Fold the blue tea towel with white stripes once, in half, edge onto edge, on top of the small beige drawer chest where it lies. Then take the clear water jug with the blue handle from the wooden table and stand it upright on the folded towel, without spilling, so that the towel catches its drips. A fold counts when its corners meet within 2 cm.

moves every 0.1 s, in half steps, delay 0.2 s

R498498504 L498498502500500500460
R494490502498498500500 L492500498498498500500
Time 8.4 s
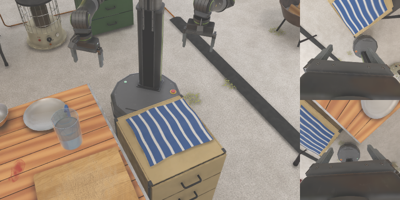C547 R433721512500600500404500528110e435676585 L553713529500600500404500528110e586685589

R488476497494498500500 L481500491494496500500
R480456493488494501500 L465502480488492499500
R473438488482490501500 L454504469482488499500
R467426486476488500500 L446504465478484499500
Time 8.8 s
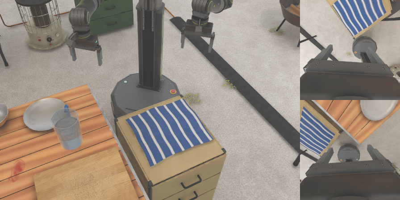C547 R431717512500600497404501527110e434677585 L550713527500600497403501526103e584686588

R465420484470484500500 L444504462474482498500
R465420482468482502500 L446504461470480498500
R469422482468484502500 L448504463470480498500
R471424482468484502500 L446502463470480498500
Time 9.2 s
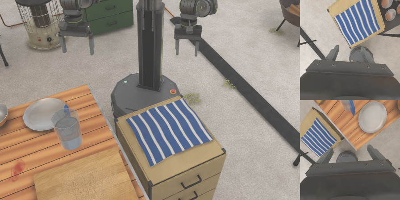C547 R424701508501597477401504516110e430678587 L538715519502598480401505513070e568693589

R471426482468482502500 L444502458470480498500
R471426482466482500500 L435504454474480500500
R471424484466484500500 L425508449480482501500
R469422484468484502500 L419508449488480501500
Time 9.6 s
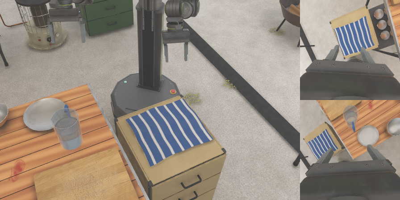C547 R418685503504589454400505501110e423678588 L527716509508591460400507496070e547698593

R469418482468482502500 L415510449498474504500
R471416482470484500500 L415512449504470506500
R471418484474486500500 L417510451505470508500
R477432489480490501500 L423508455505472508500
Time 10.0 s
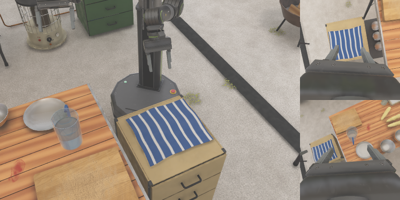C547 R411667499510575435401503487110e411676588 L508719497514589457403505478070e527695588

R484450495488494501500 L430508460505476508500
R492470499492498499500 L446506469504484506500
L465504480502492504500
R504496502500500500500 L483502491500496502500
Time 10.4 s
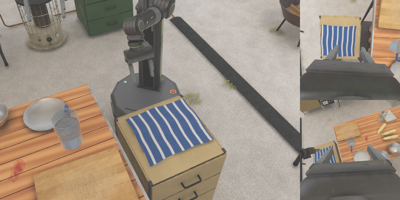C547 R406655496515566427402500481110e400671587 L491721487517592464409501459070e516686573

L494498498
hold
hold
L504500502
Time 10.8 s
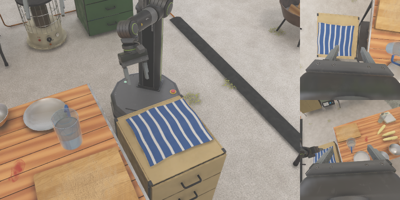C547 R406654496515566426402500481110e399670587 L488722484517592465410500457070e513682568

hold
hold
R504498504 L506498504
hold
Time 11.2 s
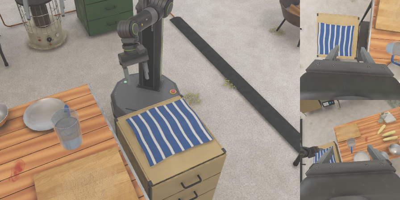C547 R406654496515566426402500481110e399670587 L488722484517592465410500457070e513682568

hold
hold
hold
R502502502 L502502502
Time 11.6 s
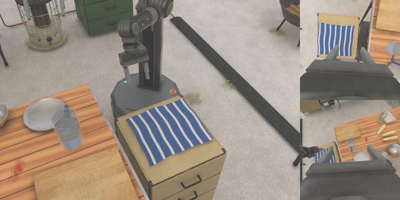C547 R406654496515566426402500481110e399670587 L488722485517592465410500457070e513682569

R502510502e500510498 L502512502e501508492
R502520502e500522496 L502522502e501520490
R502528502e500530496 L502528502e501528490
R502534502e500534496 L502534502e501532492
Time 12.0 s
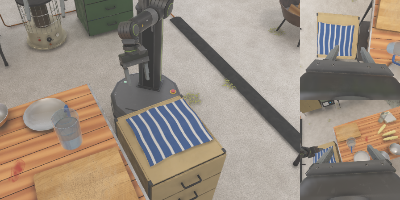C547 R406656496515566426402500481110e399671588 L488724485517592465410500457070e513683569

R502542502e502540500 L502542502e501536492
R504548502e504546502 L502550502e501538492
R504546502e504544500 L502546502e501538492
R502540502e500540498 L502540502e501538492
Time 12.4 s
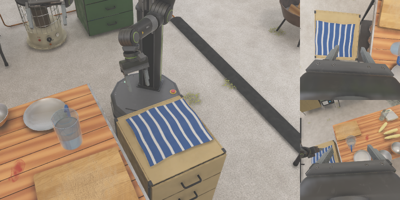C547 R406665496515566426402500481110e399680588 L488733485517592465410500457070e513691569

R502540502e500540498 L502540502e501536492
R502538504e500538498 L502538502e501536492
R502538504e500538498 L502536502e501536492
R502538502e500538498 L502538502e501536492
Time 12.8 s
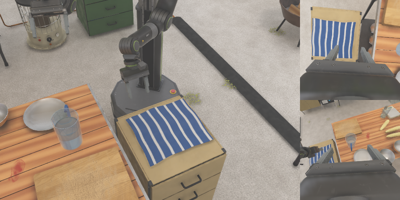C547 R406675496515566426402500481110e399689588 L488743485517592465410500457070e513700569

R502538502e500538496 L502538502e501536492
R502540502e500540498 L502540502e501536492
R502538502e500538496 L502538502e501536492
R502538502e500538498 L502540502e501536492
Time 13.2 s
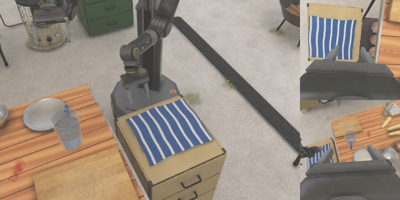C547 R406684496515566426402500481110e399698588 L488752485517592465410500457070e513709569

R502538502e500538498 L502538502e501536492
R502536502e500538496 L502536502e501536492
R502538502e500538496 L502538502e501536492
R502538502e500538496 L502538502e501536492
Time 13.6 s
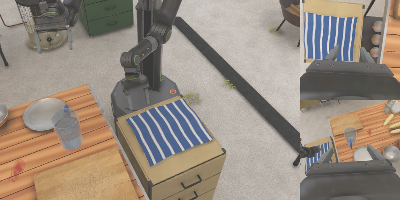C547 R406693496515566426402500481110e399707588 L488761485517592465410500457070e513718569

R502538502e502538498 L502538502e500536494
R502536502e500538496 L502536502e500536494
R502538502e502540498 L502540504e500536494
R502538502e502538498 L502540502e500536494
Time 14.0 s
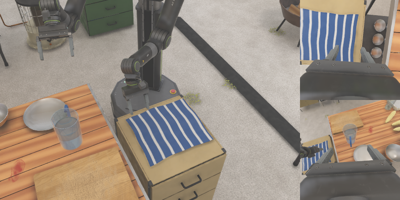C547 R406702496515566426402500481110e399716588 L488770485517592465410500457070e513727569

R502538502e502538498 L500538502e501536492
R502538502e500538496 L500536502e501536492
R502538502e500540498 L502538502e501536492
R502538502e500538498 L502538502e501536492
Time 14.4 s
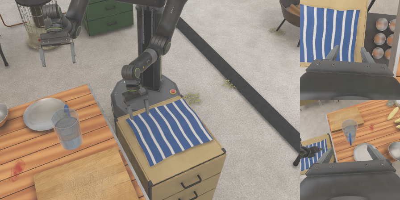C547 R406710496515566426402500481110e399725588 L488778485517592465410500457070e513736569

R502536502e500538498 L502536502e501536492
R502534502e500536496 L502534502e501536492
R502528502e498534494 L502530502e501536492
R502520502e499526492 L502522502e501530492
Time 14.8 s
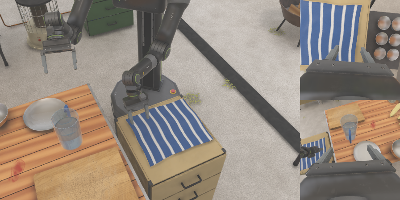C547 R406719496515566426402500481110e399734588 L488787485517592465410500457070e513745569

R502512502e500516494 L502512502e501516492
L500504502
hold
L502500502
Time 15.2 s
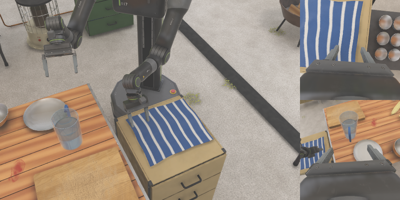C547 R406723496515566426402500481110e398740587 L488791485517592465410500457070e513752569

hold
hold
L502512502
L502528502
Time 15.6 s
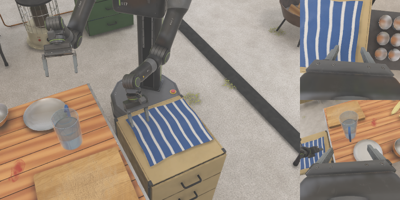C547 R406723496515566426402500481110e398740587 L488791485517592465410500457070e513752569

L502544502
L500552500500500502500
L500548500
L502538502
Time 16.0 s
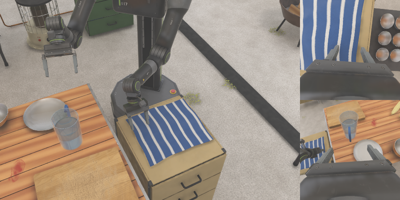C547 R406723496515566426402500481110e399740587 L488799485517592465410500457070e513752569

L502528502
L502518502
L502512502
L502510502
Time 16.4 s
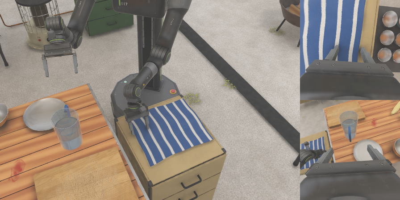C547 R406723496515566426402500481110e399740587 L488807485517592465410500457070e514752569

L502510502
hold
L502510502
L502510502502500502500
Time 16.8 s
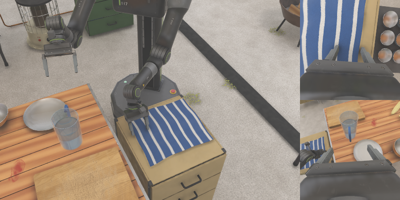C547 R406723497515566426402500481110e399740587 L488808485517592464410500457070e514752568

hold
L502510502500500502497
L502506502500500502496
L502504502
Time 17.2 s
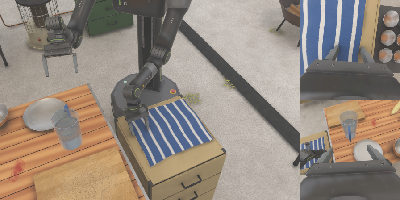C547 R406723497515566426402500481110e399740587 L488808485518592465410501456070e514752568

hold
hold
L502504504500500502497
hold
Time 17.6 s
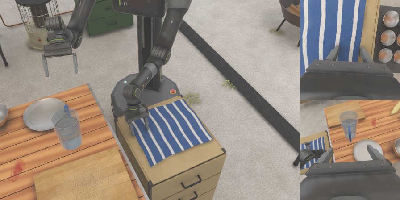C547 R406723496515566426402500481110e399740587 L488808485518592465410501456066e514752568

L500504504500500502497
hold
L500504504500502502497
hold
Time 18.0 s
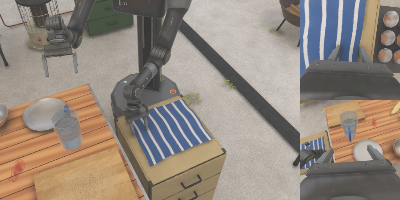C547 R406723497515566426402500481110e399740587 L488808485518592465410501456061e514752568

L502504504500500502497
hold
L502504502500500502497
hold
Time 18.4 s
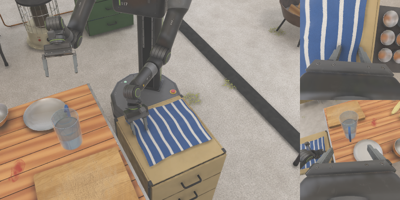C547 R406723497515566426402500481110e399740587 L488808485517592465410500457055e514752568

L500504502500500502497
hold
L500504504500500500497
hold
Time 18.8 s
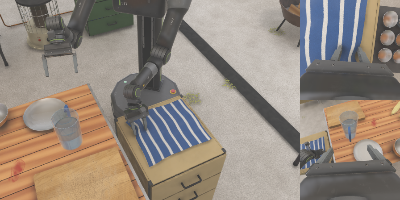C547 R406723497515566426402500481110e399740587 L488807485517592465410500457049e514752568

L502504504502500502497
hold
L502504502500500502497
hold
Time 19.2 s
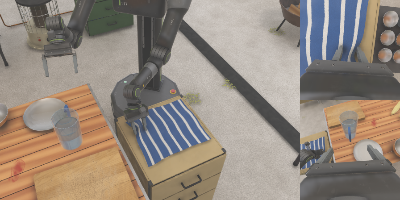C547 R406723497515566426402500481110e399740587 L488808485517592465410500456043e514752568

L500504504500500500497
hold
L500504502502500502497
hold
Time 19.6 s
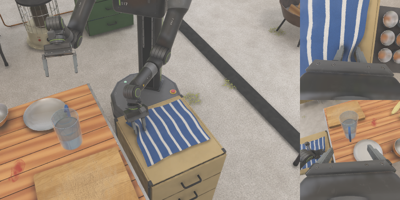C547 R406723497515566426402500481110e399740587 L488808485517592465410500456037e514752568

L502504504500500500497
hold
L502504504500500502497
hold
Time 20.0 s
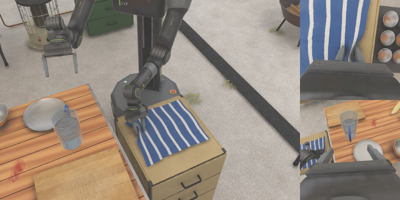C547 R406723497515566426402500481110e399740587 L488808485517592465410500456032e514752568

L502504502502500500497
hold
L502504502500500502497
L502504504
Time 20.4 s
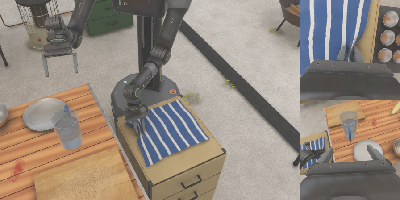C547 R406723497515566426402500481110e399740587 L488808485517592465410500456026e514752568

L502504504500502500497
hold
L502504504500500500497
hold
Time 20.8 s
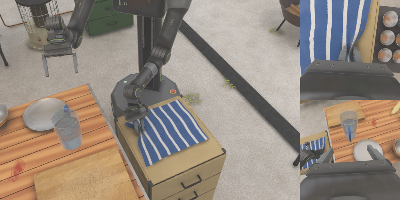C547 R406723497515566426402500481110e399740587 L488808485517592465410500457020e514752568

L500504504502500502497
hold
L502502502500500500497
L502502502500500500500
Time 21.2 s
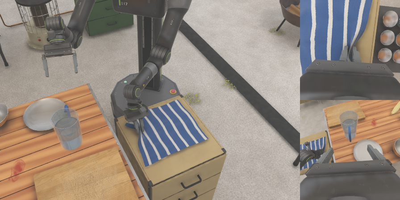C547 R406723497515566426402500481110e399740587 L488808485517592465410500457014e514752568

L502500502500500500497
L502498502
L502498504500500500497
hold
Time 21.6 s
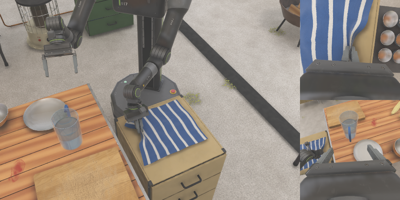C547 R406724496515566426402501481110e399740587 L488807485517592465410500457007e514752568

hold
hold
hold
L500498500500500502508
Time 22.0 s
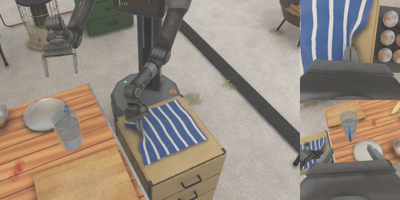C547 R406723496515566426402500481110e399740587 L488807485517592465410500456003e514752569

hold
L504492502498500504500
L508480504496500508500
L516470507493500514500
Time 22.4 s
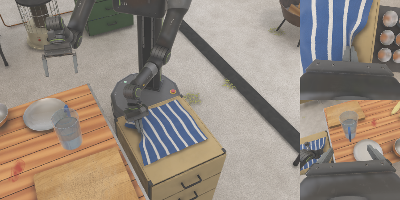C547 R406723496515566426402500481110e399740587 L488807485516592465410499456003e514752569

L521466509493500518500
L525464512491500521500
L525464512489500523500
L525470512491500519500
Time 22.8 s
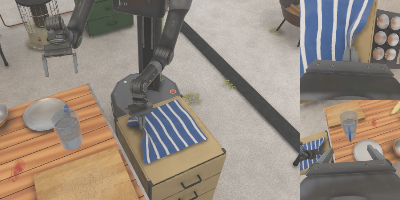C547 R406723497515566426402500481110e399740587 L491801486506592460411487457003e518757574

L519478509493500514500
L514486507
hold
hold
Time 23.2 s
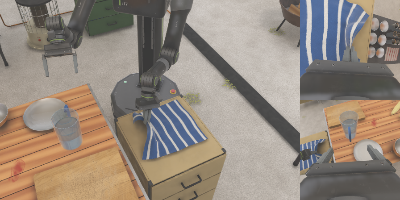C547 R406723497515566426402500481110e399740587 L496795488494589454413473458003e526761580

L500500502500500502500
L500498502
hold
L506498504
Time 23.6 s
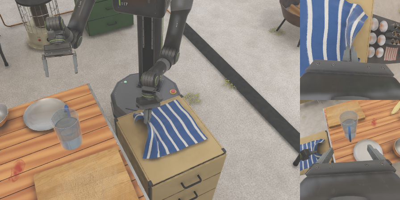C547 R406724496515566426402500481110e399740587 L496795488494589454414472458003e527762580

L517496511
L531492518
L543490525
L550492529500498500500
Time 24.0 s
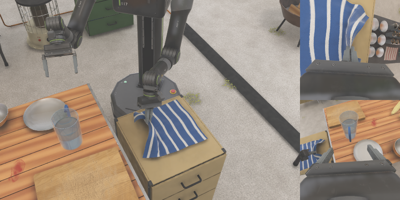C547 R406724496515566426402500481110e399740587 L498794490493589454414472458003e528762581

L552492529
L554494529500498500500
L554498531
L554502531500496500500
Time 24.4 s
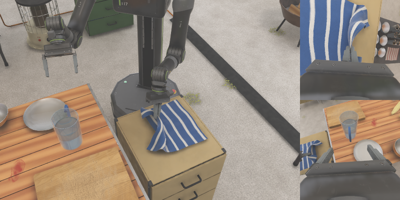C547 R406723496515566426402500481110e399740587 L509793496494589454414472457003e536765586

L554506531
L550512531
L546516527500498500500
L543516523
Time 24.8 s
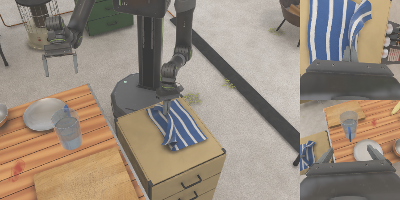C547 R406723496515566426402500481110e399740587 L521794502495589454415472456003e546767593

L533514520
L525512516
L521510513500498500500
L515506509
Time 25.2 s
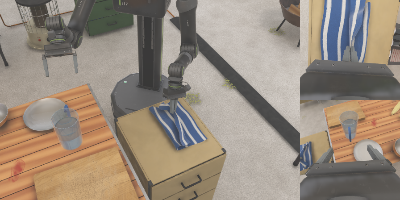C547 R406723496515566426402500481110e399740587 L529797507495589454415472455003e555768599

L506502506
hold
L500500502
hold
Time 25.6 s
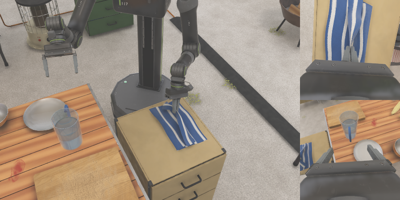C547 R406723496515566426402500481110e399740587 L532799509495589454416472454003e558768601

hold
hold
L500498502500500500540
L500498502500500500540
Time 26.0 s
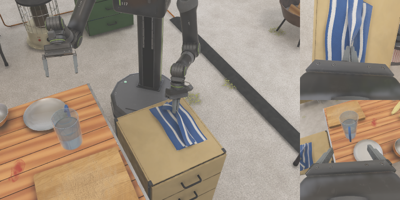C547 R406723496515566426402500481110e399740587 L532799509495589454416472454003e558768601

L500498500500500500540
L500498500500500500540
L500498502500500500540
L500498502500500500536
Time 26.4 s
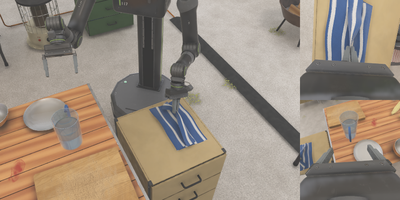C547 R406723496515566426402500481110e399740587 L532799508495589454416472454007e558768601

hold
hold
hold
hold
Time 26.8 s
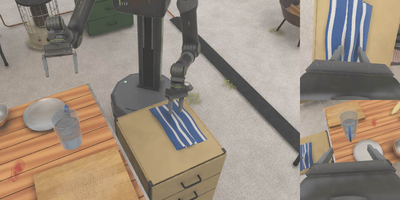C547 R406723496515566426402500481110e399740587 L532799508496589454416472454050e558768601

hold
hold
L498498502
hold
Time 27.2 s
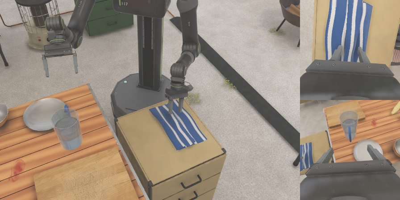C547 R406723496515566426402500481110e399740587 L532799508496589454416472454050e558768601

hold
hold
L500486502
L500470502
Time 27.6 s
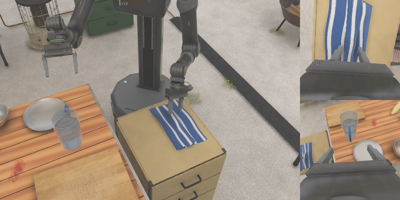C547 R406723496515566426402500481110e399740587 L532799508496589454416472454050e558768601

L500450500
L500434500
L500426502
L500430502
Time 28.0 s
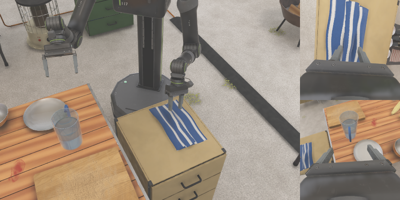C547 R406723496515566426402500481110e399740587 L531791508495589454416472454050e558767599

L500444500
L502464502
L500480502
L500494502
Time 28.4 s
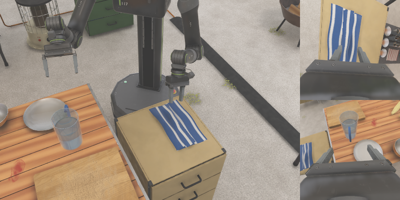C547 R406723496515566426402500481110e399740587 L531777508495589454416472454050e561765591

hold
hold
L504508496502500498540
L509520491508502499540
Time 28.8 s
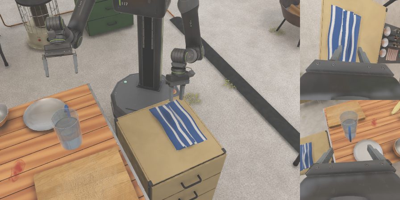C547 R406723496515566426402500481110e399740587 L531776509496589454416472454050e561765590

L511532485514502497540
L515542481520502493540
L517546479525502492540
L517546479527502492500
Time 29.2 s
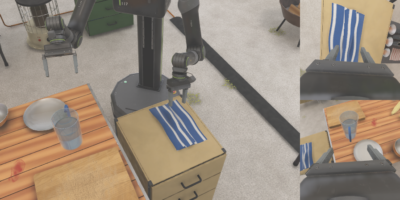C547 R406723496515566426402500481110e399740587 L533782506497592462415478453077e562764587

L517546481529502492500
L517544481529502492500
L517544481527502492500
L515542481522502493500
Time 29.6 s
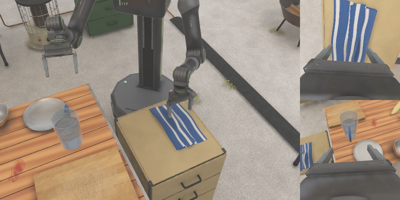C547 R406723496515566426402500481110e399740587 L537793501503598482413494451110e561760578

L513532485516502495500
L511520491510502497500
L506510496
hold
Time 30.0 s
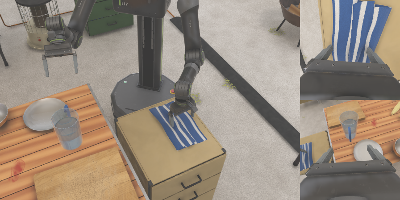C547 R406724496515566426402500481110e399740587 L540801497507600498412505453110e558756568

hold
hold
hold
L498506502
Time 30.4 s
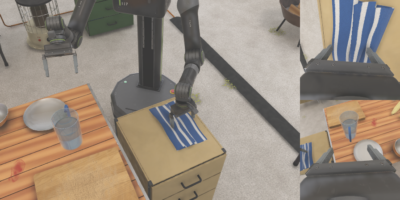C547 R406723496515566426402500481110e399740587 L541802496507600499412506453110e558756567

L496512502
L496516502
L498516500
L500512502
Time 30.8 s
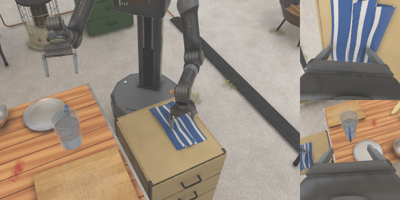C547 R406723496515566426402500481110e399740587 L540804496507600499412506453110e557756567

L500508502
L502504504
L504500504
L506498504
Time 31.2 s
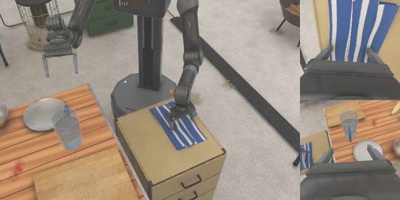C547 R406723496515566426402500481110e399740587 L540807496507600499412506453110e556756568

L508496504
L510496507
L508496506
L508496506
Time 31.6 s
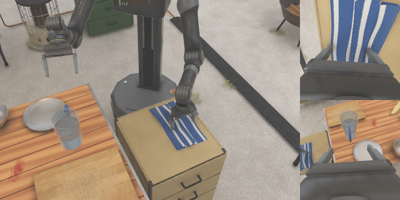C547 R406723496515566426402500481110e399740587 L542807497507600499412506453110e557756568

L508496504
hold
hold
hold
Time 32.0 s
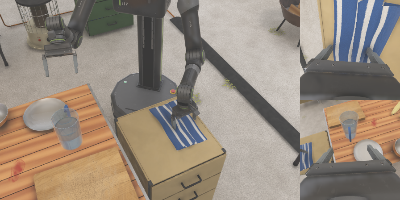C547 R406723496515566426402500481110e399740587 L543807498507600499412506453110e559756569

L496500502502500504500
L492500499504500506500
L494502498
L496504500
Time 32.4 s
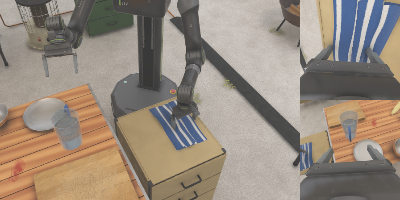C547 R406723496515566426402500481110e399740587 L543807497506600500412505453110e559756569

hold
L502500504
L508500506
L511500509
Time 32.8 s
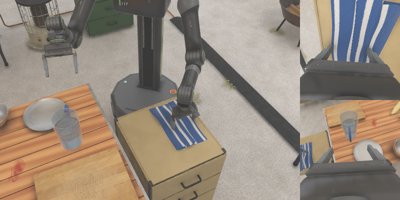C547 R406723496515566426402500481110e399740587 L542807497505600500412504453110e559756568

L511498509
L512498507
L510498507
L508498506
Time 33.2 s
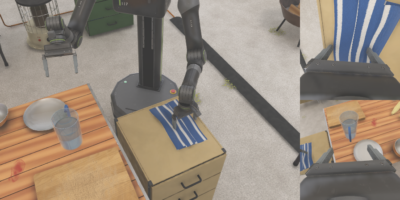C547 R406723496515566426402500481110e399740587 L544807498504600500412504453110e561756569

L506498504
hold
hold
hold
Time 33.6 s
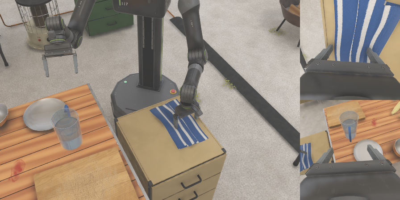C547 R406723496515566426402500481110e399740587 L546807499504600500412504453110e562756570

L502496502
L504496504502500498500
L506494504502500496500
L506490504502500494500
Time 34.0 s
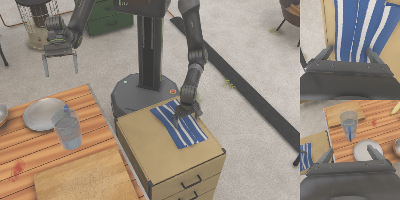C547 R406723496515566426402500481110e399740587 L546807499505600501412504453110e562756570

L506488504504500492500
L506486504505500490500
L506484504505500490500
L506484506505500490500
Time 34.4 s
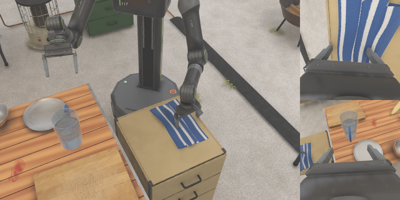C547 R406723496515566426402500481110e399740587 L548805500510599504412510453110e562756569

L506484506505500490500
L506484504505500490500
hold
hold
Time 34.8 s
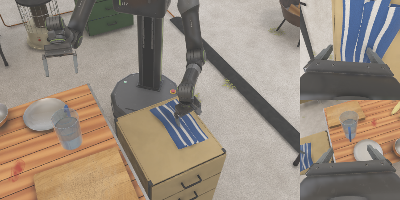C547 R406723496515566426402500481110e399740587 L549802501517598507413518454110e560755567

hold
L502496492
L505494476498500502500
L509492458498500504500
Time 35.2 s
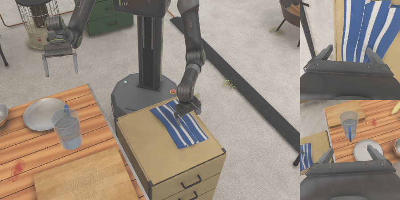C547 R406723496515566426402500481110e399740587 L549802500518598508413520454110e559755567

L511492449498500506500
L511494445496500506500
L514496443496500506500
L514498443496500506500
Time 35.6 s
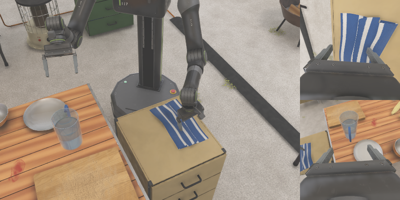C547 R406723496515566426402500481110e399740587 L551801491515599507413516454110e559750560

L514500443496500506500
L515504445496500506500
L515504447496500506500
L511504459
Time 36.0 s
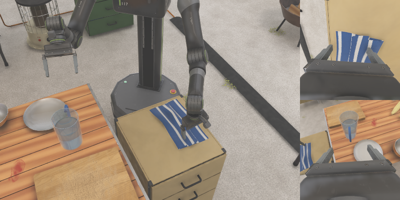C547 R406723496515566426402500481110e399740587 L554801477511599504412511453110e558742549

L508500472498500502500
L505498488498500502500
hold
hold
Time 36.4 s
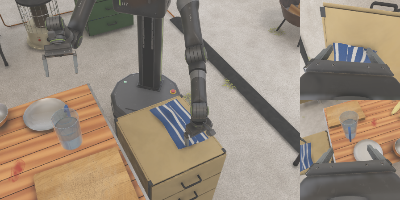C547 R406724496515566426402500481110e399740587 L557803469508600503412508453110e554730539

hold
hold
hold
R500498502 L498496506
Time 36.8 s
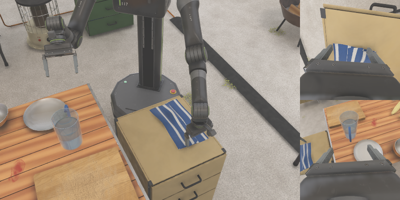C547 R406723496515566426402500481110e399740587 L557803468508600502412508453110e554729539

L498494508
hold
L500496506
hold
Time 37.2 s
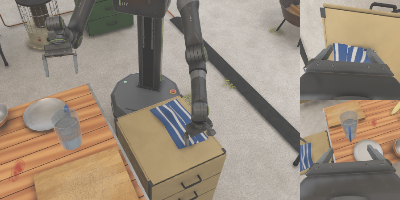C547 R406723496515566426402500481110e399740587 L557802469508600502412508453110e554730539

hold
L502502502490500495500
L506510500479502491500
L506514502477502491500
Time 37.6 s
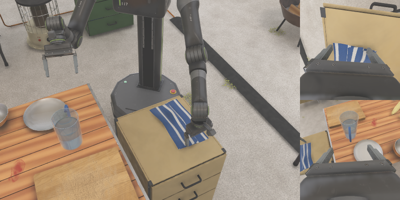C547 R406723496515566426402500481110e399740587 L557802469508600501412508453110e555730539

L504512502480502493500
L500512502488500497500
L500512502496500500500
L500506502
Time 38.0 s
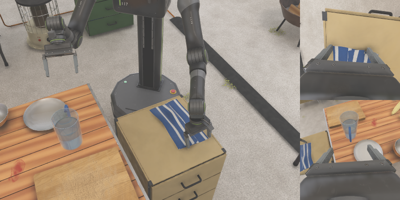C547 R406723496515566426402500481110e399740587 L558806469514598486412506453110e558740548

L502500504
L506500506
L508498506
L508496506500500498500
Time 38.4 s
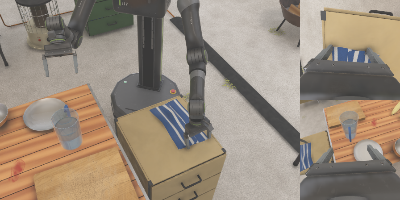C547 R406723496515566426402500481110e399740587 L558807468514598485412505453110e558741549

L506494506500500496500
L505490508502500494500
L503488508504500492500
L503484508504500492500
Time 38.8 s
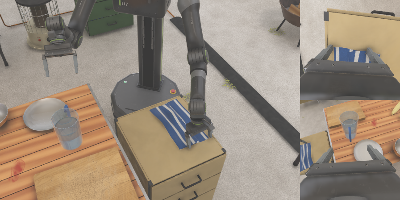C547 R406723496515566426402500481110e399740587 L560807469515598486412507453110e559742550

L503480510505500490500
L505478512507500488500
L505480510507500488500
L504486506
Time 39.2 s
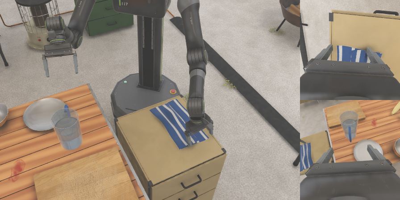C547 R406723496515566426402500481110e399740587 L561804471522597490413515453110e558741549

hold
hold
hold
hold
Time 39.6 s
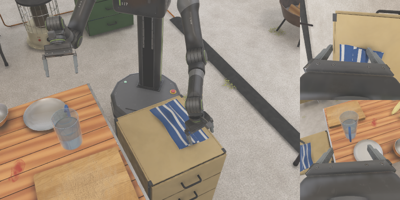C547 R406723496515566426402500481110e399740587 L561802472526596492413519454110e557741549

hold
L500498500500500498500
hold
hold
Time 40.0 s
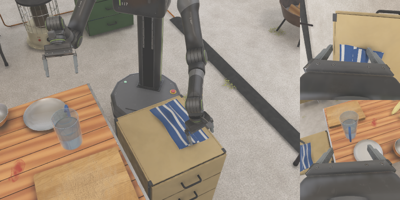C547 R406723496515566426402500481110e399740587 L562802472526596492413519454110e557741549

hold
L499498508502496498500
L499498514506490494500
L497498518508486493500
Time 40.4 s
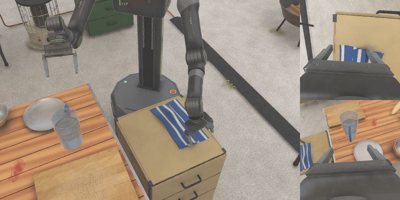C547 R406723496515566426402500481110e399740587 L562802471527596492414520454110e557741548

L495498522508484493500
L490498525508482497500
L488498527510480499500
L486498529508480502500
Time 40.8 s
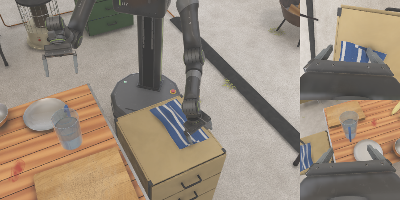C547 R406723496515566426402500481110e399740587 L561802475532595502420527446110e554740547

L484498531506482504500
L484500535506484504500
L482500535506486504500
L482498533506488504500
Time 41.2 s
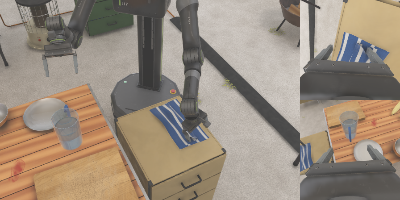C547 R406723496515566426402500481110e399740587 L558802481529595511428529437110e553740547

L484498531504492504500
L486498529502496504500
L488498527502498502500
L490498525
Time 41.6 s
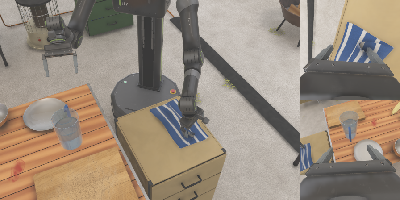C547 R406723496515566426402500481110e399740587 L554802487525595516433529432110e553743550

L491498521
L495498514
hold
hold
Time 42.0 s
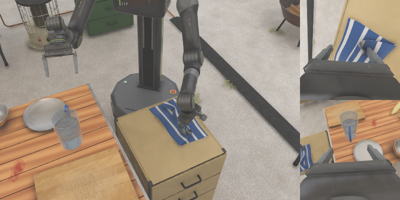C547 R406723496515566426402500481110e399740587 L552802492524595517433529432110e554747554

hold
hold
hold
hold
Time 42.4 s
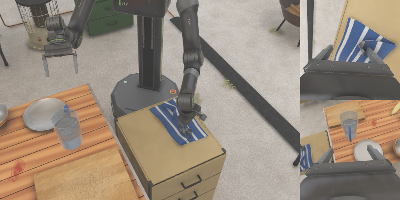C547 R406723496515566426402500481110e399740587 L552802492524595517433530432110e554747555

hold
L502498496
L505498490
L509498485
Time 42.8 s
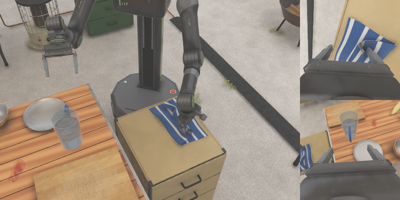C547 R406723496515566426402500481110e399740587 L552802492524595517433530432110e554747555

L511496483
L511496483498500498500
L509498483
L507498486498502498500
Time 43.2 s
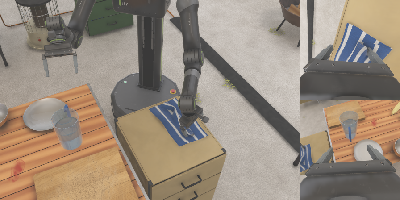C547 R406723496515566426402500481110e399740587 L554802488525595517433530432110e554744551

L505496490
L502496496498500500500
hold
hold
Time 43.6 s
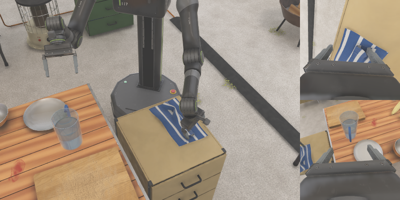C547 R406723496515566426402500481110e399740587 L556802485526595516433530432110e553742549

L500498502
hold
hold
L498500500496502504500
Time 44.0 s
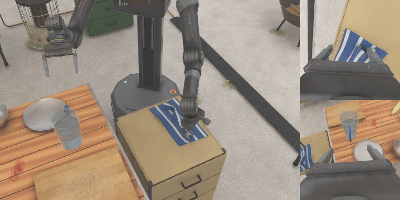C547 R406723496515566426402500481110e399740587 L556802485526595516433529432110e553742549

L496502496494502508500
L492504494493502512500
L487504491493504514500
L484506497493504514500
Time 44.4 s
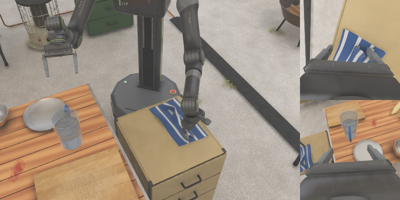C547 R406723496515566426402500481110e399740587 L555803484522597513431525432110e554742549

L484506503491504513500
L487506511491502511500
L491504515493500510500
L493502512498500506500
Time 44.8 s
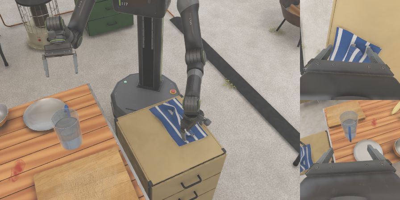C547 R406723496515566426402500481110e399740587 L552805483512599506427514433110e556744551

hold
hold
L500498502
L498496502500500498460
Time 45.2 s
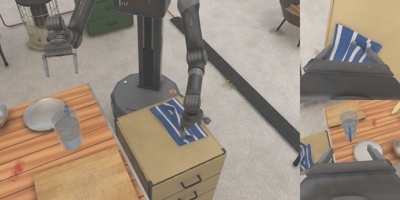C547 R406723496515566426402500481110e399740587 L551806485509599505427510433110e558746554

L492484496507504490460
L483472489513506485460
L477472487515508483500
L479482489513510483500
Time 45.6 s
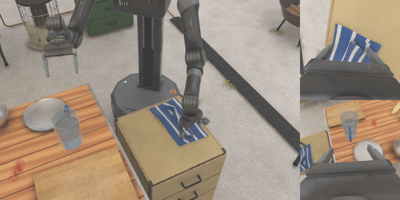C547 R407723496515566426402500481110e399740587 L550804484513599508426515434110e556745553

L484490495509510489460
L492496501504508494471
L500500504
L502502504500502498500
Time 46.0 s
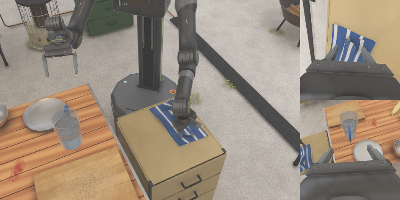C547 R406724496515566426402500481110e399740587 L546801481524596515424529442070e546738545

L502506504
L502508504
L504510506
L505510508
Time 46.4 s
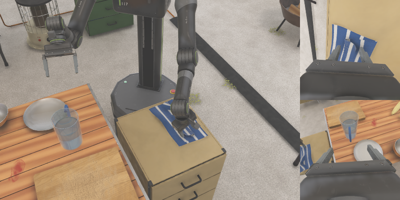C547 R406723496515566426402500481110e399740587 L546802481526595516424530443060e545738544

L507506508
L510502507
L511498509
L511496509
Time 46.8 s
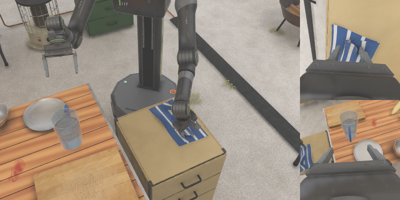C547 R406723496515566426402500481110e399740587 L547804482526595515424530443060e546739545

L509494509
L508492506
L510488505
L510484505
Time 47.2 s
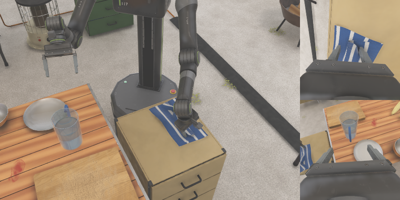C547 R406723496515566426402500481110e399740587 L549804483526595515424530443060e548740547

L508482506
L508480506
L510480505
L510482505
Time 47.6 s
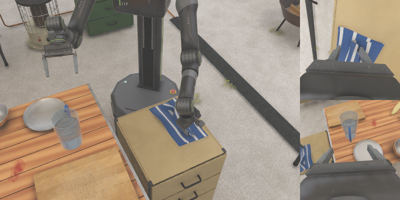C547 R406723496515566426402500481110e399740587 L551801484526595515423530443060e550741548

L504488504
hold
L500498502
L500498502
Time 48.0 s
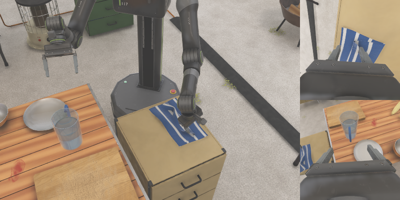C547 R406723496515566426402500481110e399740587 L553798484526595515424530443060e552741548

hold
L500498504498496502500
L498498506496484504500
L498500508494474506500
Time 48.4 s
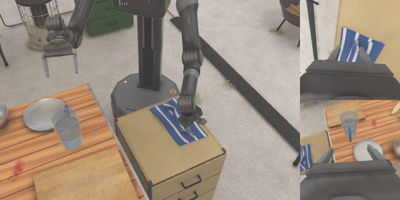C547 R406723496515566426402500481110e399740587 L553798484525596515424530443060e552741548

L495500510492470505500
L493502510490470505500
L491502509490470505500
L489502509492472507500
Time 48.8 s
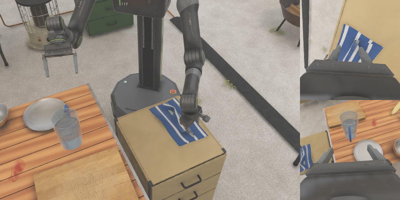C547 R406723496515566426402500481110e399740587 L552799485519597514435523428060e555742550

L486502507492476507500
L486504507492482505500
L488506507492490503500
L490506505494496504500
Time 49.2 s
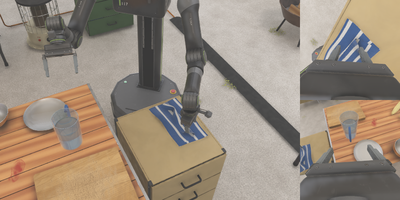C547 R406723496515566426402500481110e399740587 L549800487512599511450515415060e557745553

L494510504496498504500
L496508500
L498504500498502500500
hold
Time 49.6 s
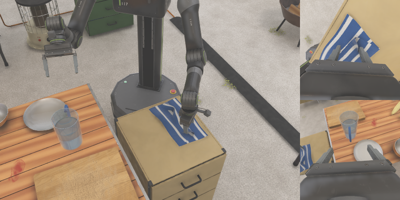C547 R406723496515566426402500481110e399740587 L548802487509599507453510412060e558747555

L502498504500500500500
hold
L500498502
L498500504504500496500
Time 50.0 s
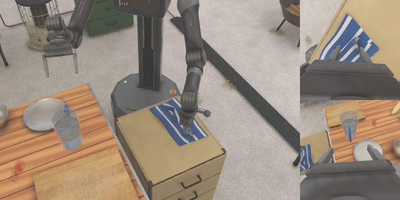C547 R406723496515566426402500481110e399740587 L548802487509599507452510413060e558747556

L494502506508500495500
L494504506508500495500
L496504506508500497500
hold
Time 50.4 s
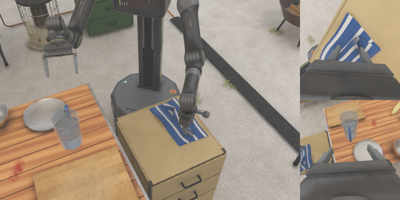C547 R406723496515566426402500481110e399740587 L547803487511599511453515413060e556747554

hold
hold
hold
L496500498500500500470
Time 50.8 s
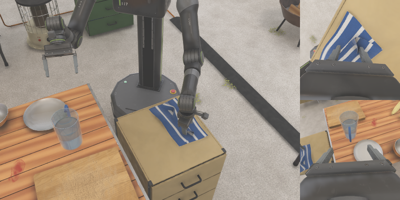C547 R406723496515566426402500481110e399740587 L547804488512598513453518414060e554745553

L494500494
L493500490
L493500488
L495498492
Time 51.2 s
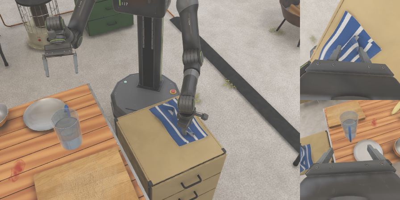C547 R406723496515566426402500481110e399740587 L546804487512598514453518414048e553745552

L496498496
hold
hold
hold
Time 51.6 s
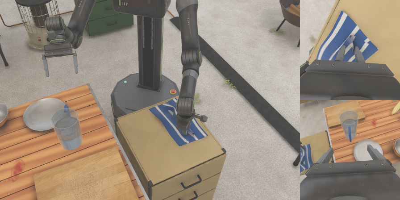C547 R406723496515566426402500481110e399740587 L545804484512598514453518414030e551743549

L498498500500500500497
L494500496
L492500494
L494500494
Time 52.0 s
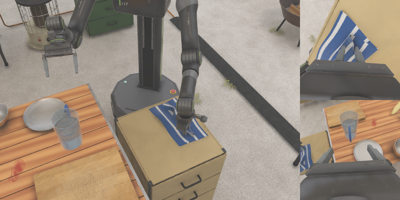C547 R406723496515566426402500481110e399740587 L544805484512598514453518414030e551742549

L496498494498500500497
L496498498
L498498502500500500497
hold
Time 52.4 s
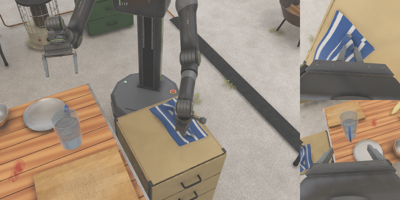C547 R406723496515566426402500481110e399740587 L543805482512598513453518414024e549740547

L500498502500500500497
hold
L500496504500500500497
L500496504
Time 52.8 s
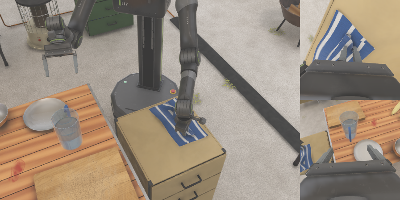C547 R406723496515566426402500481110e399740587 L543805482512598514453518414018e549740546

L500498504500500500497
L500498502
L500496502500500500497
hold
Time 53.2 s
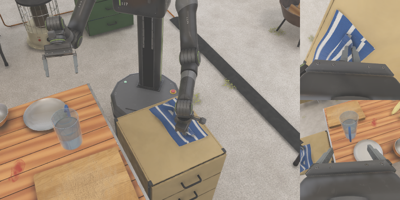C547 R406723496515566426402500481110e399740587 L543805482512598514453518414012e549740546

L500498504498500500497
hold
hold
hold
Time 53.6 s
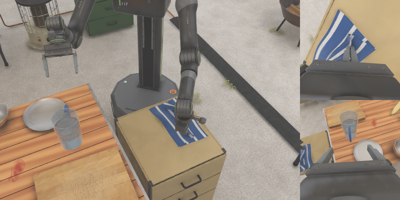C547 R406723496515566426402500481110e399740587 L543805482512598513453517414002e549740547

hold
hold
hold
hold
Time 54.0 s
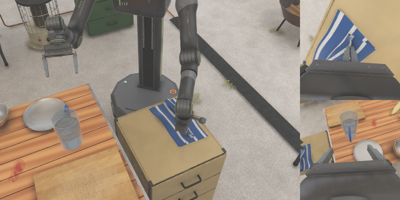C547 R406723496515566426402500481110e399740587 L543805482513598513453517414002e549740547

hold
hold
hold
hold
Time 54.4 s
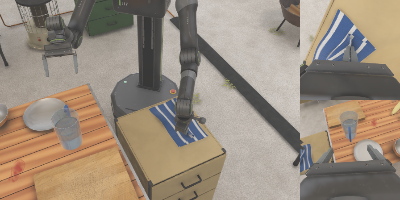C547 R406723496515566426402500481110e399740587 L543805482513598513453517414002e549740547

hold
hold
hold
hold
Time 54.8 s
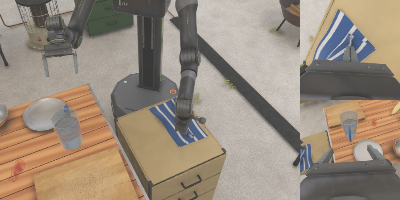C547 R406723496515566426402500481110e399740587 L543805482513598513453517414002e549740547

hold
L504490502498508502500
L510482505494516506500
L512480505490520507500
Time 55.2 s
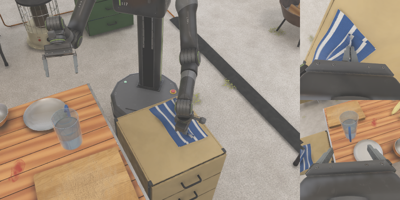C547 R406723496515566426402500481110e399740587 L543805482512598513452517414002e549740547

L512478503488522507500
L512476503490524507500
L514474503492524507500
L516476503492524507500
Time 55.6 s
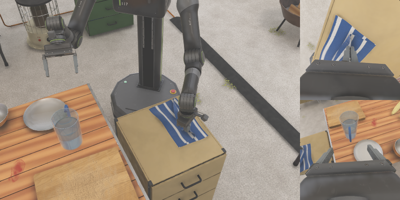C547 R406723496515566426402500481110e399740587 L546801482509600504438508422002e555745552

L514480501494526508500
L512484501494526508500
L512484501494526508500
L512486503496526508500
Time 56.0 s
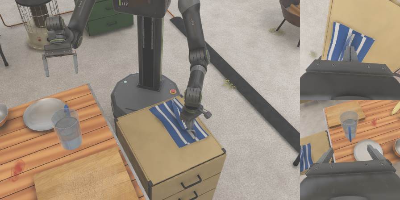C547 R406723496515566426402500481110e399740587 L549796482503600497424500435002e562746556

L514486501496526508500
L516486501493526510500
L520486499493524510500
L518488499495524510500
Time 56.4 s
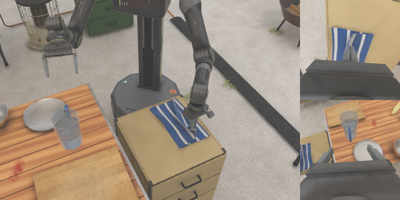C547 R406723496515566426402500481110e399740587 L552794482496600493413493451002e568746558

L512492501497524512500
L508494501497524514500
L508494501495524514500
L508494501495524512500
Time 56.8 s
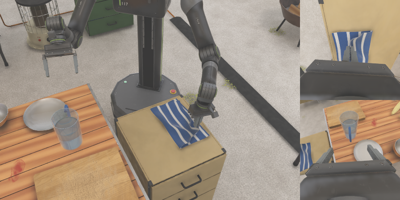C547 R406723496515566426402500481110e399740587 L555792482486599492406484469002e574744559

L508494502497524512500
L508494501497522512500
L508496501497518510500
L506496500498510506500
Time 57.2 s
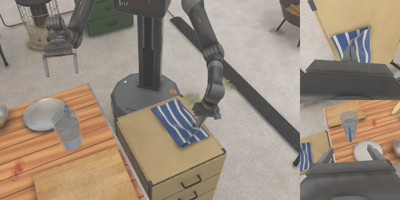C547 R406723496515566426402500481110e399740587 L557791481475596493404474487002e579742559

hold
hold
hold
hold
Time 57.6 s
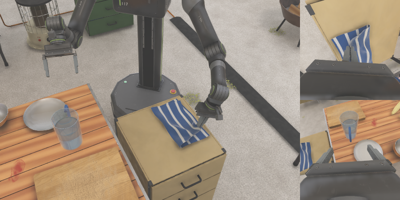C547 R407723496515566426402500481110e399740587 L558791481470595493405470493002e581740558

hold
hold
L502506506498502506500
L504512506495504512500
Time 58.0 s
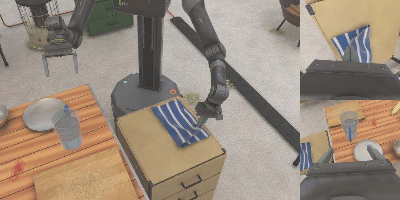C547 R406723496515566426402500481110e399740587 L558791481471595493405470493002e581740558

L506514506493504516500
L504514506493504520500
L506516506493504520500
L506516506493502520500
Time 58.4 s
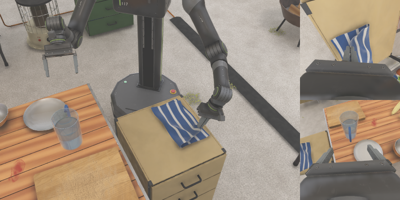C547 R406723496515566426402500481110e399740587 L559794482462592491408461497002e583740560

L508520506493502520500
L509522509493500518500
L512522507493498518500
L510520505495498520500
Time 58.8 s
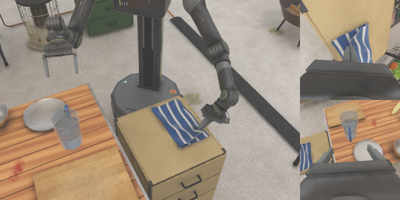C547 R406723496515566426402500481110e399740587 L561799483448584487415448501002e585740562

L510518505495498518500
L508516504495498512500
L504510504498500506500
hold
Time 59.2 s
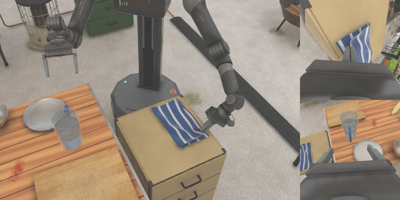C547 R406723496515566426402500481110e399740587 L563804484438576483422437502002e586740563

hold
hold
L502494502
L506490498
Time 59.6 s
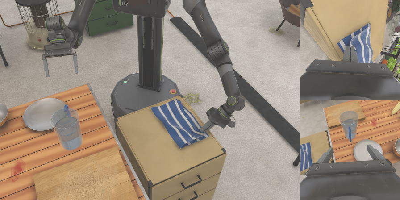C547 R406723496515566426402500481110e399740587 L564805484436575483424436502002e585740562

L506488496
L504490496
L502492498
hold
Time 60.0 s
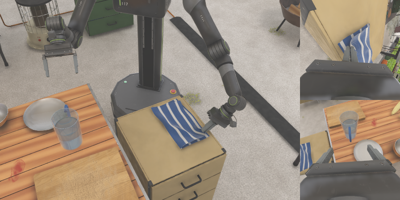C547 R406723496515566426402500481110e399740587 L565803483436575483423436502002e586739561

hold
hold
L500498504500500500522
hold
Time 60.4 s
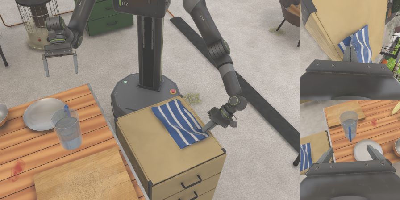C547 R406723496515566426402500481110e399740587 L565803482436575483423436502002e585738560

L498496502
hold
hold
hold
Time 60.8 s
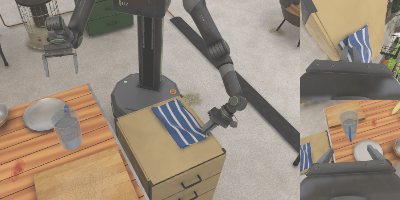C547 R406723496515566426402500481110e399740587 L565803482436575483423436502020e585738560

hold
hold
hold
L500494504
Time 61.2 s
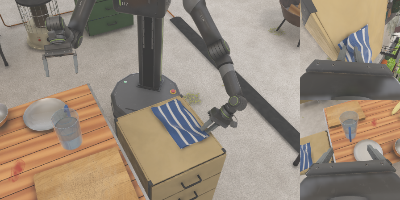C547 R406723496515566426402500481110e399740587 L565803482436575483423436502024e585738560

L502492504
L508488504
L512480507
L515470511500498498500
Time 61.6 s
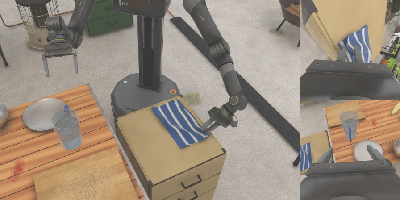C547 R406723496515566426402500481110e399740587 L566802482436575483423436502024e586738560

L517460515500496496500
L511462515503494490500
L501470514503490482500
L493478512503488478500
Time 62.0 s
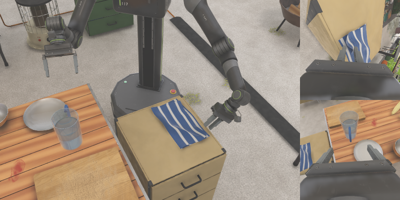C547 R407723496515566426402500481110e399740587 L569796484439577482422438500024e591738565

L491480511505486476500
L491482511505488480500
L491484511503492486500
L494488508501496492500
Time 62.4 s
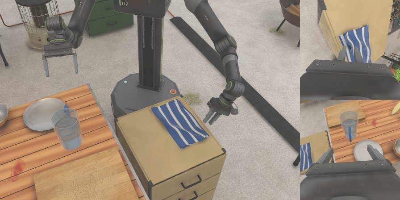C547 R406723496515566426402500481110e398740587 L568791487454587480413452490024e595739571

L498494504
hold
hold
L489498513502498498536
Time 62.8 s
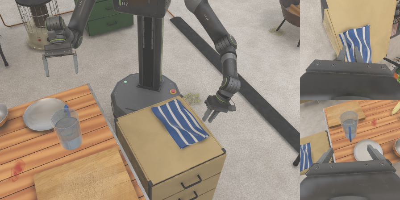C547 R406723496515566426402500481110e399740587 L568790488459589479411456487024e596739572

L478500527502496496500
L465502544504494494500
L454502557506492492500
L448504565509488491500
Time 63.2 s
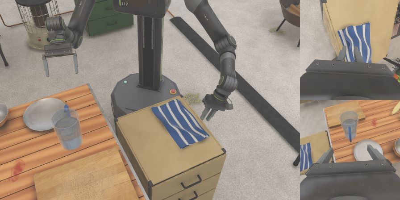C547 R406723496515566426402500481110e399740587 L565790491462590480410458485024e596741574

L446506567509486489500
L446508569511486487500
L446510569513484485500
L448514569513484485500
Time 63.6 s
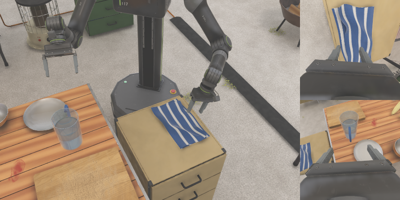C547 R406723496515566426402500481110e399740587 L553792505471594482409467474060e593748583

L450518569511486487500
L454524569511486487500
L458530565511488489500
L464530556509490491500
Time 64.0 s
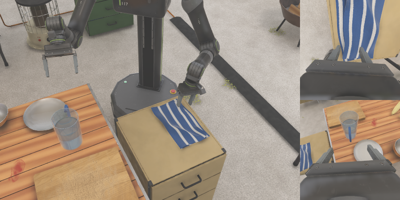C547 R406723496515566426402500481110e399740587 L542795520483598488410480461060e581758591

L473526544504494492500
L480522533502496496500
L487516523502498498500
L493508514
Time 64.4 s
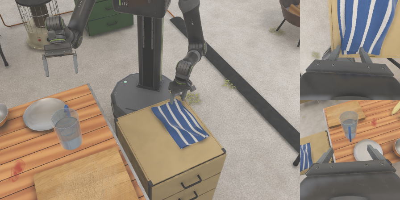C547 R406723496515566426402500481110e399740587 L535802531490599492412488454060e567766600

hold
hold
hold
hold
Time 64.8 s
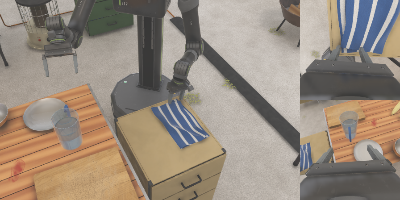C547 R406723496515566426402500481110e399740587 L534803533491599493412489453060e563767604

hold
hold
L502500500
hold
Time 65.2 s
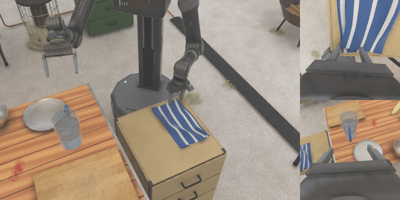C547 R406723496515566426402500481110e399740587 L534803533491599493412489453060e563767604

hold
hold
L496504504502494500500
L496510508504490500500
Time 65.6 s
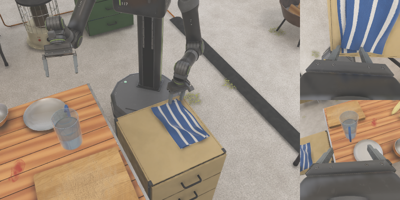C547 R406723496515566426402500481110e399740587 L534804533491599493412489453060e563767603

L496514508504492500500
L498512506
L500510502
L502508502
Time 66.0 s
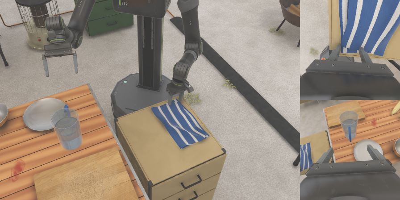C547 R406723496515566426402500481110e399740587 L533806534491599495415490448060e562767604

L500506502
L500504502
L498504506
L497504510
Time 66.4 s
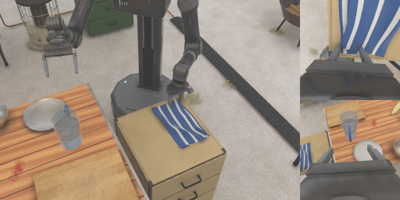C547 R406723496515566426402500481110e399740587 L533807534491599495415490449060e561768604

L495504512
L493504516
L493504518
L495504516
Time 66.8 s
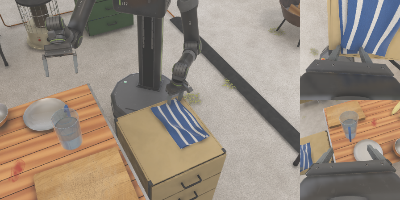C547 R406723496515566426402500481110e399740587 L532807535492600495415490449060e560768606

L495504516
L493504514
L495504512
L497504510
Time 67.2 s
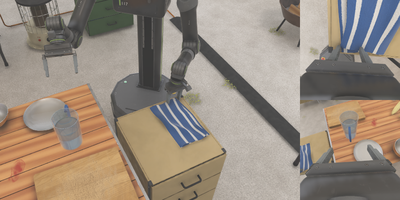C547 R406723496515566426402500481110e399740587 L531807538492600495415490449060e558768608

hold
hold
hold
L500498504
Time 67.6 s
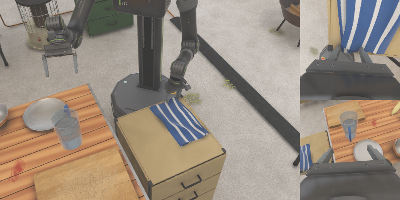C547 R406723496515566426402500481110e399740587 L531807539492600495415490449060e557769610

L500492504
L500484502
L500478502500498500500
L504484500500490500500
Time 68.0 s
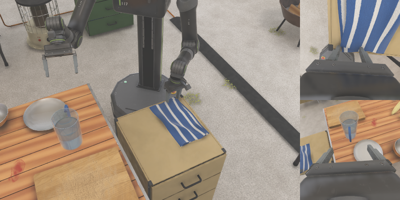C547 R406724496515566426402500481110e399740587 L530807539491600495415490449060e558769610

L508494497500482500500
L512498497502474498500
L512498497502468498500
L510498499502464498500
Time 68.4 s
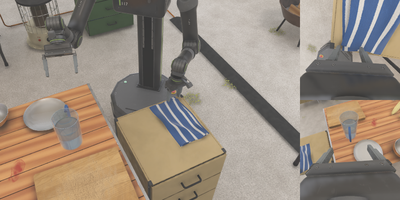C547 R406723496515566426402500481110e399740587 L532804539492600495420491440060e559768609

L510500499502464498500
L510500499502464498500
L510498499502466498500
L510498499502466498500
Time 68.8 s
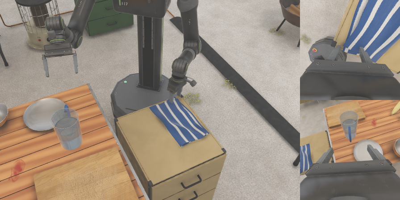C547 R406723496515566426402500481110e399740587 L534804538495600495439493421060e560768608

L510498499502464498500
L508498499500464498500
L508500499500466498500
L508500501502466498500
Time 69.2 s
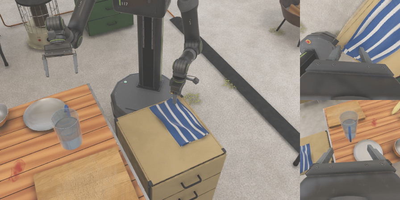C547 R406723496515566426402500481110e399740587 L536804537498600496462495407060e561768606

L508498501502466498500
L508498501502466498500
L508498501502464498500
L508498499502464500500
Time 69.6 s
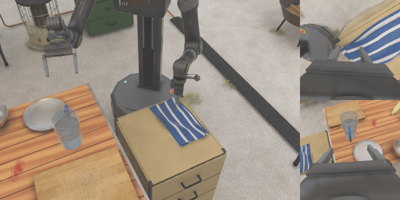C547 R406723496515566426402500481110e399740587 L538804537500600497488497401060e562768606

L508498499502466500500
L510498499502466498500
L510498499502466498500
L510500499502466498500
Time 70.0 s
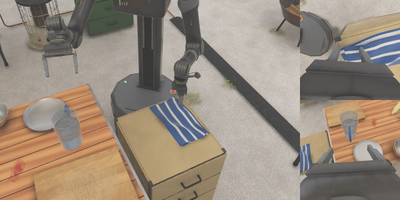C547 R406723496515566426402500481110e399740587 L540804536501600499515499401060e563767604

L510500499502466498500
L510498499502470498500
L510498499500476498500
hold
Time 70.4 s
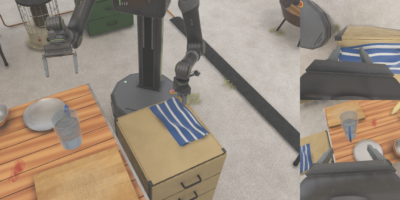C547 R406723496515566426402500481110e399740587 L542804536503600501540500408060e565767602

L502498502500496500500
hold
hold
L502508500
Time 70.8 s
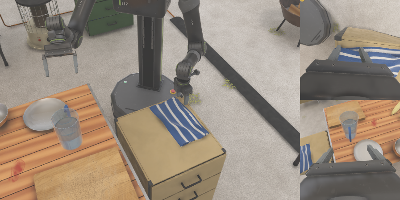C547 R406723496515566426402500481110e399740587 L543804535503600502548500412060e566766601

L504518500
L504518502
L502512502
L500510502
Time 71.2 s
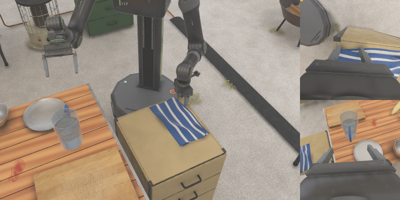C547 R406723496515566426402500481110e399740587 L544806535503600502548500412060e566766602

L500510502
hold
hold
L500504500
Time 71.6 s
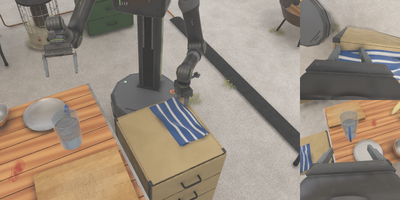C547 R406723496515566426402500481110e399740587 L544808535503600502547500412060e566766602

hold
L500504500500500500519
L502504496
L506504492
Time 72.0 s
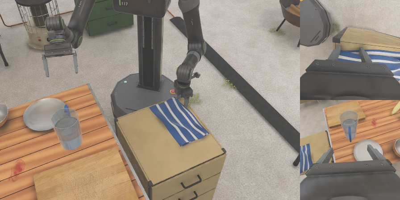C547 R406723496515566426402500481110e399740587 L544808535503600502547500412060e566766602

L507504490
L504504494
L504504498
hold
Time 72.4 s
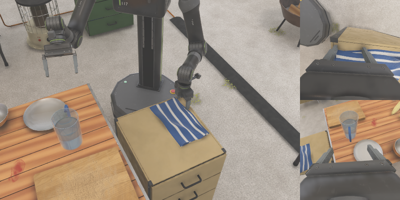C547 R406723496515566426402500481110e399740587 L544808533503600502547501412079e567766601

hold
hold
hold
hold
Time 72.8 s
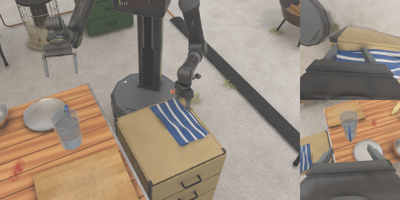C547 R406723496515566426402500481110e399740587 L544808533503600502547501412079e567766600

L504504500500500498518
L504504498
L504504496
L504504496
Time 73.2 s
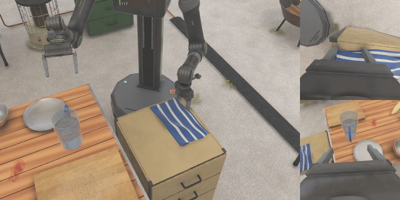C547 R406723496515566426402500481110e399740587 L545808533503600502547500412079e567766600

hold
hold
hold
hold
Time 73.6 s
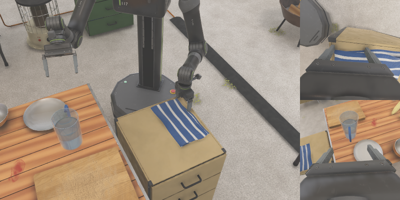C547 R406723496515566426402500481110e399740587 L545808532503600502547500412097e567766599

hold
L502500502
L504494502
L504486502
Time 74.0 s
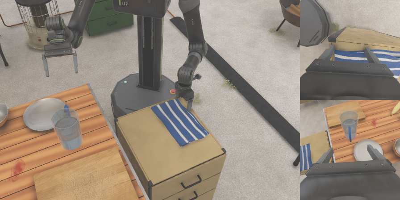C547 R406723496515566426402500481110e399740587 L545808532503600502547500412097e567766599

L504480502
L504476504
L504472504
L504474504
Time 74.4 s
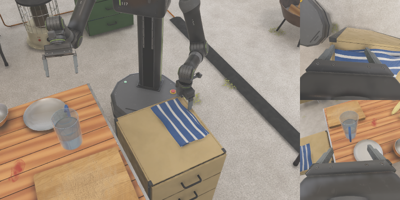C547 R406723496515566426402500481110e399740587 L546805533504600502547500412097e568765599

L504478502
L502488502
hold
hold
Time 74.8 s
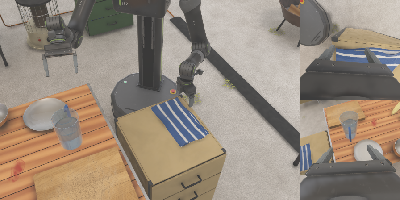C547 R406723496515566426402500481110e399740587 L547800533504600502547500412097e571764598

R500488496500500500460 L510498507
R503476490500500500460 L523498513
R505460480498500500460 L543498523
R508444472 L556500532
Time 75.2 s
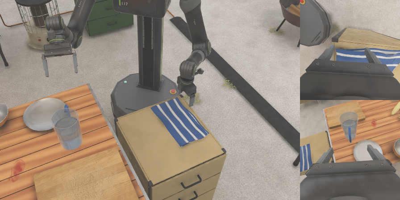C547 R406722495515566426402500481110e399739586 L548800534504600502547500412097e572764598

R508432466 L568500538
R508426462498502502460 L574500541
R506424462498502502473 L576498541
R506426462498502500500 L575498543
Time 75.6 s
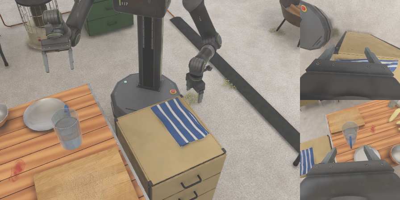C547 R408710488515566426402500481080e399730578 L561800541504600502547500412097e586759605

R504432466 L575498543
R504440470 L574498541
R503454478 L568498538
R501468488 L560498534
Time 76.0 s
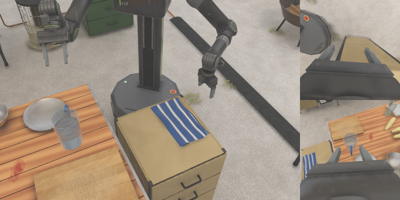C547 R410694480514565425402500482060e400716569 L578800550504600502547500412097e606745614

R498484496 L545498525
L529498518
L513498511
L504498504
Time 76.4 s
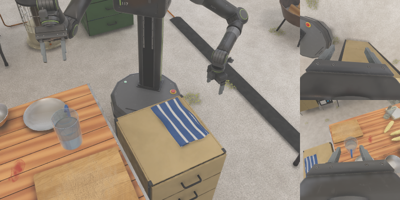C547 R410689477514565425402500482060e401708566 L590800556503600502547500412097e618730619

hold
hold
R500498504
hold
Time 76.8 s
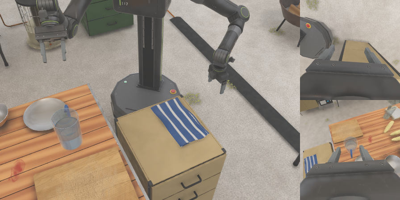C547 R410689477514565425402500482060e401709566 L591800557503600502547500412097e619727620

R498498504
R496498504 L498498504
hold
hold
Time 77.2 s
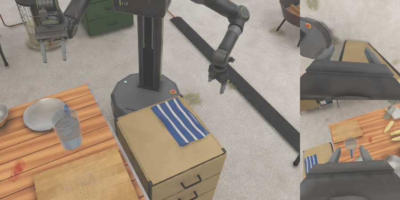C547 R410689477514565425402500482060e401709566 L591800557504600502547500412097e619727620

hold
R500502504 L500500502
R500510504e502512500 L500508502e500512498
R498520504e502522500 L500520502e500524498
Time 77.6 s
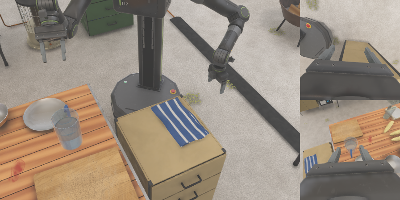C547 R410689477514565425402500482060e401709566 L591800557504600502547500412097e619727620

R498532502e500532498 L498530502e500534498
R498540502e502540500 L498538500e498544498
R500548502e502548502 L500548500e494554500
R500550504e502550502 L500550502e492554501
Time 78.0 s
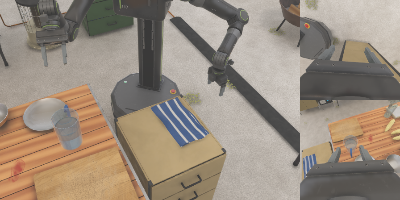C547 R410695477514565425402500482060e401713566 L591806557503600502547500412097e619732620

R498544504e502546500 L498544502e496548500
R498540504e502544500 L498542502e498546500
R498540502e502542500 L500542502e498546500
R500538502e502540498 L500538502e500542498
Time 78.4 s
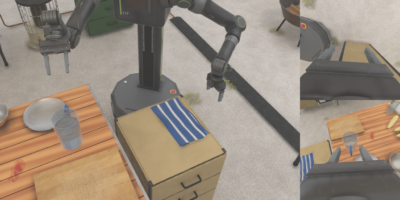C547 R410706477514565425402500482060e401724566 L591817557503600502547500412097e618743620

R500540502e502542500 L498540502e498544498
R498542504e502544500 L498542502e498546500
R498542504e500544500 L500540500e498544498
R498540504e502542500 L500538500e500542498
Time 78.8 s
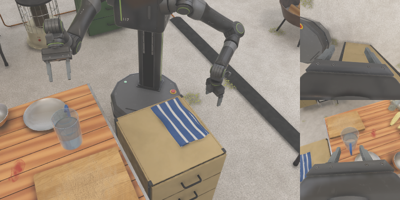C547 R410715477514565425402500482060e401733566 L590827557503600502547500412097e618752620

R500538502e502540498 L500538502e500542498
R500538502e502540498 L498538502e500544498
R498540502e502542500 L498540502e498544498
R498540504e500542500 L500540502e498544500
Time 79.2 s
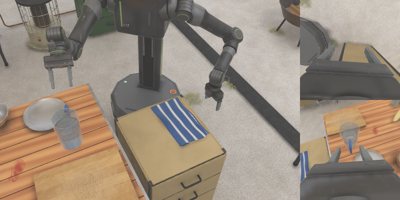C547 R410724477514565425402500482060e401743566 L591836557504600502547500412097e618761620

R498540504e502542500 L500540502e498544500
R500534502e502538498 L500534502e502538498
R500526502e500530496 L500526500e506530494
R498514502e500518498 L500514500e504518496
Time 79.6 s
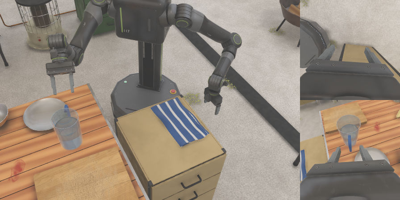C547 R410733477514565425402500482060e401752566 L591845557504600502547500412097e618771620

hold
hold
R500500504
hold
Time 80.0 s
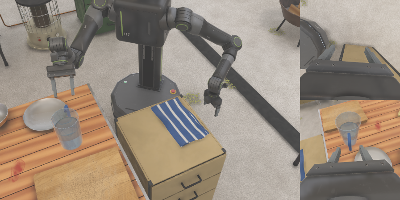C547 R410736477514565425402500482060e401756566 L591847557504600502547500412097e619774620

hold
R500508494
R503518482
R506530470
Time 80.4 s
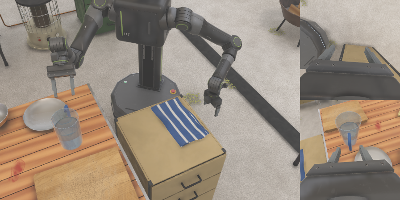C547 R410736477514565425402500482060e401756566 L591848557504600502547500412097e619774620

R506536462498502500500
R509540458
R508538460
R504528468
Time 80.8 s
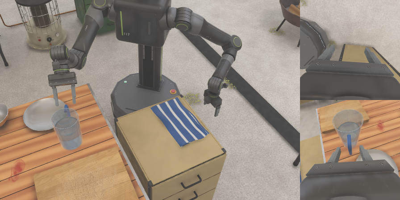C547 R411743469513564425402500482060e404757565 L591848557504600502547500412097e619775620

R504520476
R503514484
R503512488
R500506494
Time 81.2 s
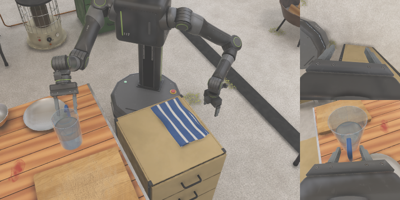C547 R413750462513564425402500483060e408757564 L591848557504600502547500412097e619775620

hold
hold
R498498504500500500460
R498500504500500500460
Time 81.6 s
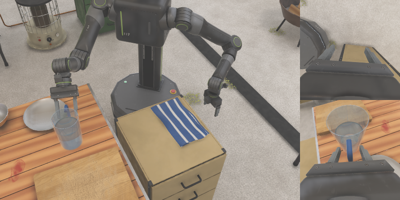C547 R413751461513564424402500483060e409756563 L591848557504600502547500412097e619775620

R498498502500500500460
R500498502500500498460
R500498502500500498460
R498500504500500500472
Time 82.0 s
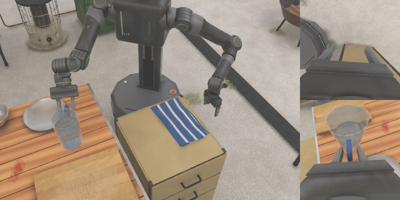C547 R413751461513564425402500482035e408756563 L591848557504600502547500412097e619775620

hold
hold
hold
hold
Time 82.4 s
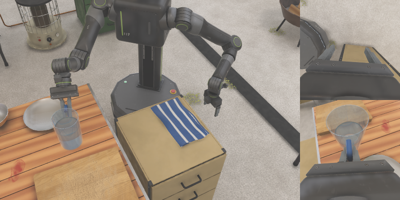C547 R413751461513564425402500483013e408756563 L591848557504600502547500412097e619775620

R500490504
R500480504
R500464504
R500452504
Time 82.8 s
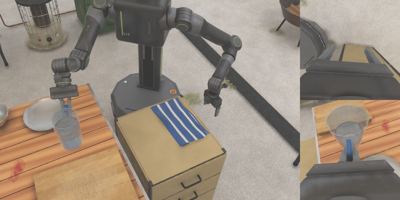C547 R413751461513565425402500483013e408756563 L591848557504600502547500412097e619775620

R500444502
R500444504492500499500
R500454504490500499500
R500468504
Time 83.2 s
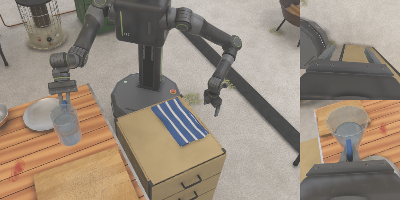C547 R413743461513566426402500483013e408750561 L591848557504600502547500412097e619774620

R498482504
hold
hold
hold
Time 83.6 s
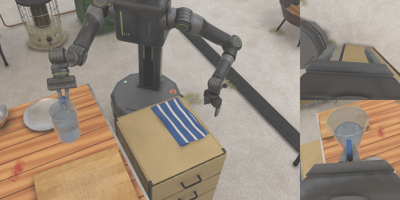C547 R413738461513565425402500482013e408747560 L591848557504600502547500412097e619774620

hold
hold
R500492504
hold
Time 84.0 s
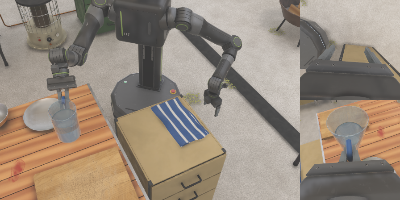C547 R413738461513565425402500483013e408747560 L591848557504600502547500412097e619774620

hold
R508492506494498498500
R517490511494494498500
R531490516496490500500
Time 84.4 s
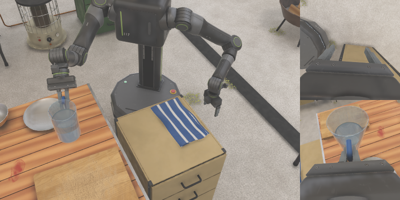C547 R413738461513565425402500482013e408747560 L591848557504600502547500412097e619774620

R539488518494486500500
R547488523494480500500
R549488525496476500500
R551488523496472500500
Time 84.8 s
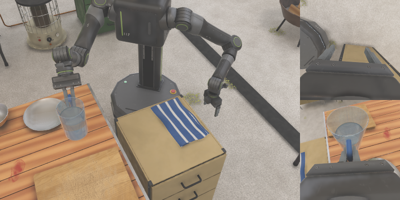C547 R421738464520564426404500473013e409749561 L591848557504600502547500412097e619774620

R549488521494472498500
R547490521494472498500
R545490521496470500500
R545488519496470500500
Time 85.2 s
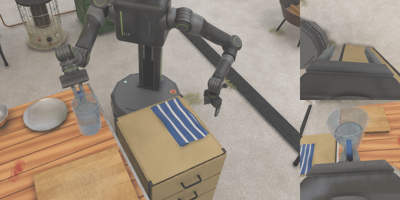C547 R432737468535564432411500454013e411749560 L591848557504600502547500412097e619774620

R545488519496470498500
R545490519496472498500
R547490519496472498500
R551490521496470498500
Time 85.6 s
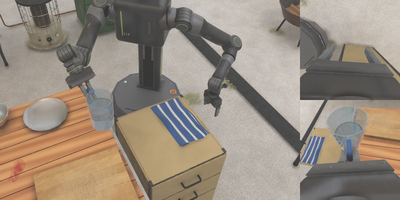C547 R442736471550565442425499434013e412747559 L591848557504600502547500412097e619774620

R555488521496470496500
R563490524496472496500
R568490528496474498500
R574488531496476496500
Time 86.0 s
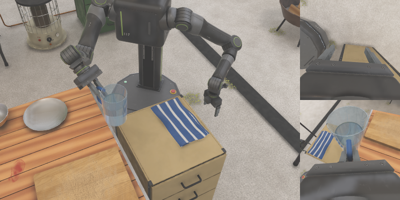C547 R454735475562565455442500419013e416745558 L591848557504600502547500412097e619774620

R580488535498478496500
R580490535498478496500
R580490535496478496500
R578490535496476496500
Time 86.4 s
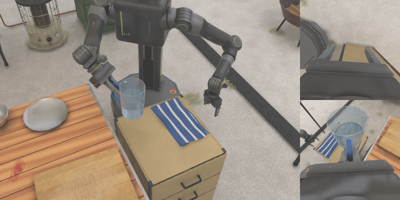C547 R471734482569565467457499410013e424744557 L591848557504600502547500412097e619774620

R580490533498472496500
R580492533498470496500
R578492533498470496500
R578492533498472496500
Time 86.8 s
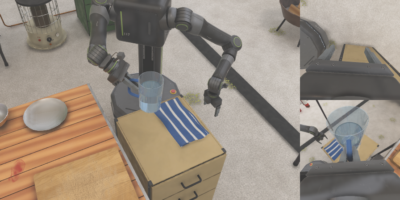C547 R489734488574565482476499403013e434742556 L591848557504600502547500412097e619774620

R578490535498474496500
R574492535498476496500
R568492532500480496500
R558494530500484496500
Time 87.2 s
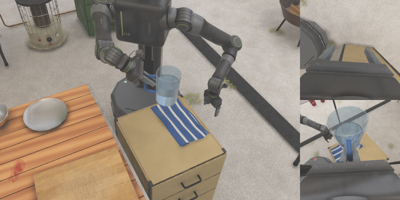C547 R507734495576565498498499400013e444736556 L591848557504600502547500412097e619775620

R546494527498488496500
R533492520498492496500
R521492515500496496500
R509492511
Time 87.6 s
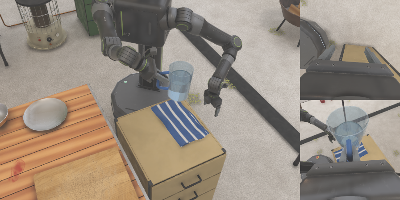C547 R520734500576565506509498400013e453731558 L591848557504600502547500412097e619775620

R500494506502500494500
hold
hold
R498492504500500494500
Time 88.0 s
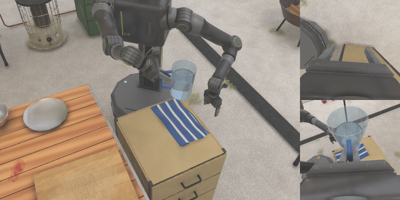C547 R522734501576565508511500401013e454730558 L591848557504600502547500412097e619775620

hold
R498496504 L500500502
R498504506e502498500 L500508502e500512500
R498516506e502510500 L498520502e500524498
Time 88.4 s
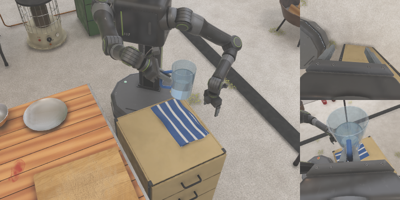C547 R522734501576564508511500401013e454730558 L591848557504600502547500412097e619775620

R498528506e500524500 L498532502e500536498
R496536504500500494500e500534500 L500540502e498546500
R496544506e500542500 L500548502e492554501
R498542506e500540500 L498544502e494550502
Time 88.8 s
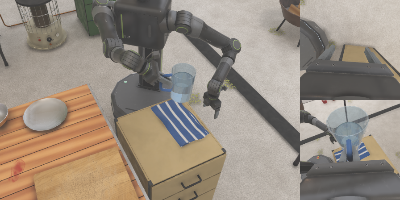C547 R522740501576564508511500401013e454734558 L591854557503600502547500412097e619779620

R500534506e502534500 L498538502e498544500
R498530506e502532500 L500536502498500500500e500540498
R498534506e500534500 L500538502e498542498
R498532504e500532500 L500536500e498542498
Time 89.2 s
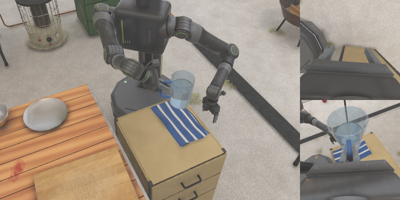C547 R522750501576564509511500401013e454744558 L591864557503600502547500412097e618790620

R498530504e500528500 L500534500e498540496
R498528506e500528500 L498532502e500538496
R496530506e500532500 L498534502e500540496
R498532506e500534500 L500536502e500542498
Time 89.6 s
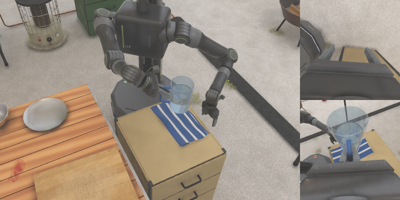C547 R522758501576564509511500401013e454752558 L591872557503600502547500412097e618798620

R498532504e500532500 L500536502e498542498
R498532504e500532500 L500536502e498542498
R498530506e500532500 L500536502e498542498
R498530506e500532500 L500534502e500540496
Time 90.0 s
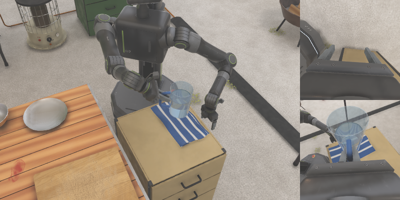C547 R522767501576564509511500401013e454761558 L591881557503600502547500412097e618806620

R498532506e500532500 L500536502e498542496
R498530504e500530500 L500534500e500540496
R498522504e500524500 L498526500e504532494
R498508504e500512500 L498514502e506520494
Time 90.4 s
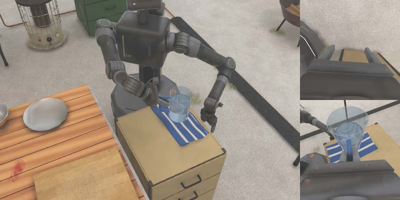C547 R522775501576564509511500401013e454769558 L591889557503600502547500412097e618815620

hold
hold
L500498500
hold
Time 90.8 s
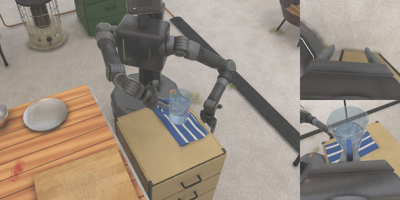C547 R522778501576564508511500401013e454774558 L591892557503600502547500412097e620819620

R498496504
R498498504
R498506506
R500512506500500494500
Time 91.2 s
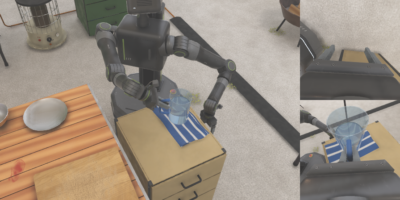C547 R522778501576564508511500401013e454774558 L591892557503600502547500412097e620819620

R500516504
R498514504501500492500
R498512506
R500508506
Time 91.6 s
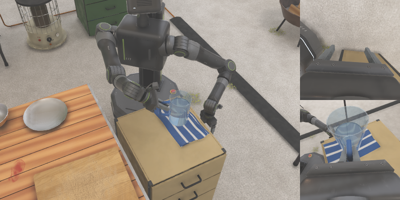C547 R522782501577563508511500401013e454778558 L591892557503600502547500412097e619819620

R500506506
R498504504
hold
hold
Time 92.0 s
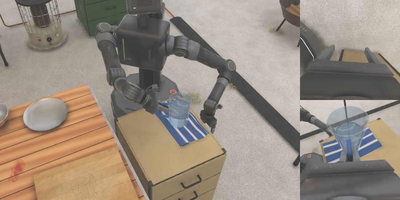C547 R522785502578562508511500401013e454782559 L591892557503600502547500412097e619819620

R500496504500500496500
hold
R500498504500500502540
R500498504500500502540
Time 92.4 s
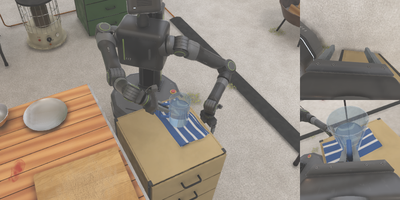C547 R522786502578562509511500401013e454782559 L591892557503600502547500412097e619819620

R498500502500500498540
R498500502500500498540
R498498502500500500540
R498498504500500500540
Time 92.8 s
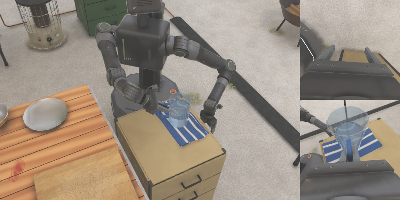C547 R522785502578562509511500401013e454782559 L591892557503600502547500412097e619819620

R498500504500500500540
R500498504500500500540
R500498502500500500540
R498498502500500500540
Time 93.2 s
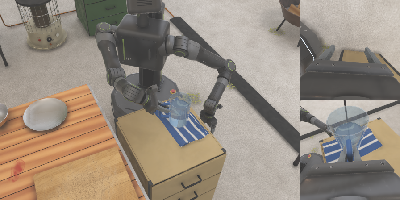C547 R522786502578562509511500401024e454782559 L591892557503600502547500412097e619819620

R498498504500500500534
R498498504
hold
hold
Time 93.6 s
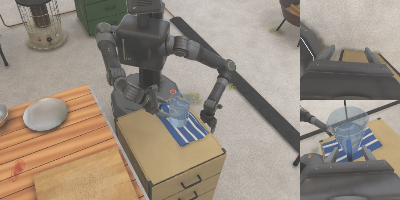C547 R522785502578562509511500401080e454782559 L591892557503600502547500412097e619819620

hold
hold
hold
hold
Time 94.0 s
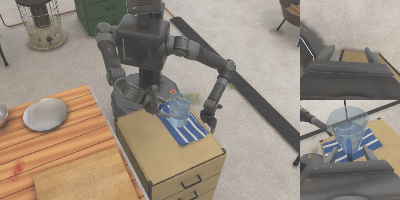C547 R522786502578562509511501401080e454782559 L591892557503600502547500412097e619819620

R498500502
hold
hold
hold
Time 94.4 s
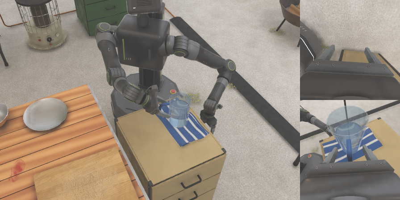C547 R522786502578562509511501401080e454782559 L591892557503600502547500412097e619819620

R490490503
R480482503
R468474500
R458466499
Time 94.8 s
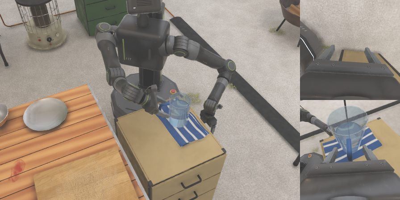C547 R521785502578562509511501401080e454782559 L591892557503600502547500412097e619819620

R448458497
R444452496
R442452496
R446456497
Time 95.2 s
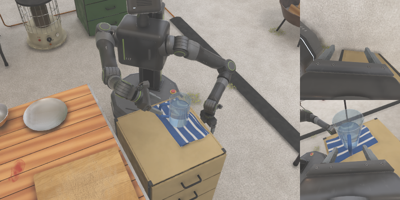C547 R511777500578562509511500401080e448779557 L591892557503600502547500412097e619819620

R458464499
R470476500
R484488501
hold
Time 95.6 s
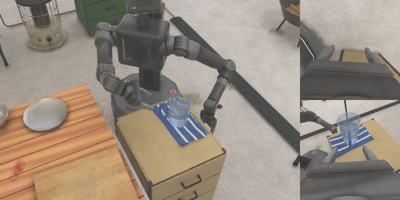C547 R501769499578562509511500401080e441772555 L591892557503600502547500412097e619819620

R500498504
hold
hold
hold
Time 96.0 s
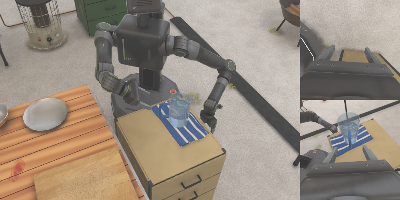C547 R500768499578562509511501401080e440771555 L591892557503600502547500412097e619819620

hold
hold
hold
hold
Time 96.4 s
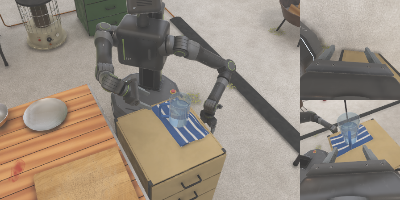C547 R500768499578562509511501401080e440771555 L591892557503600502547500412097e619819620

hold
hold
hold
hold
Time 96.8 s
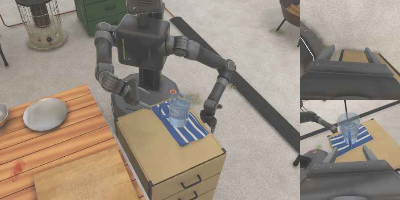C547 R500768499578562509511501401080e440771555 L591892557503600502547500412097e619819620

hold
hold
hold
hold
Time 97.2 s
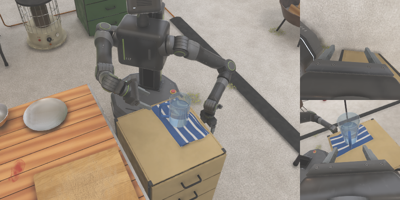C547 R500768499578562509511501401080e440771555 L591892557503600502547500412097e619819620

done
